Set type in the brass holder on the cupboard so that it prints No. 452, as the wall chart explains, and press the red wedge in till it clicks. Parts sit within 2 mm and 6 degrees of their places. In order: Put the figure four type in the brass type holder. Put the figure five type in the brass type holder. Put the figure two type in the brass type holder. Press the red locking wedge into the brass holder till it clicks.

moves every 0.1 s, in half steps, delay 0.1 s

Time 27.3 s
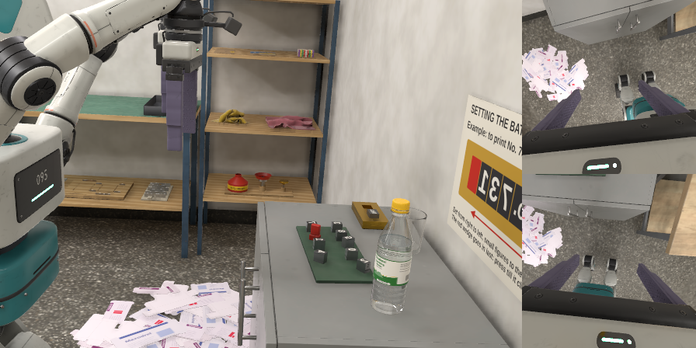C517 R467558485500600500495500400128e414526445 L450557563500600500496500400128e396524602

hold
R500496500 L500496500
R500486500e500486500 L500486500e500486500
R500474500e499470497 L500474500e500472500
R500462500e500460500 L500462500e500460500
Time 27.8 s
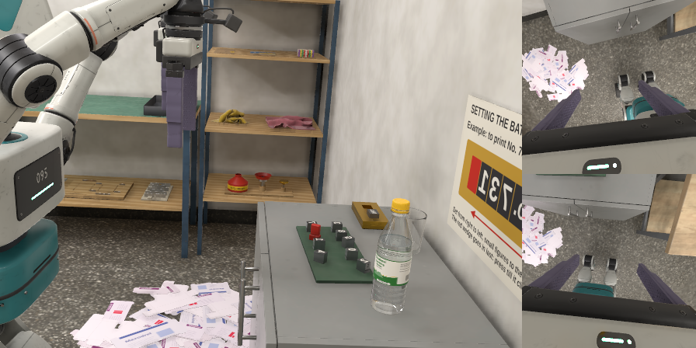C517 R467555485500600500495500400128e414525445 L450555563500600500496500400128e396523601

R500452500e501460505 L500452500e500458496
R500448500e497456514 L500448500e501456494
R500454500e495456509 L498454499e501458498
R500458500e500458500 L500460500e500460500
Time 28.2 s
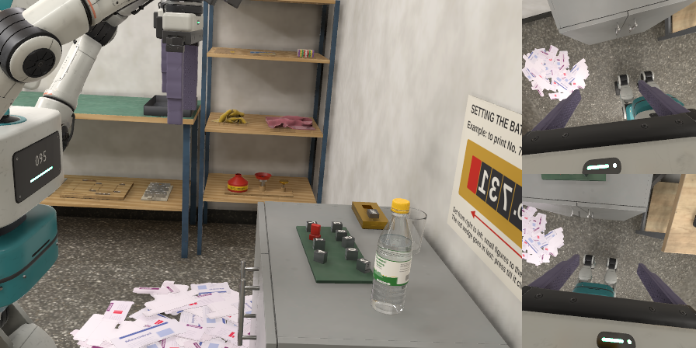C517 R466544485500600500495500400128e414514447 L450543563500600500496500400128e396512601

R500460500e502460497 L500460500e500460500
R500460500e501460498 L500460500e500460500
R500460500e500460500 L500460500e500460500
R500460500e500460500 L500460500e500460500
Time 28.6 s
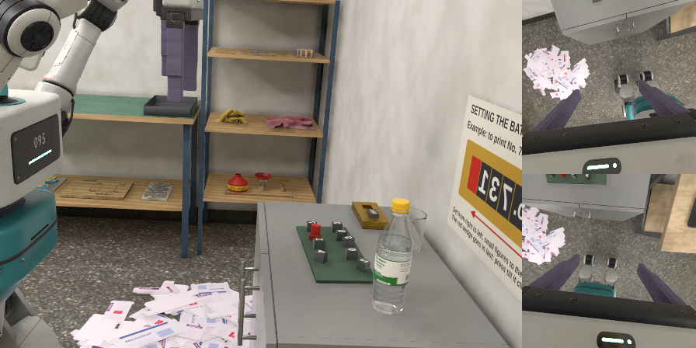C517 R466535485500600500495500400128e414505446 L450534563500600500496500400128e396503601

R500458500e499458502 L500460500e500460500
R500460500e500458500 L500460500e500458500
R500460500e501460498 L500460500e500458500
R500460500e501460498 L500460500e500460500
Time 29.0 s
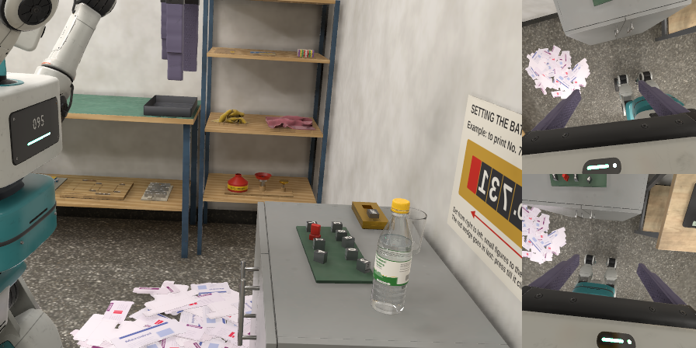C517 R466527485500600500495500400128e414498447 L450527563500600500496500400128e396496601

R500464500e505462491 L500464500e501460503
R500476500e503464486 L500476500e499466506
R500490500e501480491 L500490500e499482506
hold
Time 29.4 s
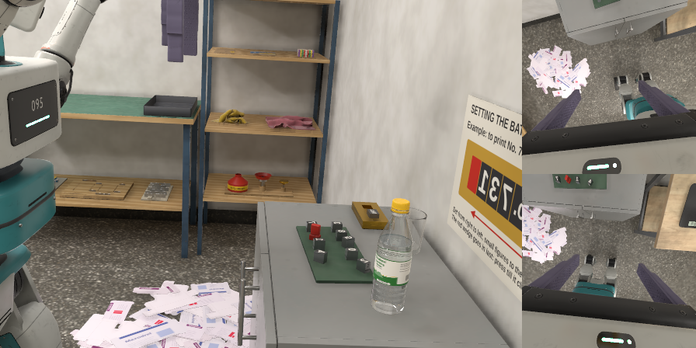C517 R466521485500600500495500400128e414490445 L450520563500600500496500400128e396488601

hold
hold
hold
B503500500
B512500500
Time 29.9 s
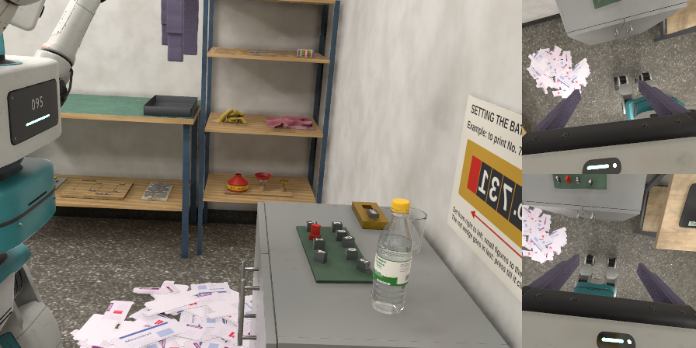C517 R466521485500600500495500400128e414489445 L450520563500600500496500400128e396487602

B526500500
R507502500 B540500500
B551500500
B558500501
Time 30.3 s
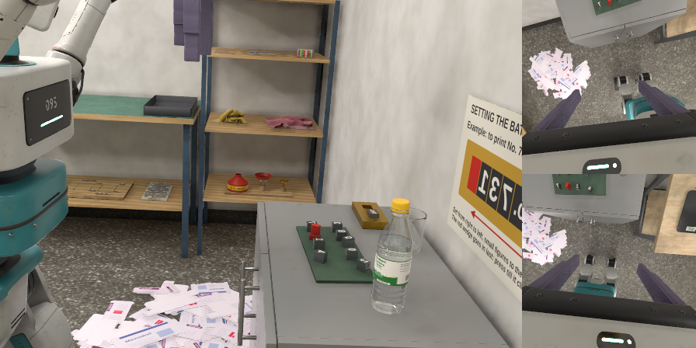C517 R476520485501600500495500400128e424489444 L460520563500600500496500400128e406487601

B560500501
B557500500
B551500500
B542500500
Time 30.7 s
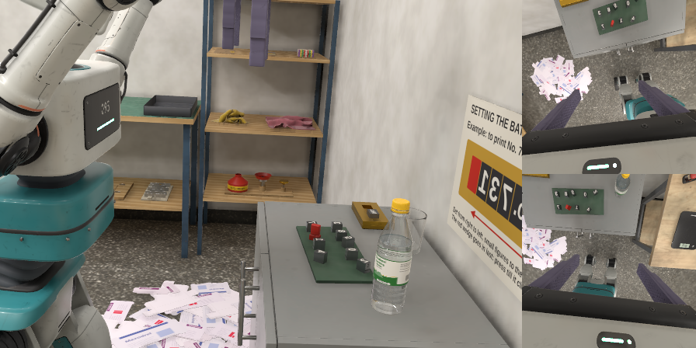C517 R502521484500600500496500400128e450489443 L486520562500600500496500400128e431487600

B529500501
B515500500
B503500496
B499500486
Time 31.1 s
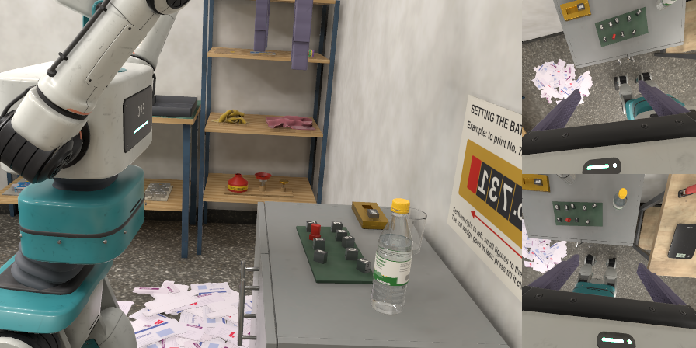C517 R517521483500600500496500400128e464489443 L500520561500600500496500400128e445487599

B499500472
R502502497 L504500498 B500500458
R503502495 B500500446
B501500437
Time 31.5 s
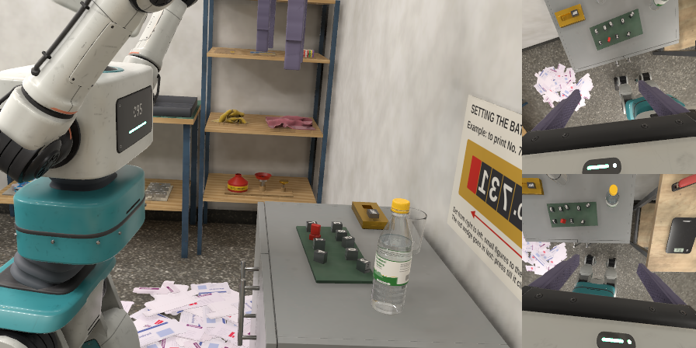C517 R514521475500600500488500401128e458489438 L504520554500600500488500401128e452487596

L499500497 B501500431
B500500428
L501500498 B500500427
B500500429
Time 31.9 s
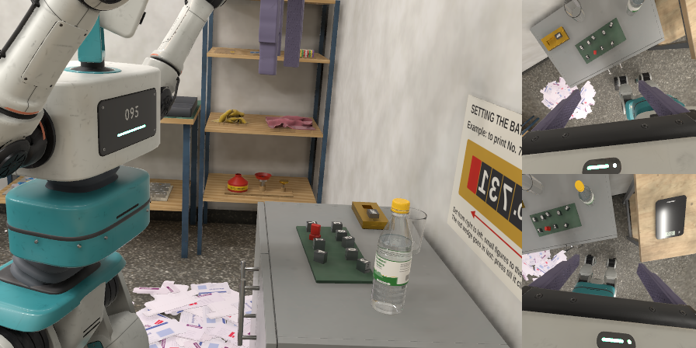C517 R506521454500600500468500405128e445489429 L513520533500600500468500405128e470487585

B500500435
B500500443
B500500454
L501500503 B500500466
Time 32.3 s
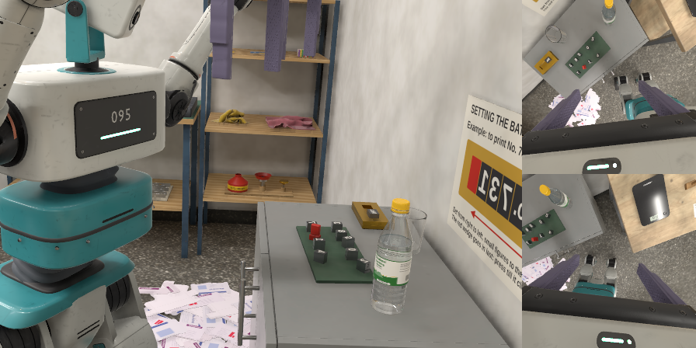C517 R495521435500600500450500414128e429489423 L517520511500600500450500413128e486487570

B500500479
R501500503
R502500504 L501500503
hold
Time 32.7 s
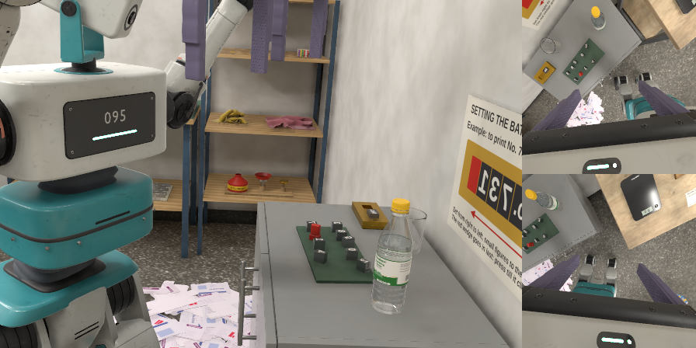C517 R490521429500600500444500417128e424489421 L517520504500600500444500417128e490487565

R500500500 L499500502
hold
hold
hold
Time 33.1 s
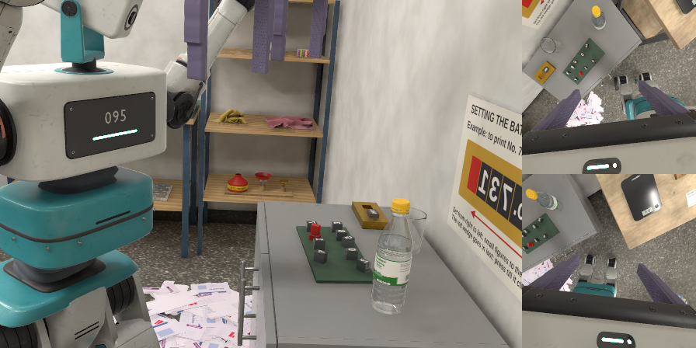C517 R490521429500600500444500417128e424489422 L517520504500600500444500417128e490487565

L503512502500494500500
L505526503500488500500
L510544506500480500500
L515560511500472500460
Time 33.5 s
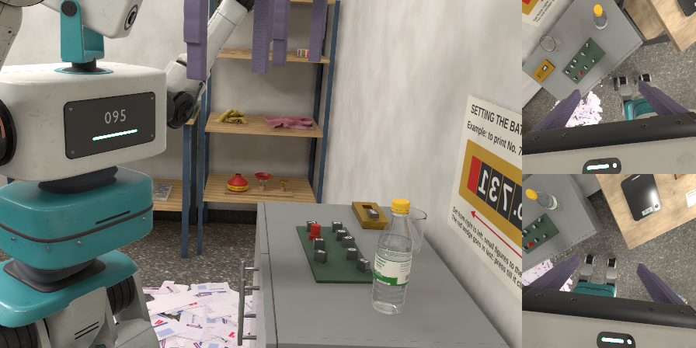C517 R490521429500600500444500417128e424489422 L518524505500600500449500414128e491489568

L518574513500466500460
L520580514500462500460
L521584512500460500500
L521584512500462500460
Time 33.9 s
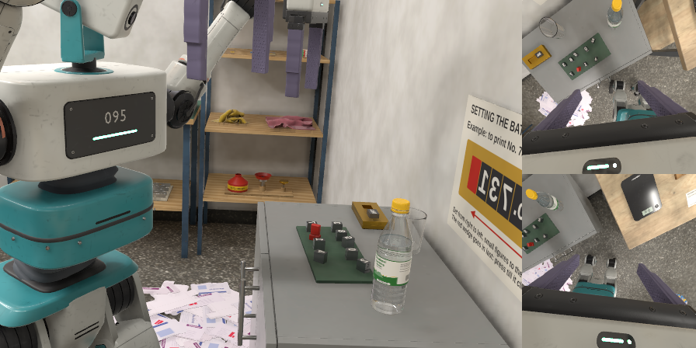C517 R490521429500600500444500417128e424489422 L521538507500600500470500405114e492492573

L520582514498462499460
L520582514498460499460
L520582514500460500460
L521584512500462500500
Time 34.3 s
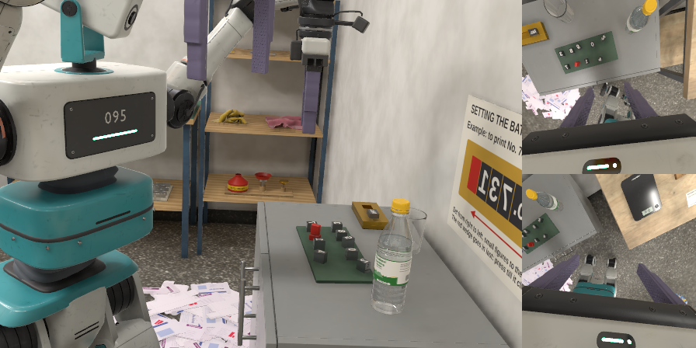C517 R490521429500600500444500417128e424489422 L526559510500600500504500400046e495497578

L521584512500462500500
L520584514500462500500
L520582514498462499500
L521582512498460499500
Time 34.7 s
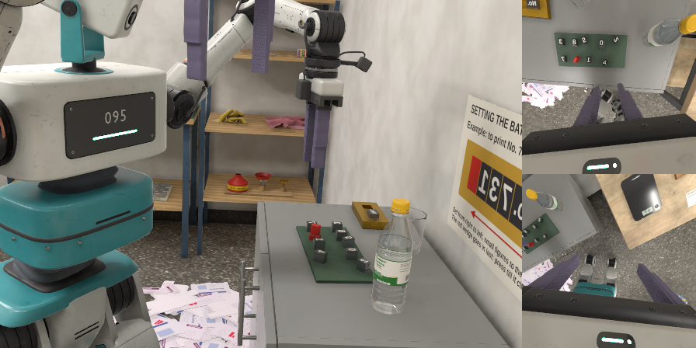C517 R490521429500600500444500417128e424489422 L530575513500600500529500404038e498500580

L519584511500460500500
L518584513500462500500
L520584514501462498500
L520582514501462498500
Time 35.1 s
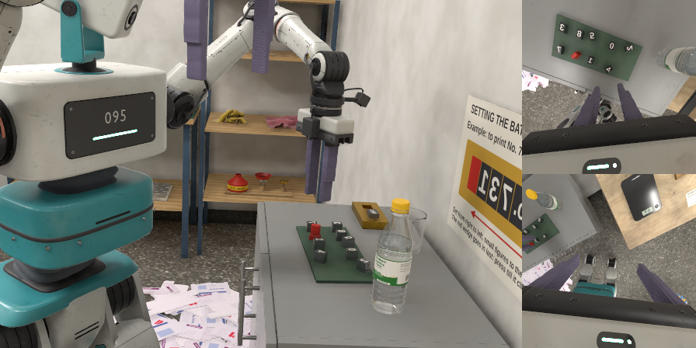C517 R490521429500600500444500417128e424489422 L534593515499600500556500417038e502503579

L519576511498464499500
L517566510498468499500
L511550509500476500500
L509532505501486498500
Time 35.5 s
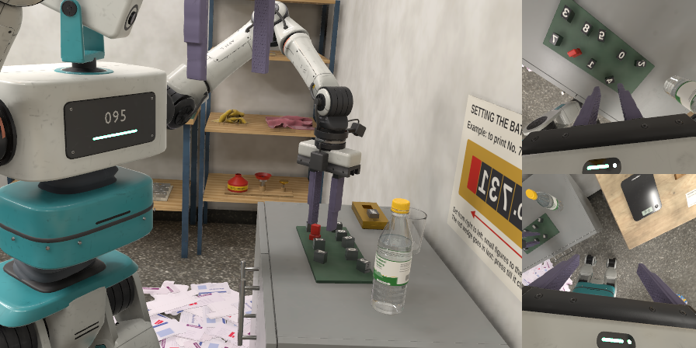C517 R490521429500600500444500417128e424489422 L539612518499600500578500437038e507507575

L503516502
L502508501498498499500
hold
hold
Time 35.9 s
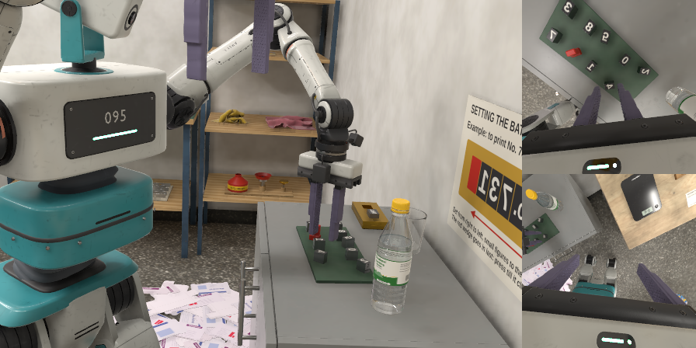C517 R490521429500600500444500417128e424489422 L539615519500600500581500441038e508508574

hold
L500518500
L502536501
L502540501
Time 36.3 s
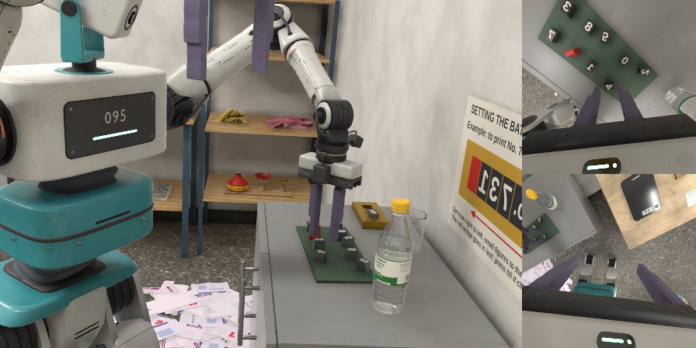C517 R490521429500600500444500417128e424489422 L539618519500600500580500441038e510509573

L501532498
L501524498
L500518500
L500514500
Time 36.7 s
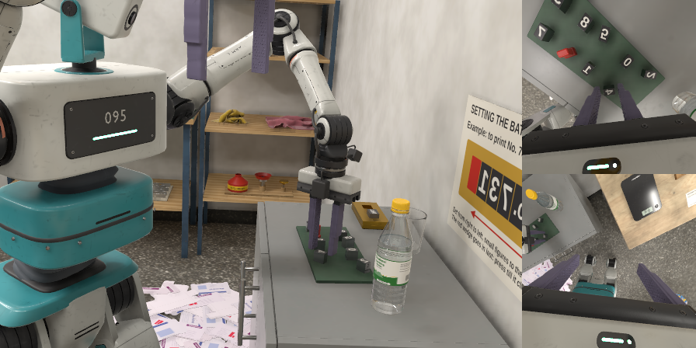C517 R490521429500600500444500417128e424489422 L540624519500600500580500441038e512511572

L500510500
hold
L500500500
hold
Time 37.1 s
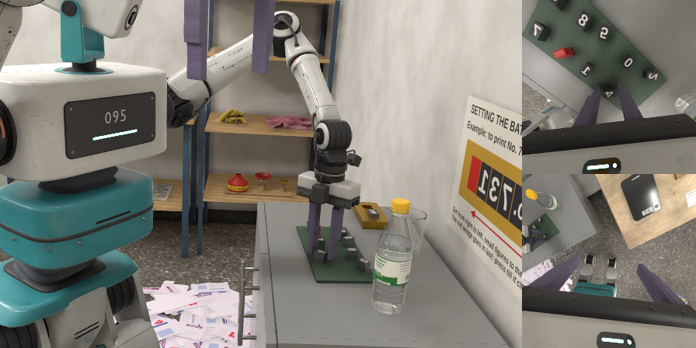C517 R490521429500600500444500417128e424489422 L540626519500600500580500441038e512512571

hold
L500500500500500500492
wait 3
L500500500500500500492
hold
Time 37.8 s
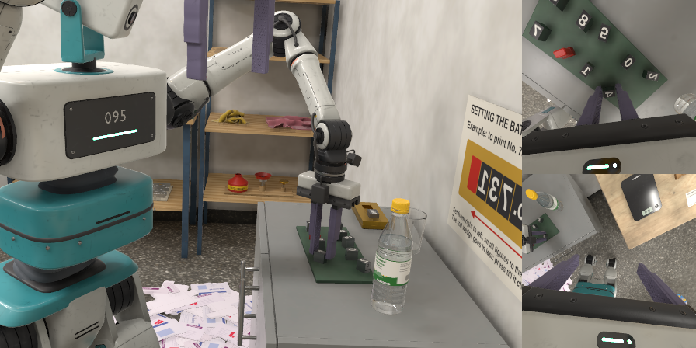C517 R490521429500600500444500417128e424489422 L540626519500600500580500441030e512512571

L500500500500500500492
hold
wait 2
L500492500
L501480503
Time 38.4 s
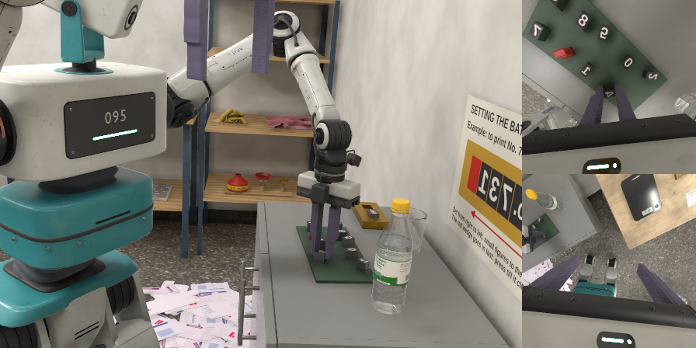C517 R490521429500600500444500417128e424489422 L540626519500600500580500441025e512512571

L506464513500496500500
L515452527502492501500
L526448547502488501500
L537450568500484500500e467496550
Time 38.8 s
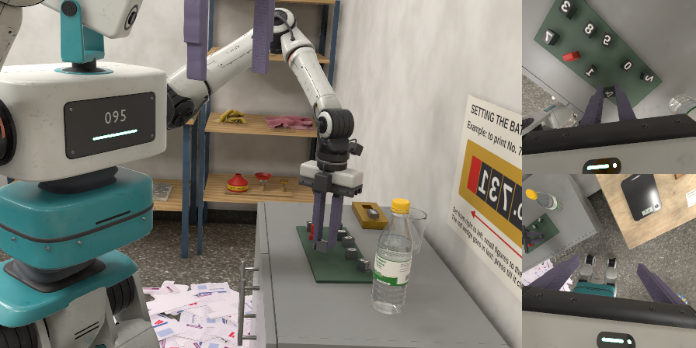C517 R490521429500600500444500417128e424489422 L541619521500600500582500443025e509510575

L545462583500478500500e468504551
L550474591502476501500
L553488593502476501500
L552496594503476499500
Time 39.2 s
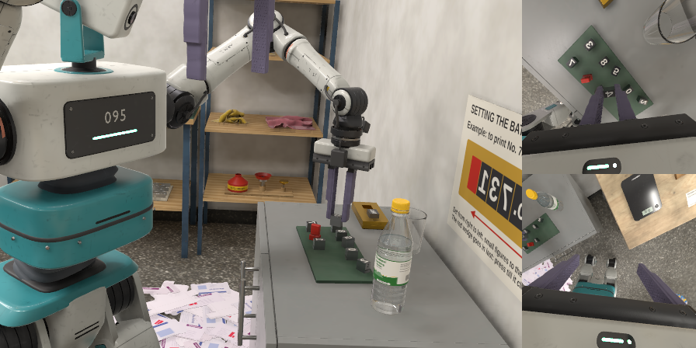C517 R490521429500600500444500417128e424489422 L551610538500600499590500456025e502512587

L552500594503476499500
L552500594503476499500
L552502594503476499500
L552502594501476498500
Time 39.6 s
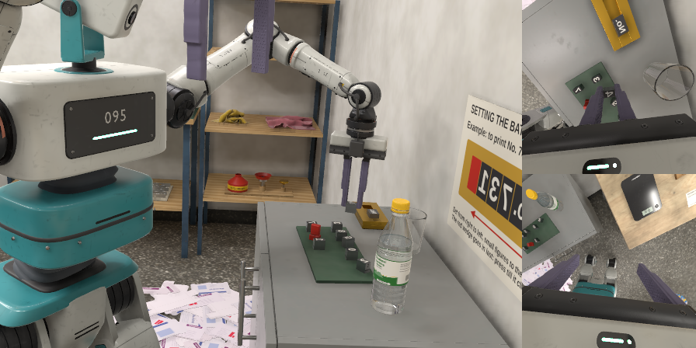C517 R490521429500600500444500417128e424489422 L562610558499600499596500473025e500517594

L552506594501476498500
L552514594503476499500
L550524586503476499500
L544532576503480499500
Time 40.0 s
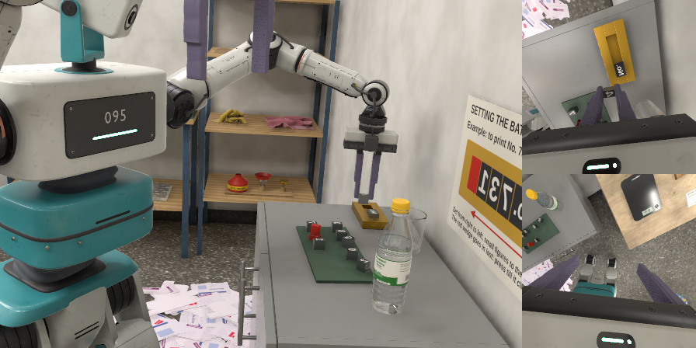C517 R490521429500600500444500417128e424489422 L573611579500600499600500491025e503524595

L533528556501486498500
L521518535501490498500
L512510516
L504506505
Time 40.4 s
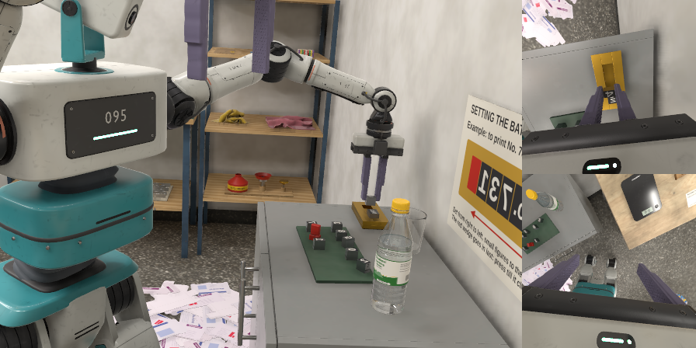C517 R490521429500600500444500417128e424489422 L580617592499600499600501503025e508530593

L503502499
hold
hold
hold
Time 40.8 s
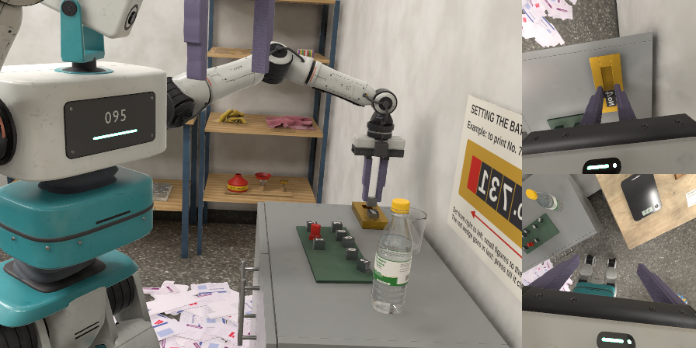C517 R490521429500600500444500417128e424489422 L581618592500600500600500503025e508530593

L498508499
L498516496
L499518497
L500514500
L500512500
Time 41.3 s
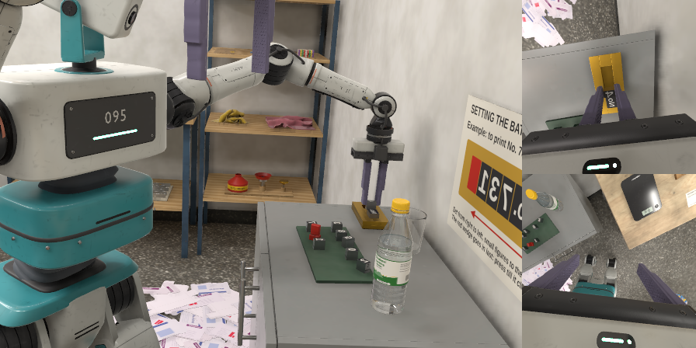C517 R490521429500600500444500417128e424489422 L580621592500600500600500503025e509531593

L500512500
L500512500
L500512500
L501508498
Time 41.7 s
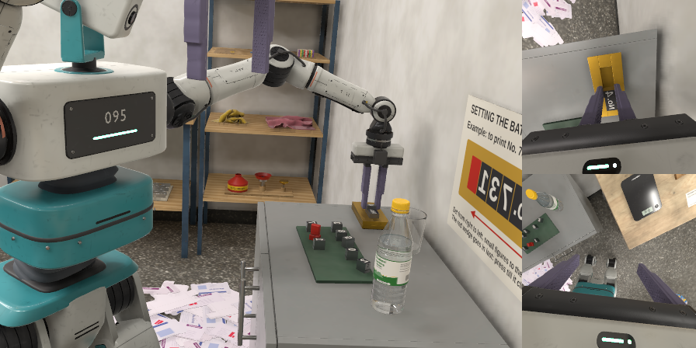C517 R490521429500600500444500417128e424489422 L580624592500600500600500503025e509532592

L499504497
L500502496
hold
hold
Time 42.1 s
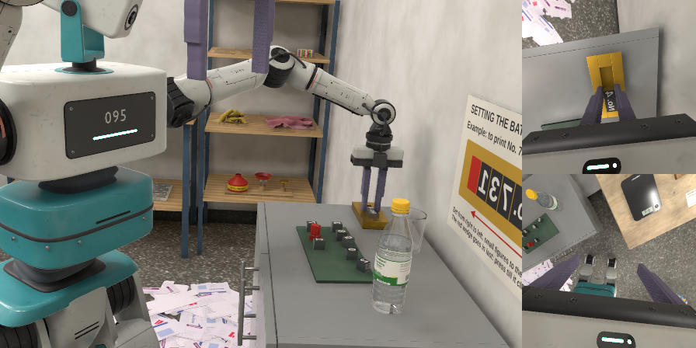C517 R490521429500600500444500417128e424489422 L580625591500600500600500503025e509533592

hold
L498500499500500500515
L498500499500500500513
hold
L500500500
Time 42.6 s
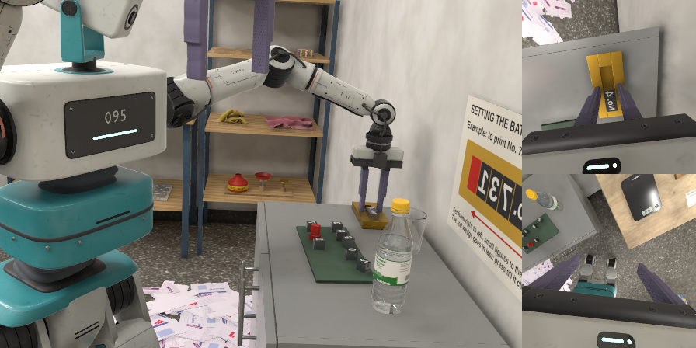C517 R490521429500600500444500417128e424489422 L580625591500600500600500503040e509533592

hold
hold
hold
hold
L500488500
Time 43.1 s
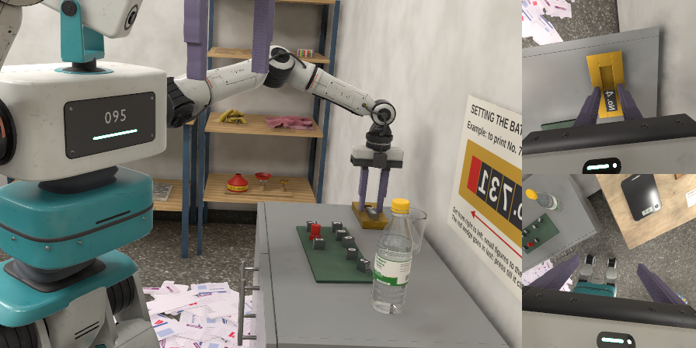C517 R490521429500600500444500417128e424489422 L580625591500600500600500503038e509533592

L499472497
L495448488500498500500
L489434475500494500500
L479442451500488500500
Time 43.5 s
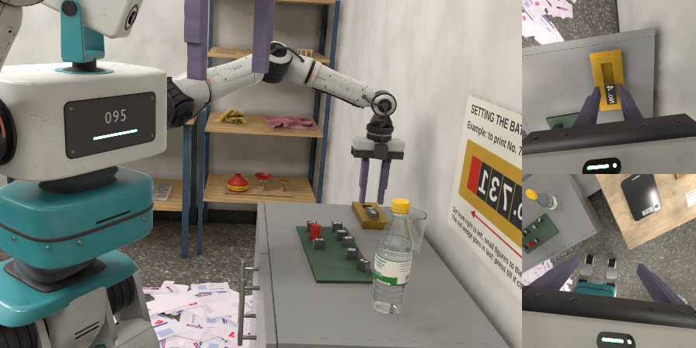C517 R490521429500600500444500417128e424489422 L580617589500600500600500504038e508530593

L470464432500484500500e482454495
L466482418500482500500e486454488
L463494412499480502500e493462484
L460500408499478502500e498466480
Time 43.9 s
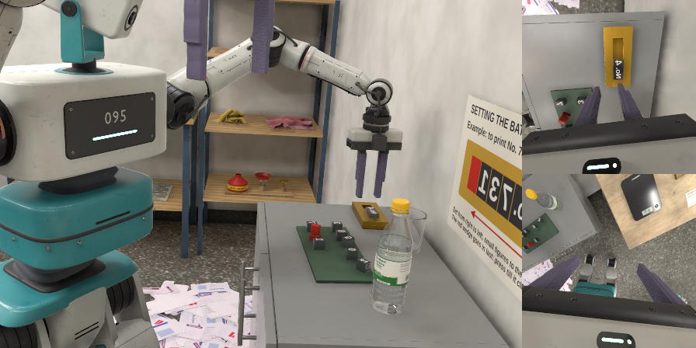C517 R490521429500600500444500417128e424489422 L573610574501600500599499516038e504520592

L460502408499478502500
L461504406500478500500
L460510408500478500500
L464520415497480501500
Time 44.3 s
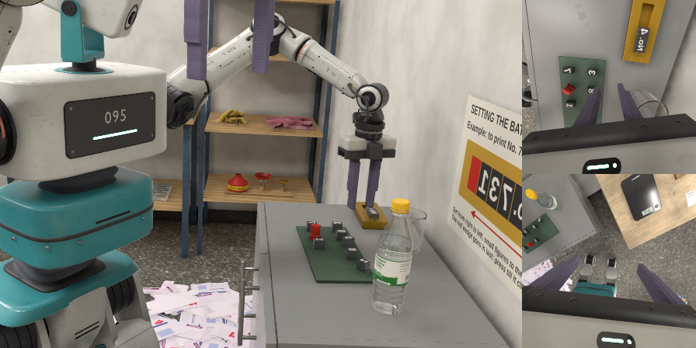C517 R490521429500600500444500417128e424489422 L565611554500600501595499533038e504513586

L469528425497482501500
L476524445497486501500
L486514464498492499500
L494508483498496499500
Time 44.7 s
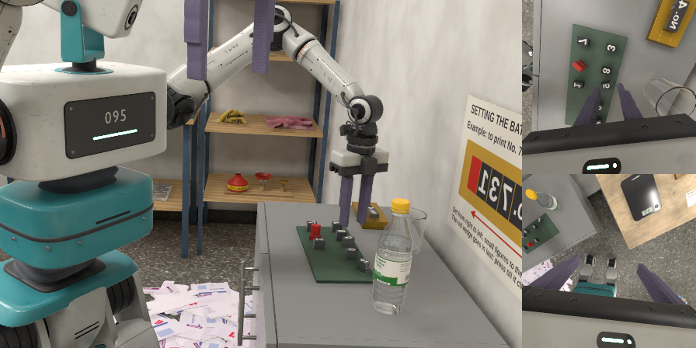C517 R490521429500600500444500417128e424489422 L558616539500600501590500544038e507509577

L499506495
L500504500
hold
hold
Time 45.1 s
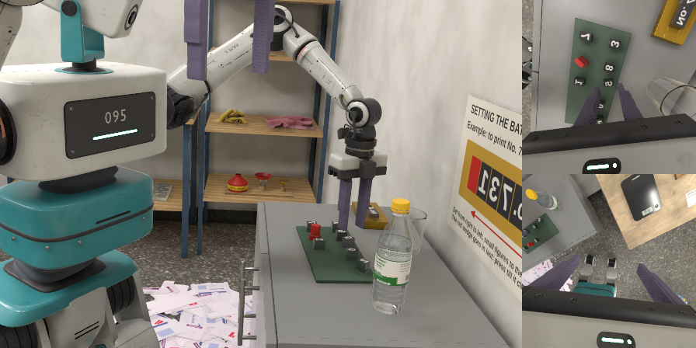C517 R490521429500600500444500417128e424489422 L558617538500600500589500545038e508509577

L500512500
L502526501
L502532501
L500530500
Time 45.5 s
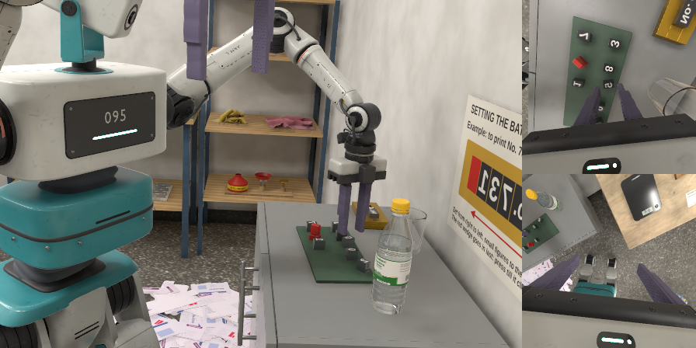C517 R490521429500600500444500417128e424489422 L558620538500600500589500545038e509510576

L500524500
L500518500
L500512500
L500510500
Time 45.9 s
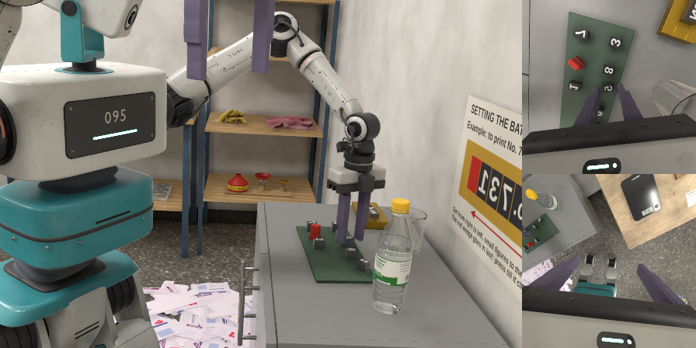C517 R490521429500600500444500417128e424489422 L558625538500600500589500545038e511512575

hold
hold
hold
L499500502500500500492
hold
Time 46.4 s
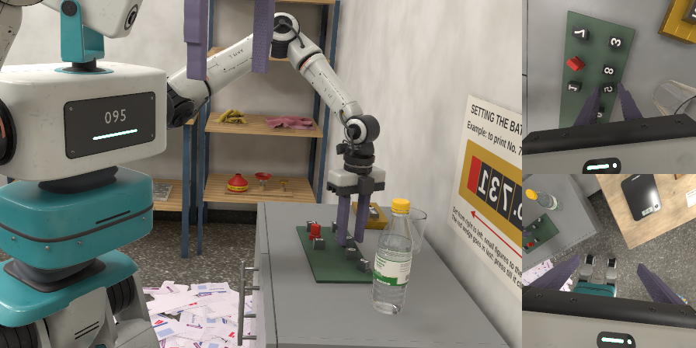C517 R490521429500600500444500417128e424489422 L558626538500600500589500545038e511513575

L500500500
L501500498500500500492
hold
L500500500500500500492
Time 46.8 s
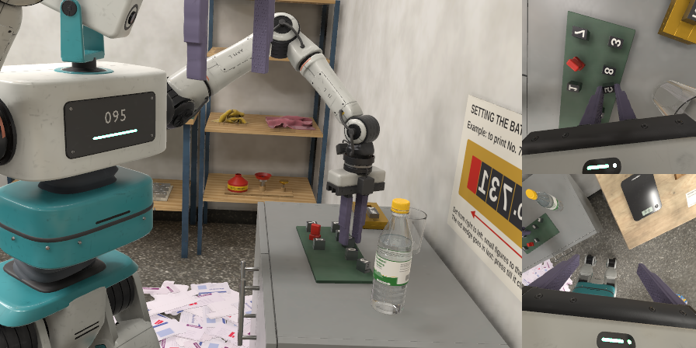C517 R490521429500600500444500417128e424489422 L558626538500600500589500545025e511513575

hold
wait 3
L500490500
L499480502500498500500
L503464506500490500500
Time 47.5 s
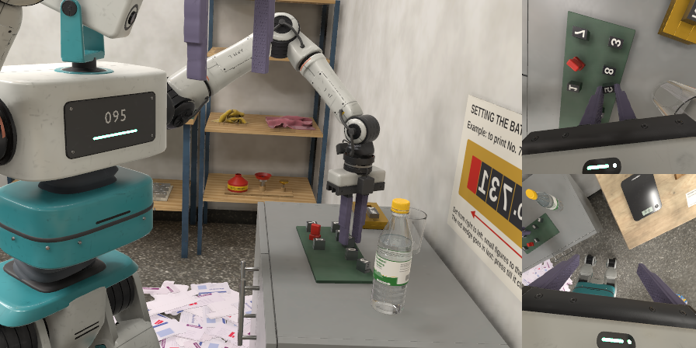C517 R490521429500600500444500417128e424489422 L558626538500600500589500545025e511512575

L505452515500480500500
L510446527500464500500
L515448538502450501500
L518460545501440503500e482478499
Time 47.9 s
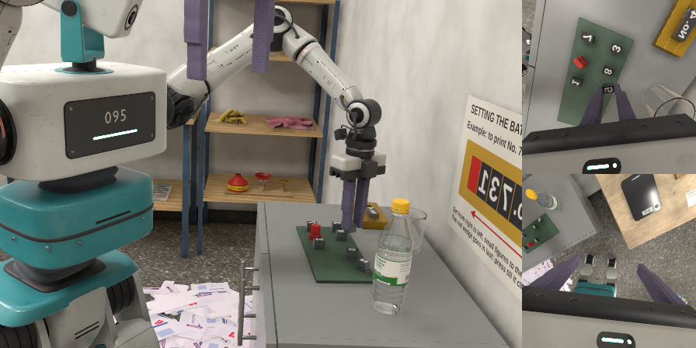C517 R490521429500600500444500417128e424489422 L559616542501600500581500558025e507508578

L521474549500432500500
L520488550500430500500
L519496552502432501500
L520500553503432499500
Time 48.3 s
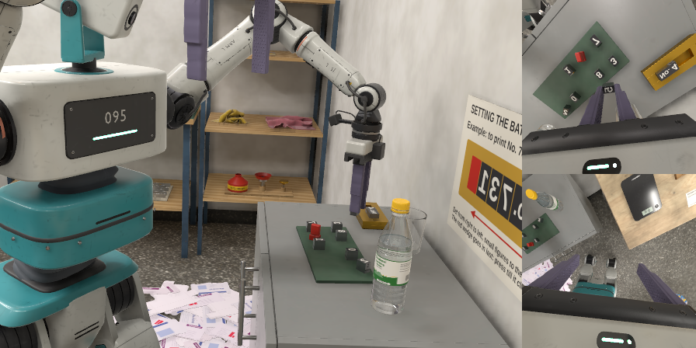C517 R490521429500600500444500417128e424489422 L563610552500600499544501590025e504505578

L520500553503430499500
L519500552500430500500
L520500550500432500500
L520500550503432499500
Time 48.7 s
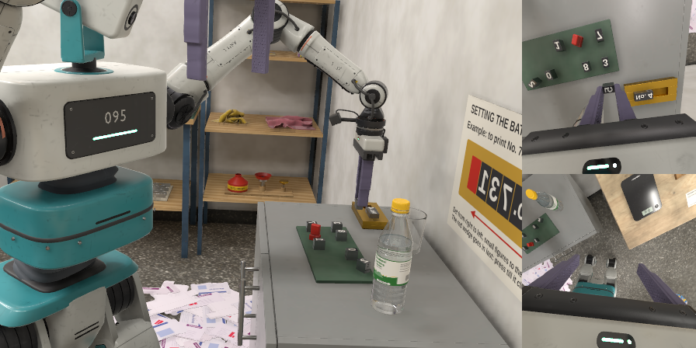C517 R490521429500600500444500417128e424489422 L568610563500600500492500600025e504505578

L521500551503432499500
L520500553500430500500
L519500552500430500500
L519500552501432498500
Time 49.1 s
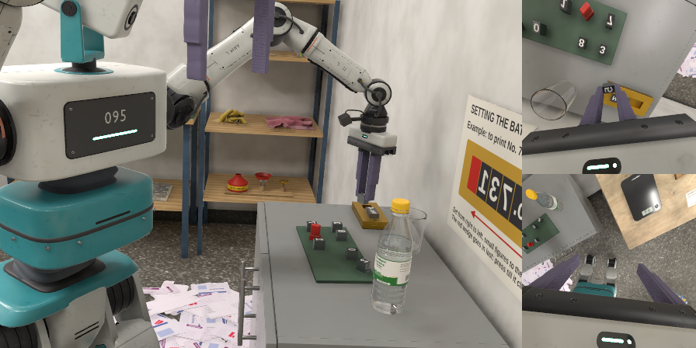C517 R490521429500600500444500417128e424489422 L572610575500600500443500582025e506507577

L520500550501432498500
L520506550500430500500
L521514551502432501500
L519524548502438501500
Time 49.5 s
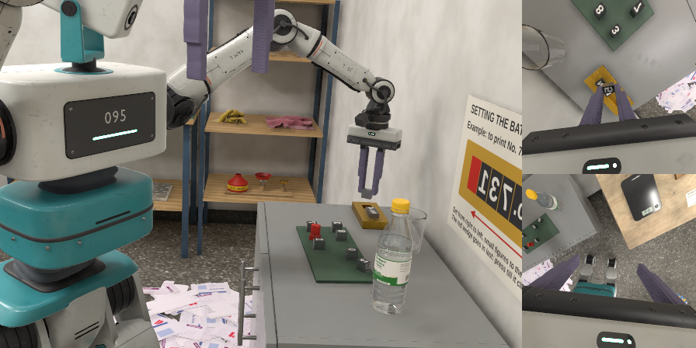C517 R490521429500600500444500417128e424489422 L576611586500600500409500542025e509511576

L516532541501444498500
L513528530501458498500
L509518521501474498500
L504508509500488500500
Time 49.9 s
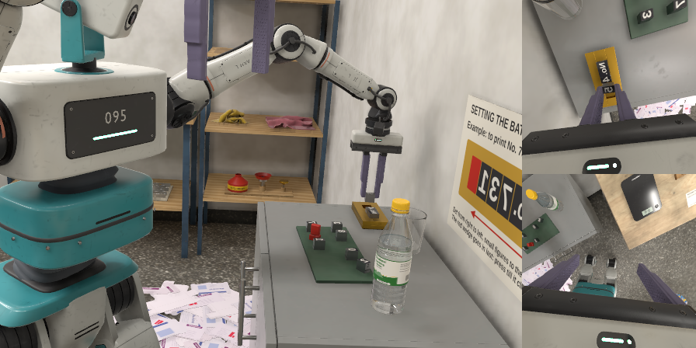C517 R490521429500600500444500417128e424489422 L580617595500600500400500502025e514518576

L501504503500496500500
L500502500
L500502500
hold
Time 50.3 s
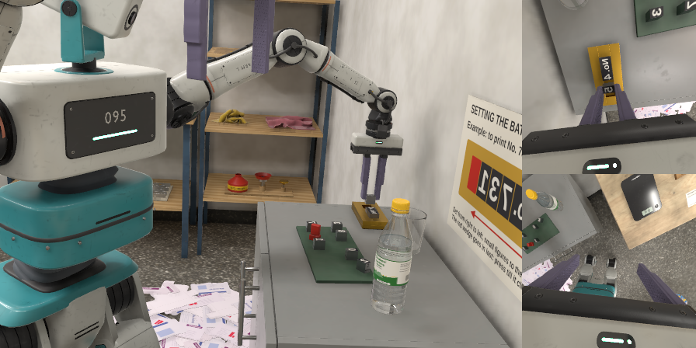C517 R490521429500600500444500417128e424489422 L580618596500600500400500497025e514520577

hold
L499508497
L498516496
L498518496
L498516499
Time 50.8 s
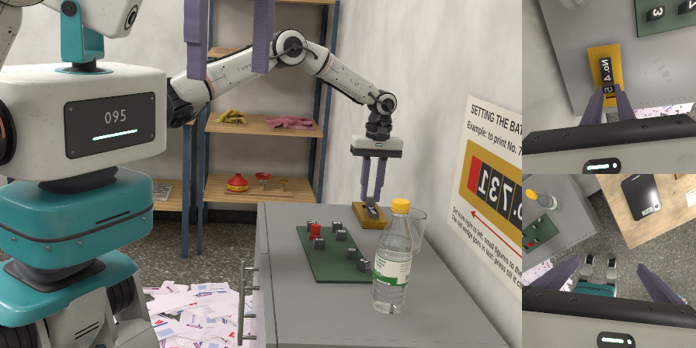C517 R490521429500600500444500417128e424489422 L580620596500600500400500497025e515521576

L500512500
L500510500
L501510498
L501516498
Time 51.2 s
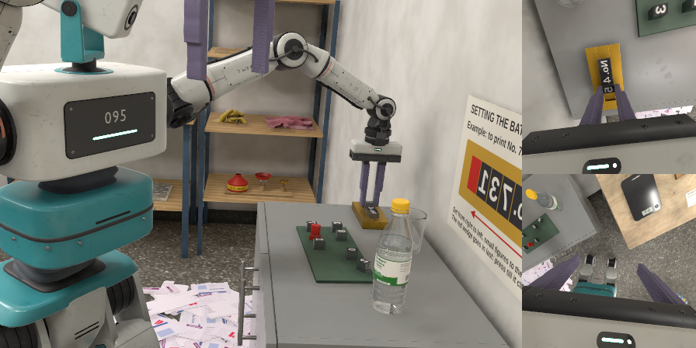C517 R490521429500600500444500417128e424489422 L580622595500600500400500497025e515522577

L501518498
L499520497
L500520496
hold
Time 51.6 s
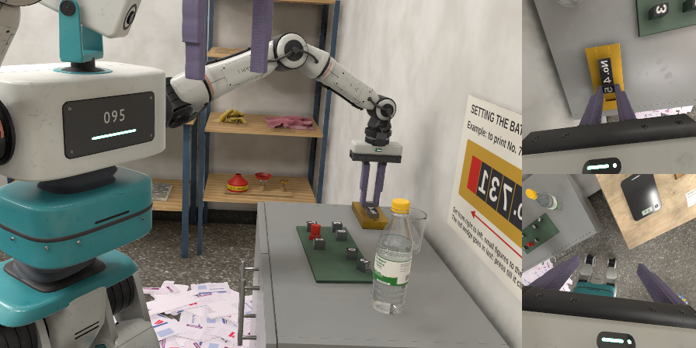C517 R489521429500600500444500417128e424489422 L580623595500600501400500497025e516522576

hold
L498508499
L499498502
L500496504
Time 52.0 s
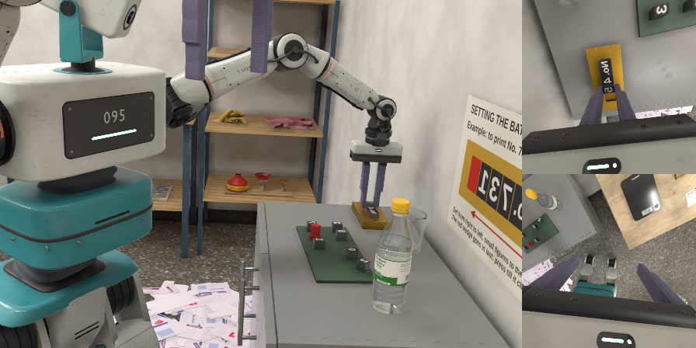C517 R490521429500600500444500417128e424489422 L580623595500600500400500497025e515522576

L501498503
L500500500
L500502500
L500504500
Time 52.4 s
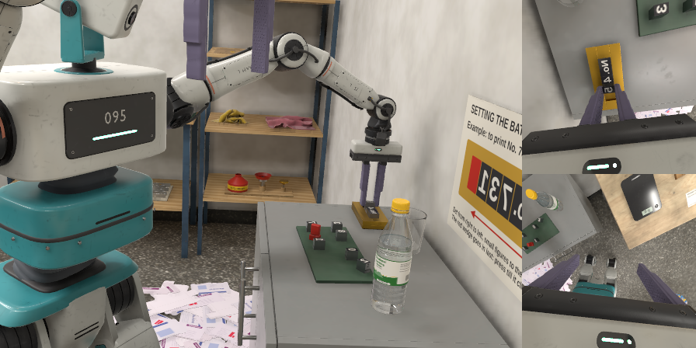C517 R490521429500600500444500417128e424489422 L580623596500600500400500497025e515522577

L500504500
L500508500
L498510499
L499508497
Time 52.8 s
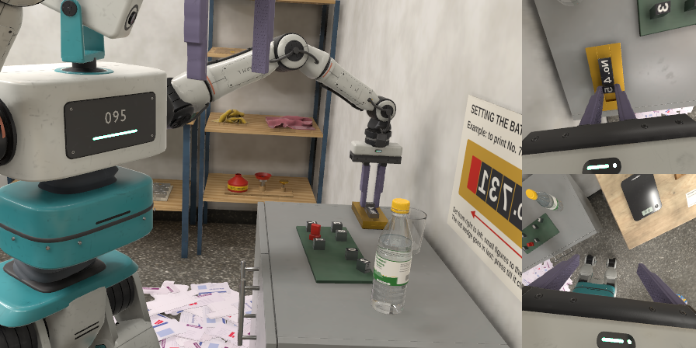C517 R490521429500600500444500417128e424489422 L580624596500600500400500497025e516523577

L499504497
L499502497
L499500497
hold
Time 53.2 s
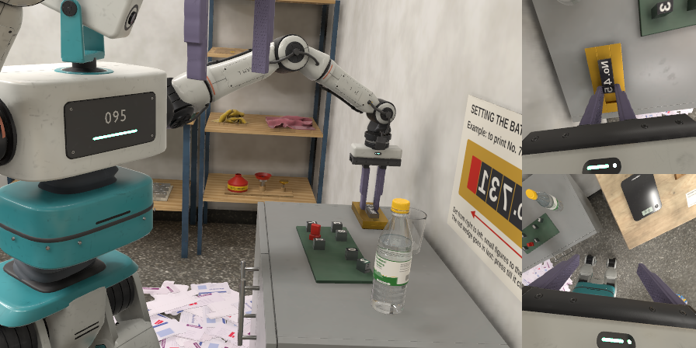C517 R490521429500600500444500417128e424489422 L580625595500600500400500497025e516523576

hold
L498500499500500500515
L498500499500500500513
hold
hold
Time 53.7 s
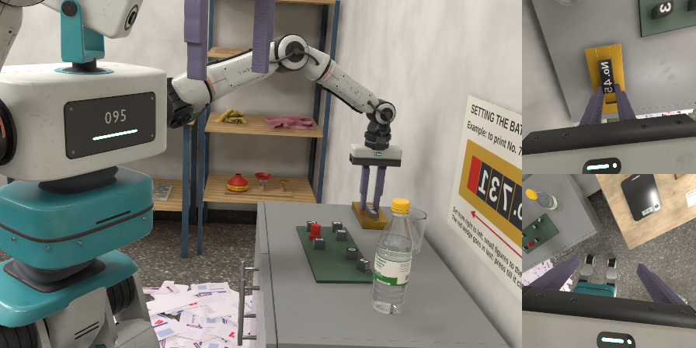C517 R490521429500600500444500417128e424489422 L580625595500600501400500497026e516523576

hold
hold
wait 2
L500492500
L499482497
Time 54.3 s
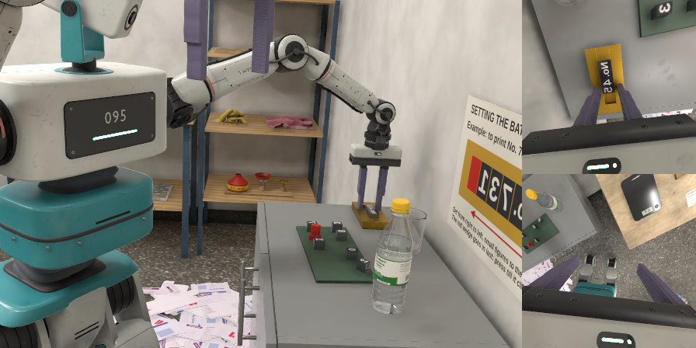C517 R490521429500600500444500417128e424489422 L580625595500600500400500497038e516523576

L495466488500504500500e494474490
L490456473499508502500
L482450451500516500500
L474452432500522500500
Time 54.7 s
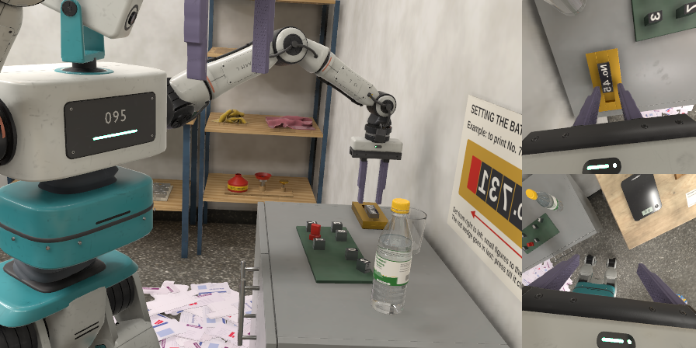C517 R490521429500600500444500417128e424489422 L579619592500600500400500500038e514518575

L469462418500528500500e469446489
L467476409499530502500e469462505
L469488406499530502500e476478514
L470496407499530502500e484490516
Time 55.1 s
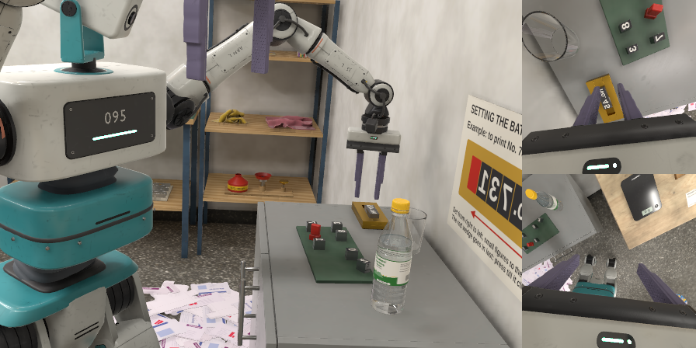C517 R490521429500600500444500417128e424489422 L572610572500600500402500522038e506505573

L471500405499532502500e492502518
L474500404499532502500e499508513
L477500404500530500500e507510504
L480502403500530500500e512508491
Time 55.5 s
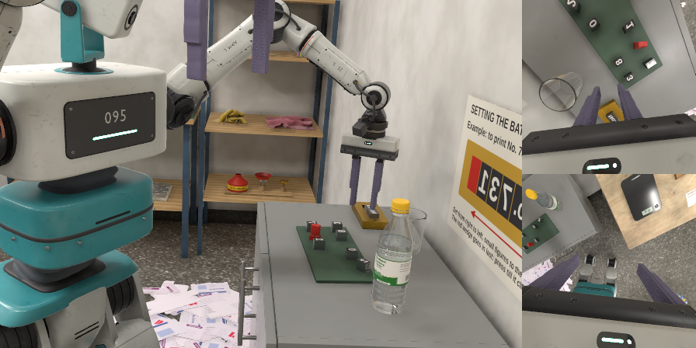C517 R490521429500600500444500417128e424489422 L566610552500600501410500545038e506505575

L482502402497530501500e517510482
L484502403497530501500e522514478
L485504402497530501500e526520475
L487510402500530500500e531526470
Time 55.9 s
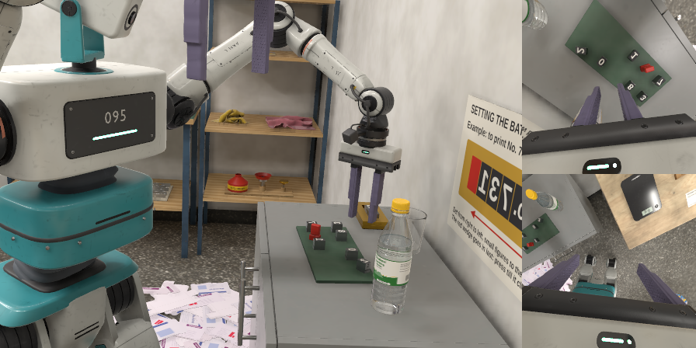C517 R490521429500600500444500417128e424489422 L563610533500600501421500561038e509507571

L490520409500528500500e533530466
L492528422497526501500e531534470
L494524441497518501500e523526476
L497516461498512499500
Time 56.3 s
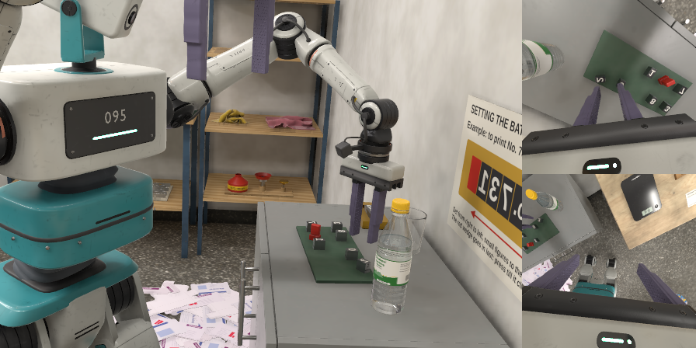C517 R490521429500600500444500417128e424489422 L560614513500600501436499577038e516513564

L499508481
L499506495
hold
hold
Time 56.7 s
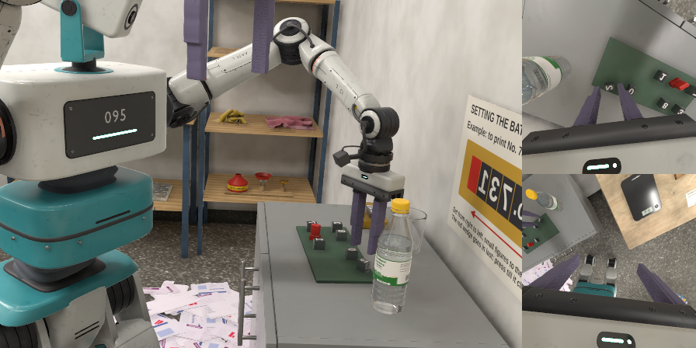C517 R490521429500600500444500417128e424489422 L560616508500600500440500580038e518515560

hold
L500514500
L500526500
L502532501
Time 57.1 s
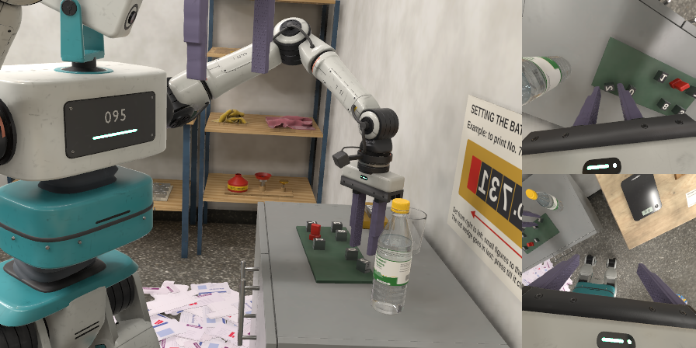C517 R490521429500600500444500417128e424489422 L560618508500600500440500580038e518515560

L502530501
L500524500
L500518500
L500514500
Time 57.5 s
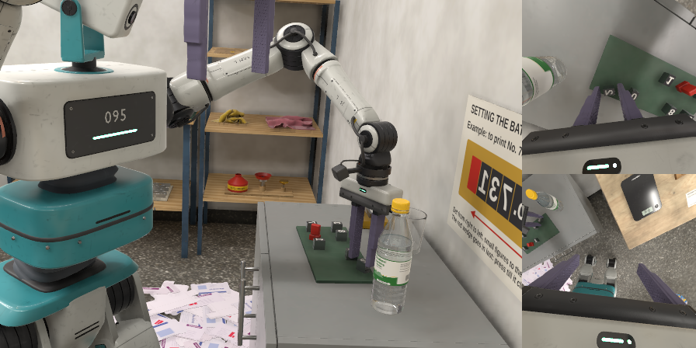C517 R490521429500600500444500417128e424489422 L560624508500600500440500580038e520518558

L500510500
hold
hold
hold
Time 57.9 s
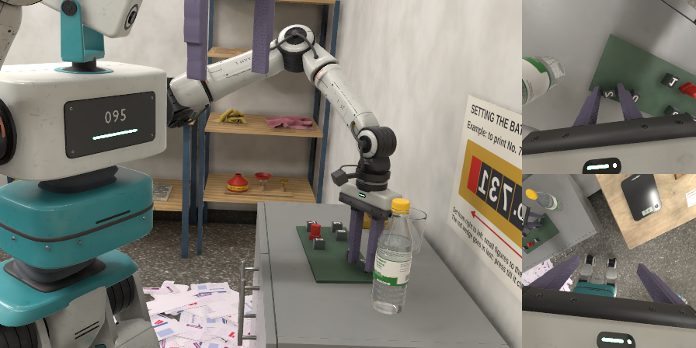C517 R490521429500600500444500417128e424489422 L560626508500600500440500580038e520519558

L500500500500502500492
hold
hold
hold
hold
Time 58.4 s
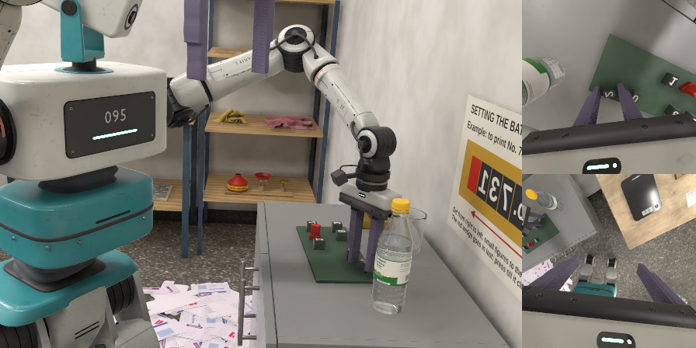C517 R490521429500600500444500417128e424489422 L560626508500600500441500581037e520519558

L500500500500500500492
hold
L500500500500500500492
hold
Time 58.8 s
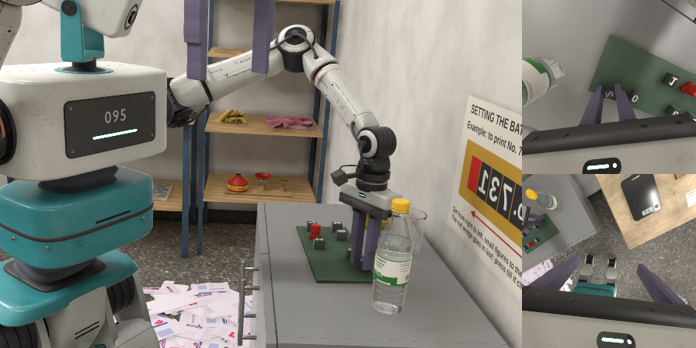C517 R490521429500600500444500417128e424489422 L560626508500600500441500581025e520519558

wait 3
L500490500
L501480503
L502464513500508500500
L506452529500520500500
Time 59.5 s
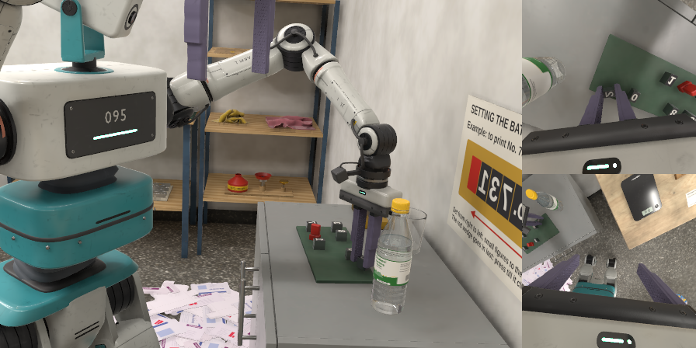C517 R490521429500600500444500417128e424489422 L560623509500600500442500581025e519517560

L511446553500536500500
L516450573500550500500
L520462590500560500500e478522579
L522474598502566501500e479534578
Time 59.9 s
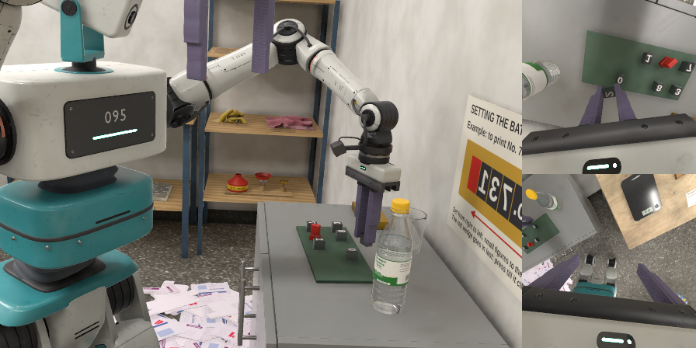C517 R490521429500600500444500417128e424489421 L562613519500600500463500593025e515516570

L523488601502570501500e478536570
L523496601502570501500
L524500603502570501500
L522500602501570498500
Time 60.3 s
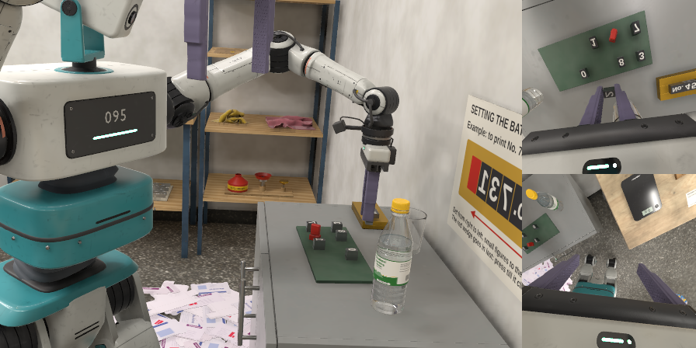C517 R490521429500600500444500417128e424489422 L567610541500600500514500599025e510524587

L523500601501570498500
L523500601502570501500
L523500601502572501500
L522502602503572499500
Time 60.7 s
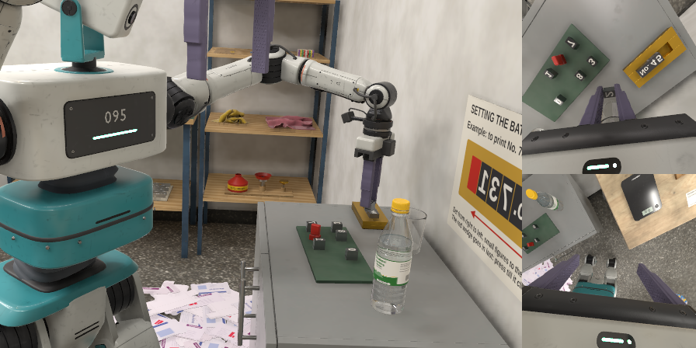C517 R490521429500600500444500417128e424489422 L572610563500600499562501579025e505532597

L522506602501570498500
L523512601501568498500
L522524594503564499500
L520532583503558499500
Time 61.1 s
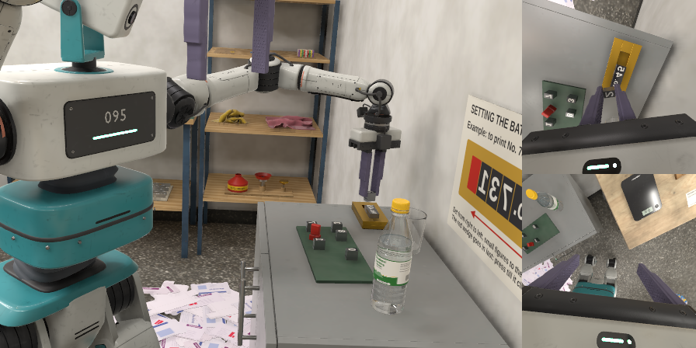C517 R490521429500600500444500417128e424489422 L577612585500600499593500537025e503539601

L516526560503544499500
L512516539501528498500
L508508518501514498500
L501506505
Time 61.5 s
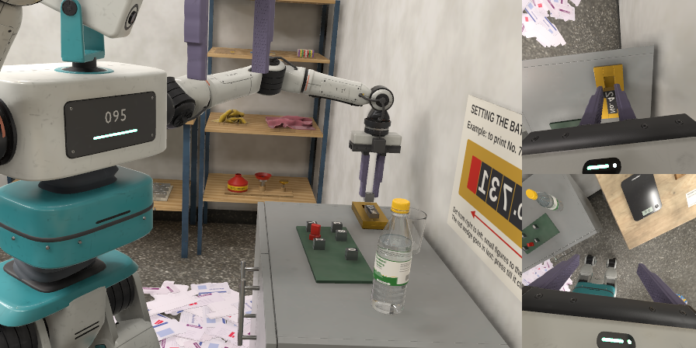C517 R490521429500600500444500417128e424489422 L580617599500600500600500505025e505539599

hold
hold
hold
L500508500
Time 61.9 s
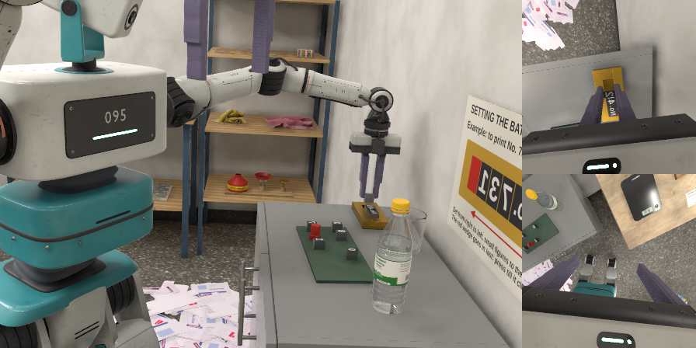C517 R490521429500600500444500417128e424489422 L580618600500600500600500503025e505540598

L500516500
L500518500
L500514500
L500512500500502500500
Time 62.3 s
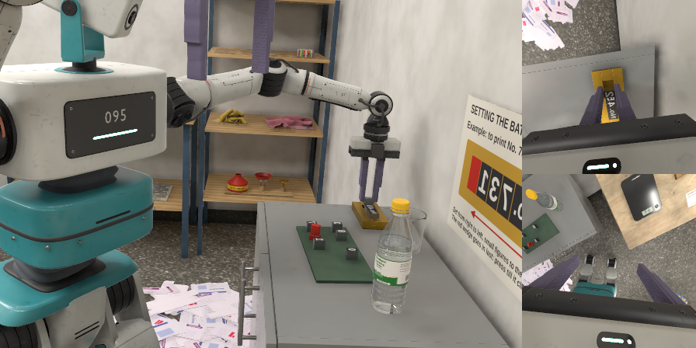C517 R490521429500600500444500417128e424489422 L580622600500600500600500503025e506540598

L500510500
L500512500
L500512500
L501508498
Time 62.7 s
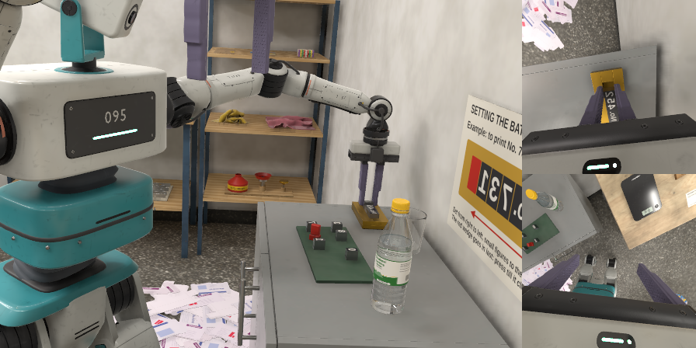C517 R490521429500600500444500417128e424489422 L580624600500600500600500502025e506541598

L499504497
L499502497
hold
L501500498
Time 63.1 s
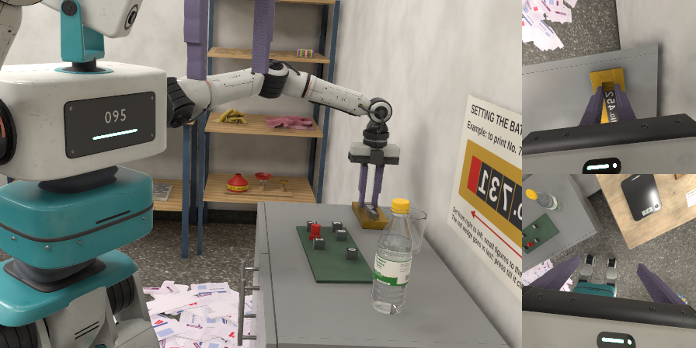C517 R490521429500600500444500417128e424489422 L580625599500600500600500502025e507541598

hold
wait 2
L500500500500500500515
L500500500500500500513
hold
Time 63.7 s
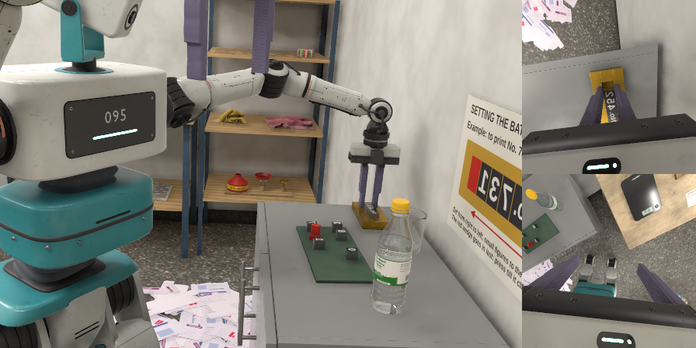C517 R490521429500600500444500417128e424489422 L580625599500600500600500502026e507541597

hold
hold
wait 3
L500492500
L499482497
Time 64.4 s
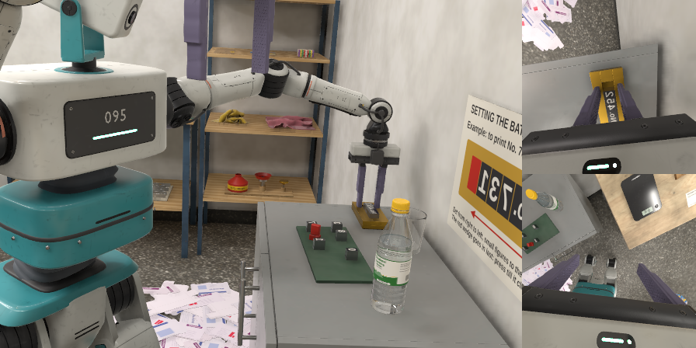C517 R490521429500600500444500417128e424489422 L580625599500600500600500502038e507541597

L490468490500502500500e486506517
L481456477500506500500e475512527
L467452461499510502500e467530534
L454454444499514502500
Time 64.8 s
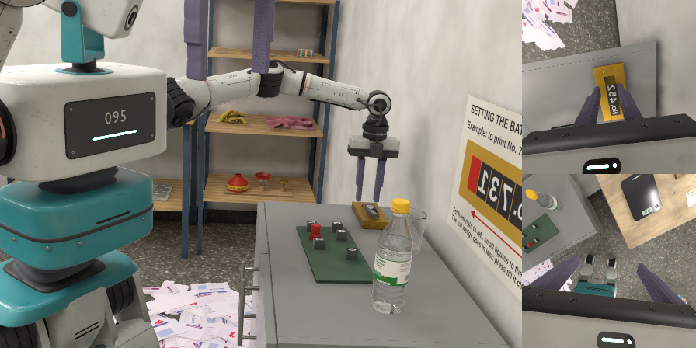C517 R490521429500600500444500417128e424489422 L578619597501600500600499500038e503542601

L445466431500518500500
L442476425502520501500
L438488423501520503500
L435498424501522503500
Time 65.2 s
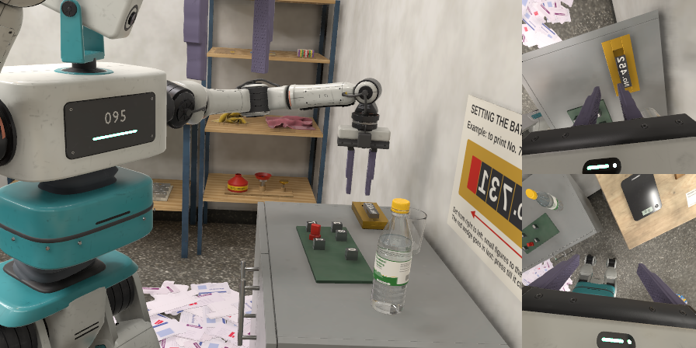C517 R490521429500600500444500417128e424489422 L568610583501600500599499488038e497558606

L435502424499522502500
L436502422498520503500e493502505
L436508422500520504500e497484505
L435514424501522503500e497486505
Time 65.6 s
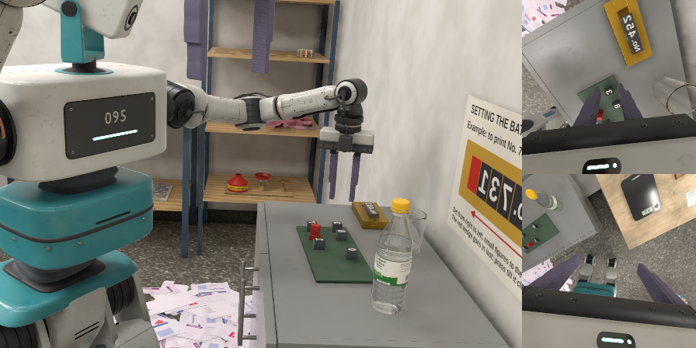C517 R490521429500600500444500417128e424489422 L555610566501600500596499473038e495565607

L440522428498520503500
L447530435498518503500
L461526452498512503500
L472518468498508503500
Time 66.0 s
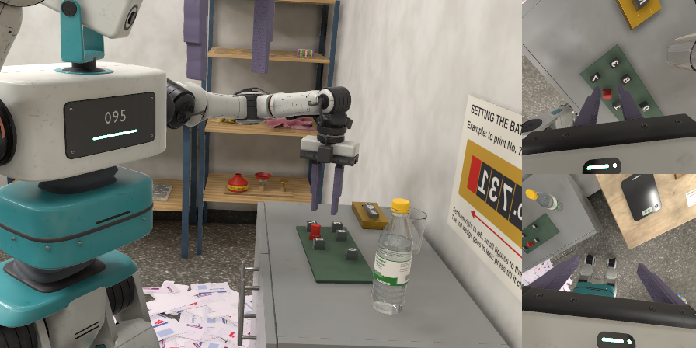C517 R490521429500600500444500417128e424489422 L542614551501600501591499459038e495562607

L486512485
L494508494
hold
hold
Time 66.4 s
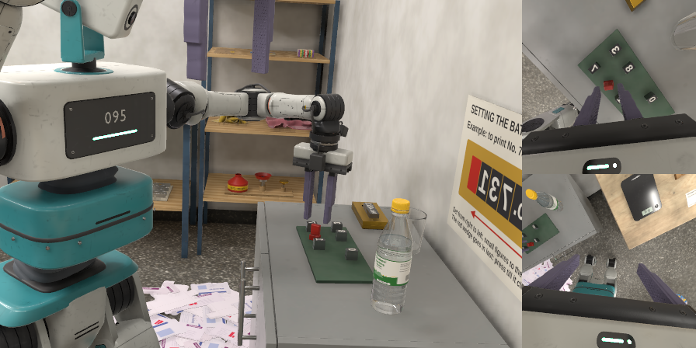C517 R490521429500600500444500417128e424489422 L539617546500600501590500456038e496560607

L500502500
hold
hold
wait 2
L499502502
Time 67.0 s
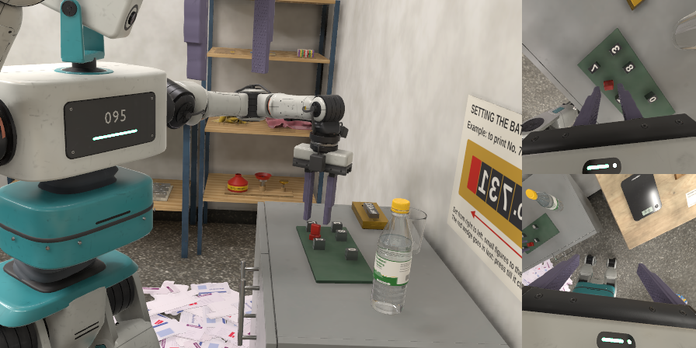C517 R490521429500600500444500417128e424489422 L539617546500600500590500456038e496560607

L499512502
L500522500
L500524500
L500520500
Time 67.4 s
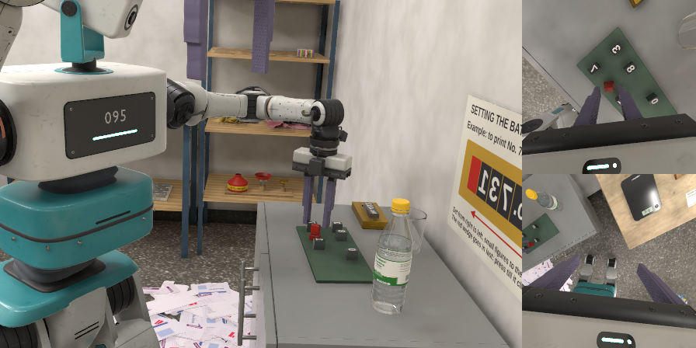C517 R490521429500600500444500417128e424489422 L539620546500600500590500456038e495561607

L500514500
L500508500
L500504500
hold
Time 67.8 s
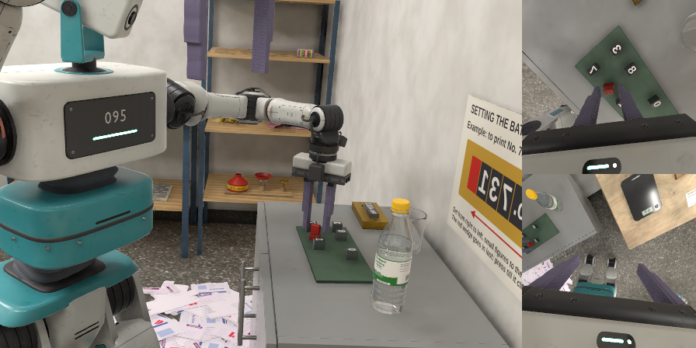C517 R490521429500600500444500417128e424489422 L539623547500600500590500456038e495562607

hold
L500500500500498500462
hold
hold
hold
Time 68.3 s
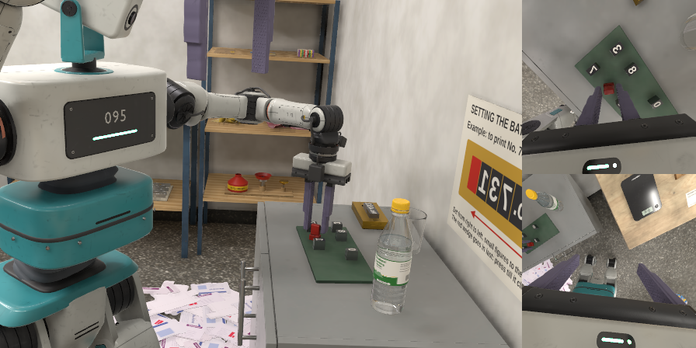C517 R490521429500600500444500417128e424489422 L539623547500600500590500456022e495562607

hold
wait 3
L500492500
L502482501
L507466511500498500500
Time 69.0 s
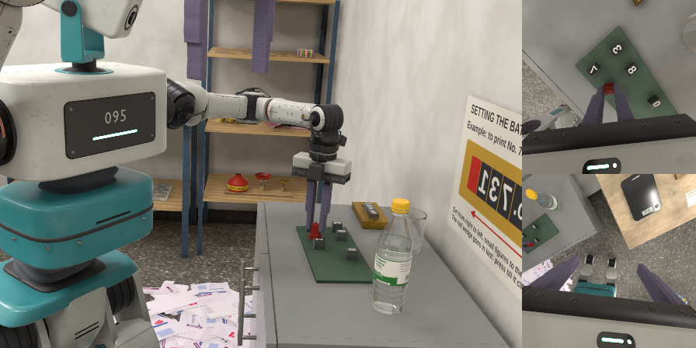C517 R490521429500600500444500417128e424489422 L539621547500600500590500456021e495562607

L517454523500494500500
L532452541500490500500
L544452560501486498500
L552464574501482498500
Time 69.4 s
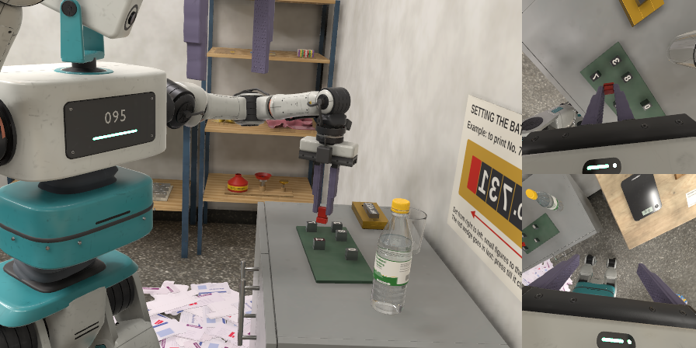C517 R490521429500600500444500417128e424489422 L544612553500600499592500461021e495563607

L558476579502480501500
L562488584502480501500
L564496585503480499500
L562502584504480498500
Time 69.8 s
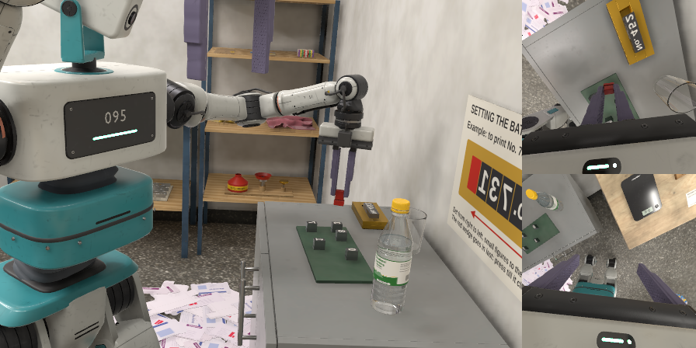C517 R490521429500600500444500417128e424489422 L558608573499600499597501477021e495562607

L563502582504480498500
L563506582501480498500
L562512581501480498500
L557522577504480498500
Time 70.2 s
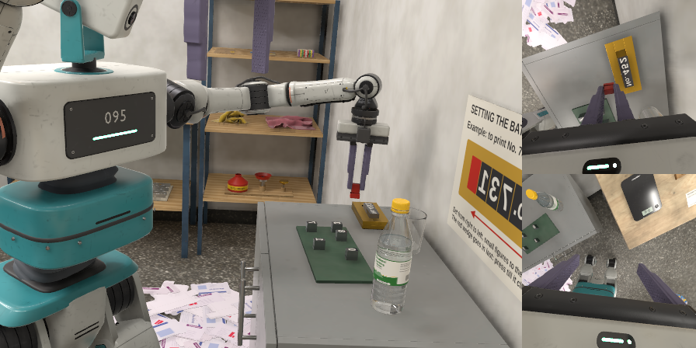C517 R490521429500600500444500417128e424489422 L569609588499600499600501490021e497555606

L553528569504482498500
L541524553502488497500
L530516536502492497500
L515510518
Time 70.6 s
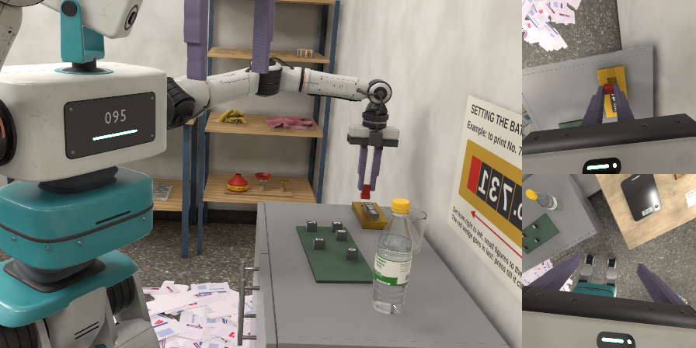C517 R490521429500600500444500417128e424489422 L578614601499600499600501501021e503541601

L506506506
L502504501
hold
hold
L501508498
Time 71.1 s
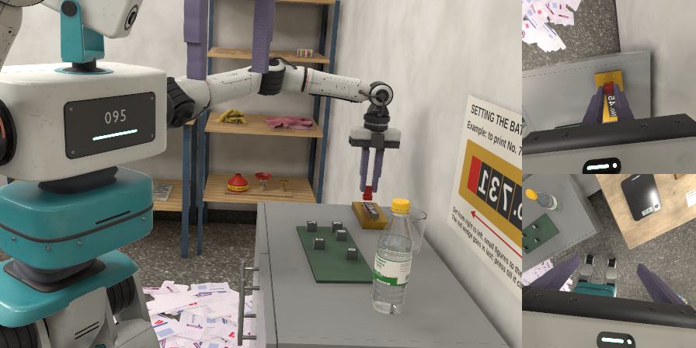C517 R490521429500600500444500417128e424489422 L580615603500600500600500502021e505540599

L500516496
L500518496
L501518498
L501514498
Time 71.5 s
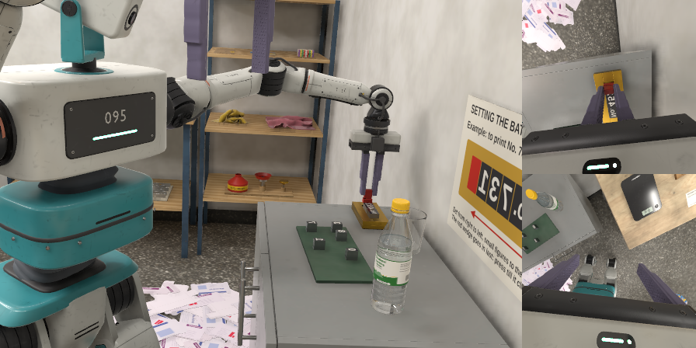C517 R490521429500600500444500417128e424489422 L580617602500600500600500502021e506540598

L501512498
L501512498
L500512500
L500512500
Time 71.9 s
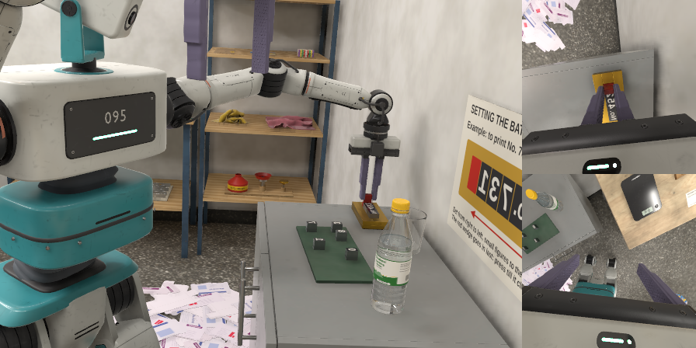C517 R490521429500600500444500417128e424489422 L580621602500600500600500503021e506541598

L500512500
L500510500
L500512500
hold
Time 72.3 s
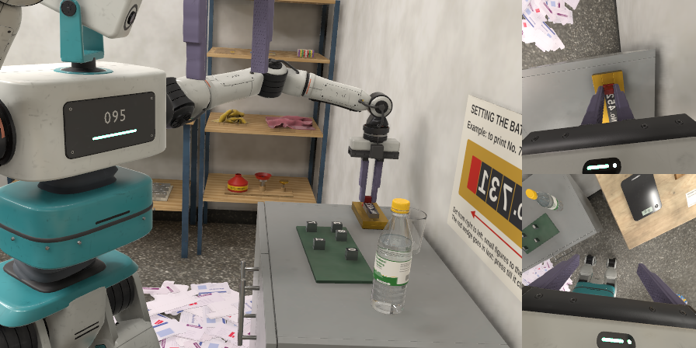C517 R490521429500600500444500417128e424489422 L580622602500600500600500502021e506541598

hold
L500508500
L500504500
L500502500
L500500500
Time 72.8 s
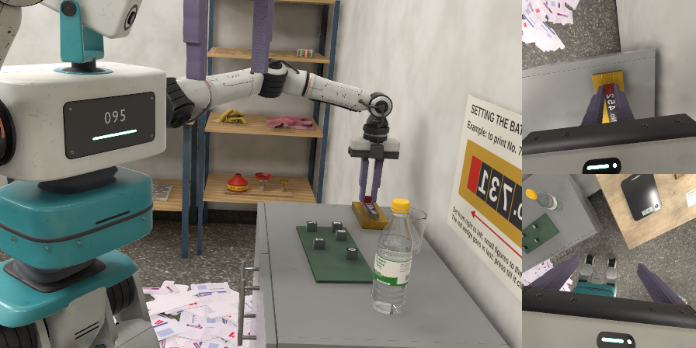C517 R490521429500600500444500417128e424489422 L580622602500600500600500502021e506541598

hold
hold
L500502500
L500504500500500500517
hold
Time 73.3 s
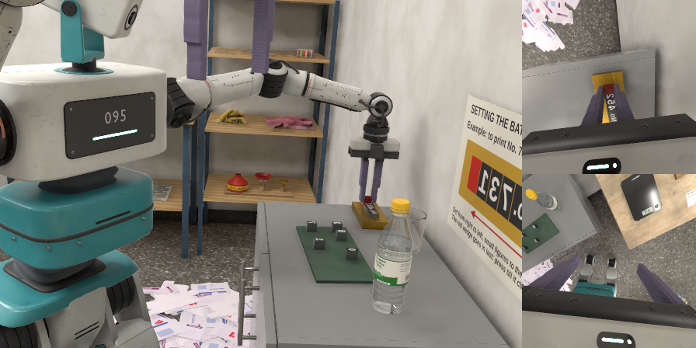C517 R490521429500600500444500417128e424489422 L580622602500600500600500502021e506541598

hold
hold
hold
hold
L500486500e494506506
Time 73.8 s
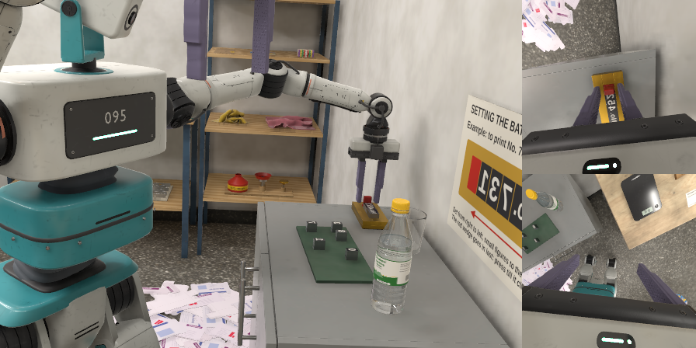C517 R490521429500600500444500417128e424489422 L580622602500600500600500502038e506541598

L500470500
L500446500
L500428500
L500418500
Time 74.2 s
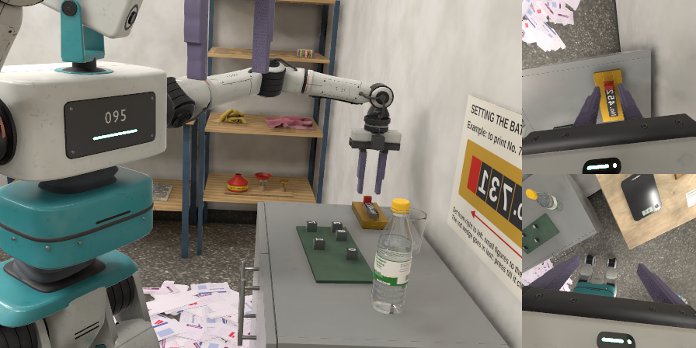C517 R490521429500600500444500417128e424489422 L580614602500600500600500502038e505541599

L500420500
L500440500
L498462499
L500482500
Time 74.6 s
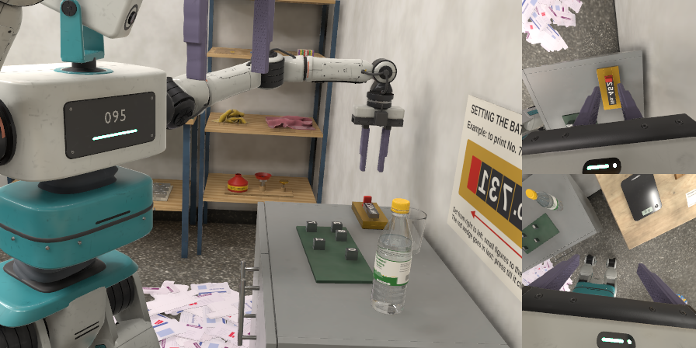C517 R490521429500600500444500417128e424489422 L580599602500600500600500502038e505535598

hold
hold
L500500500
hold
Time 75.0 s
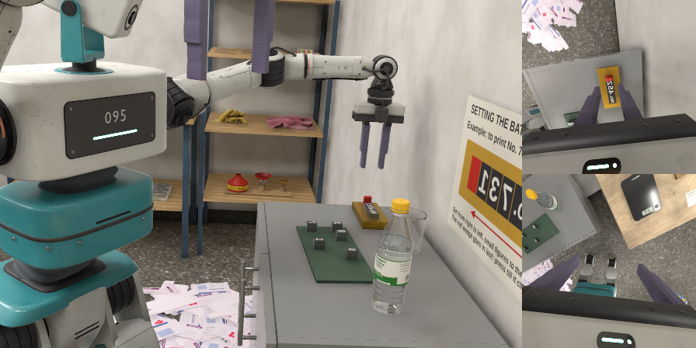C517 R490521429500600500444500417128e424489422 L580597602500600500600500502038e505534597

hold
hold
hold
hold
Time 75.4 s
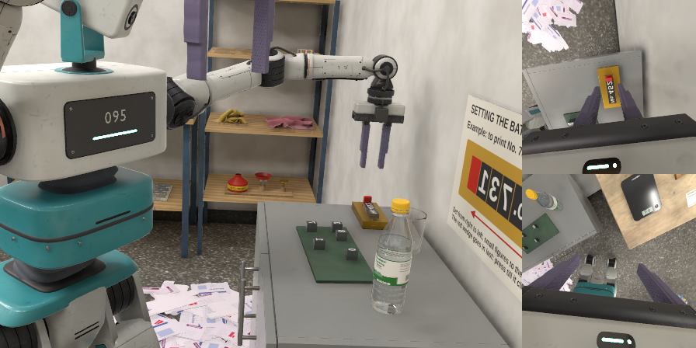C517 R490521429500600500444500417128e424489422 L580597602500600500600500502038e505534597

hold
hold
hold
hold
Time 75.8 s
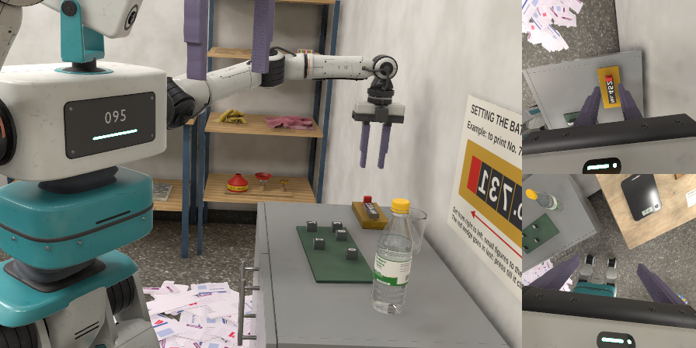C517 R490521429500600500444500417128e424489422 L580597602500600500600500502038e505534597

done
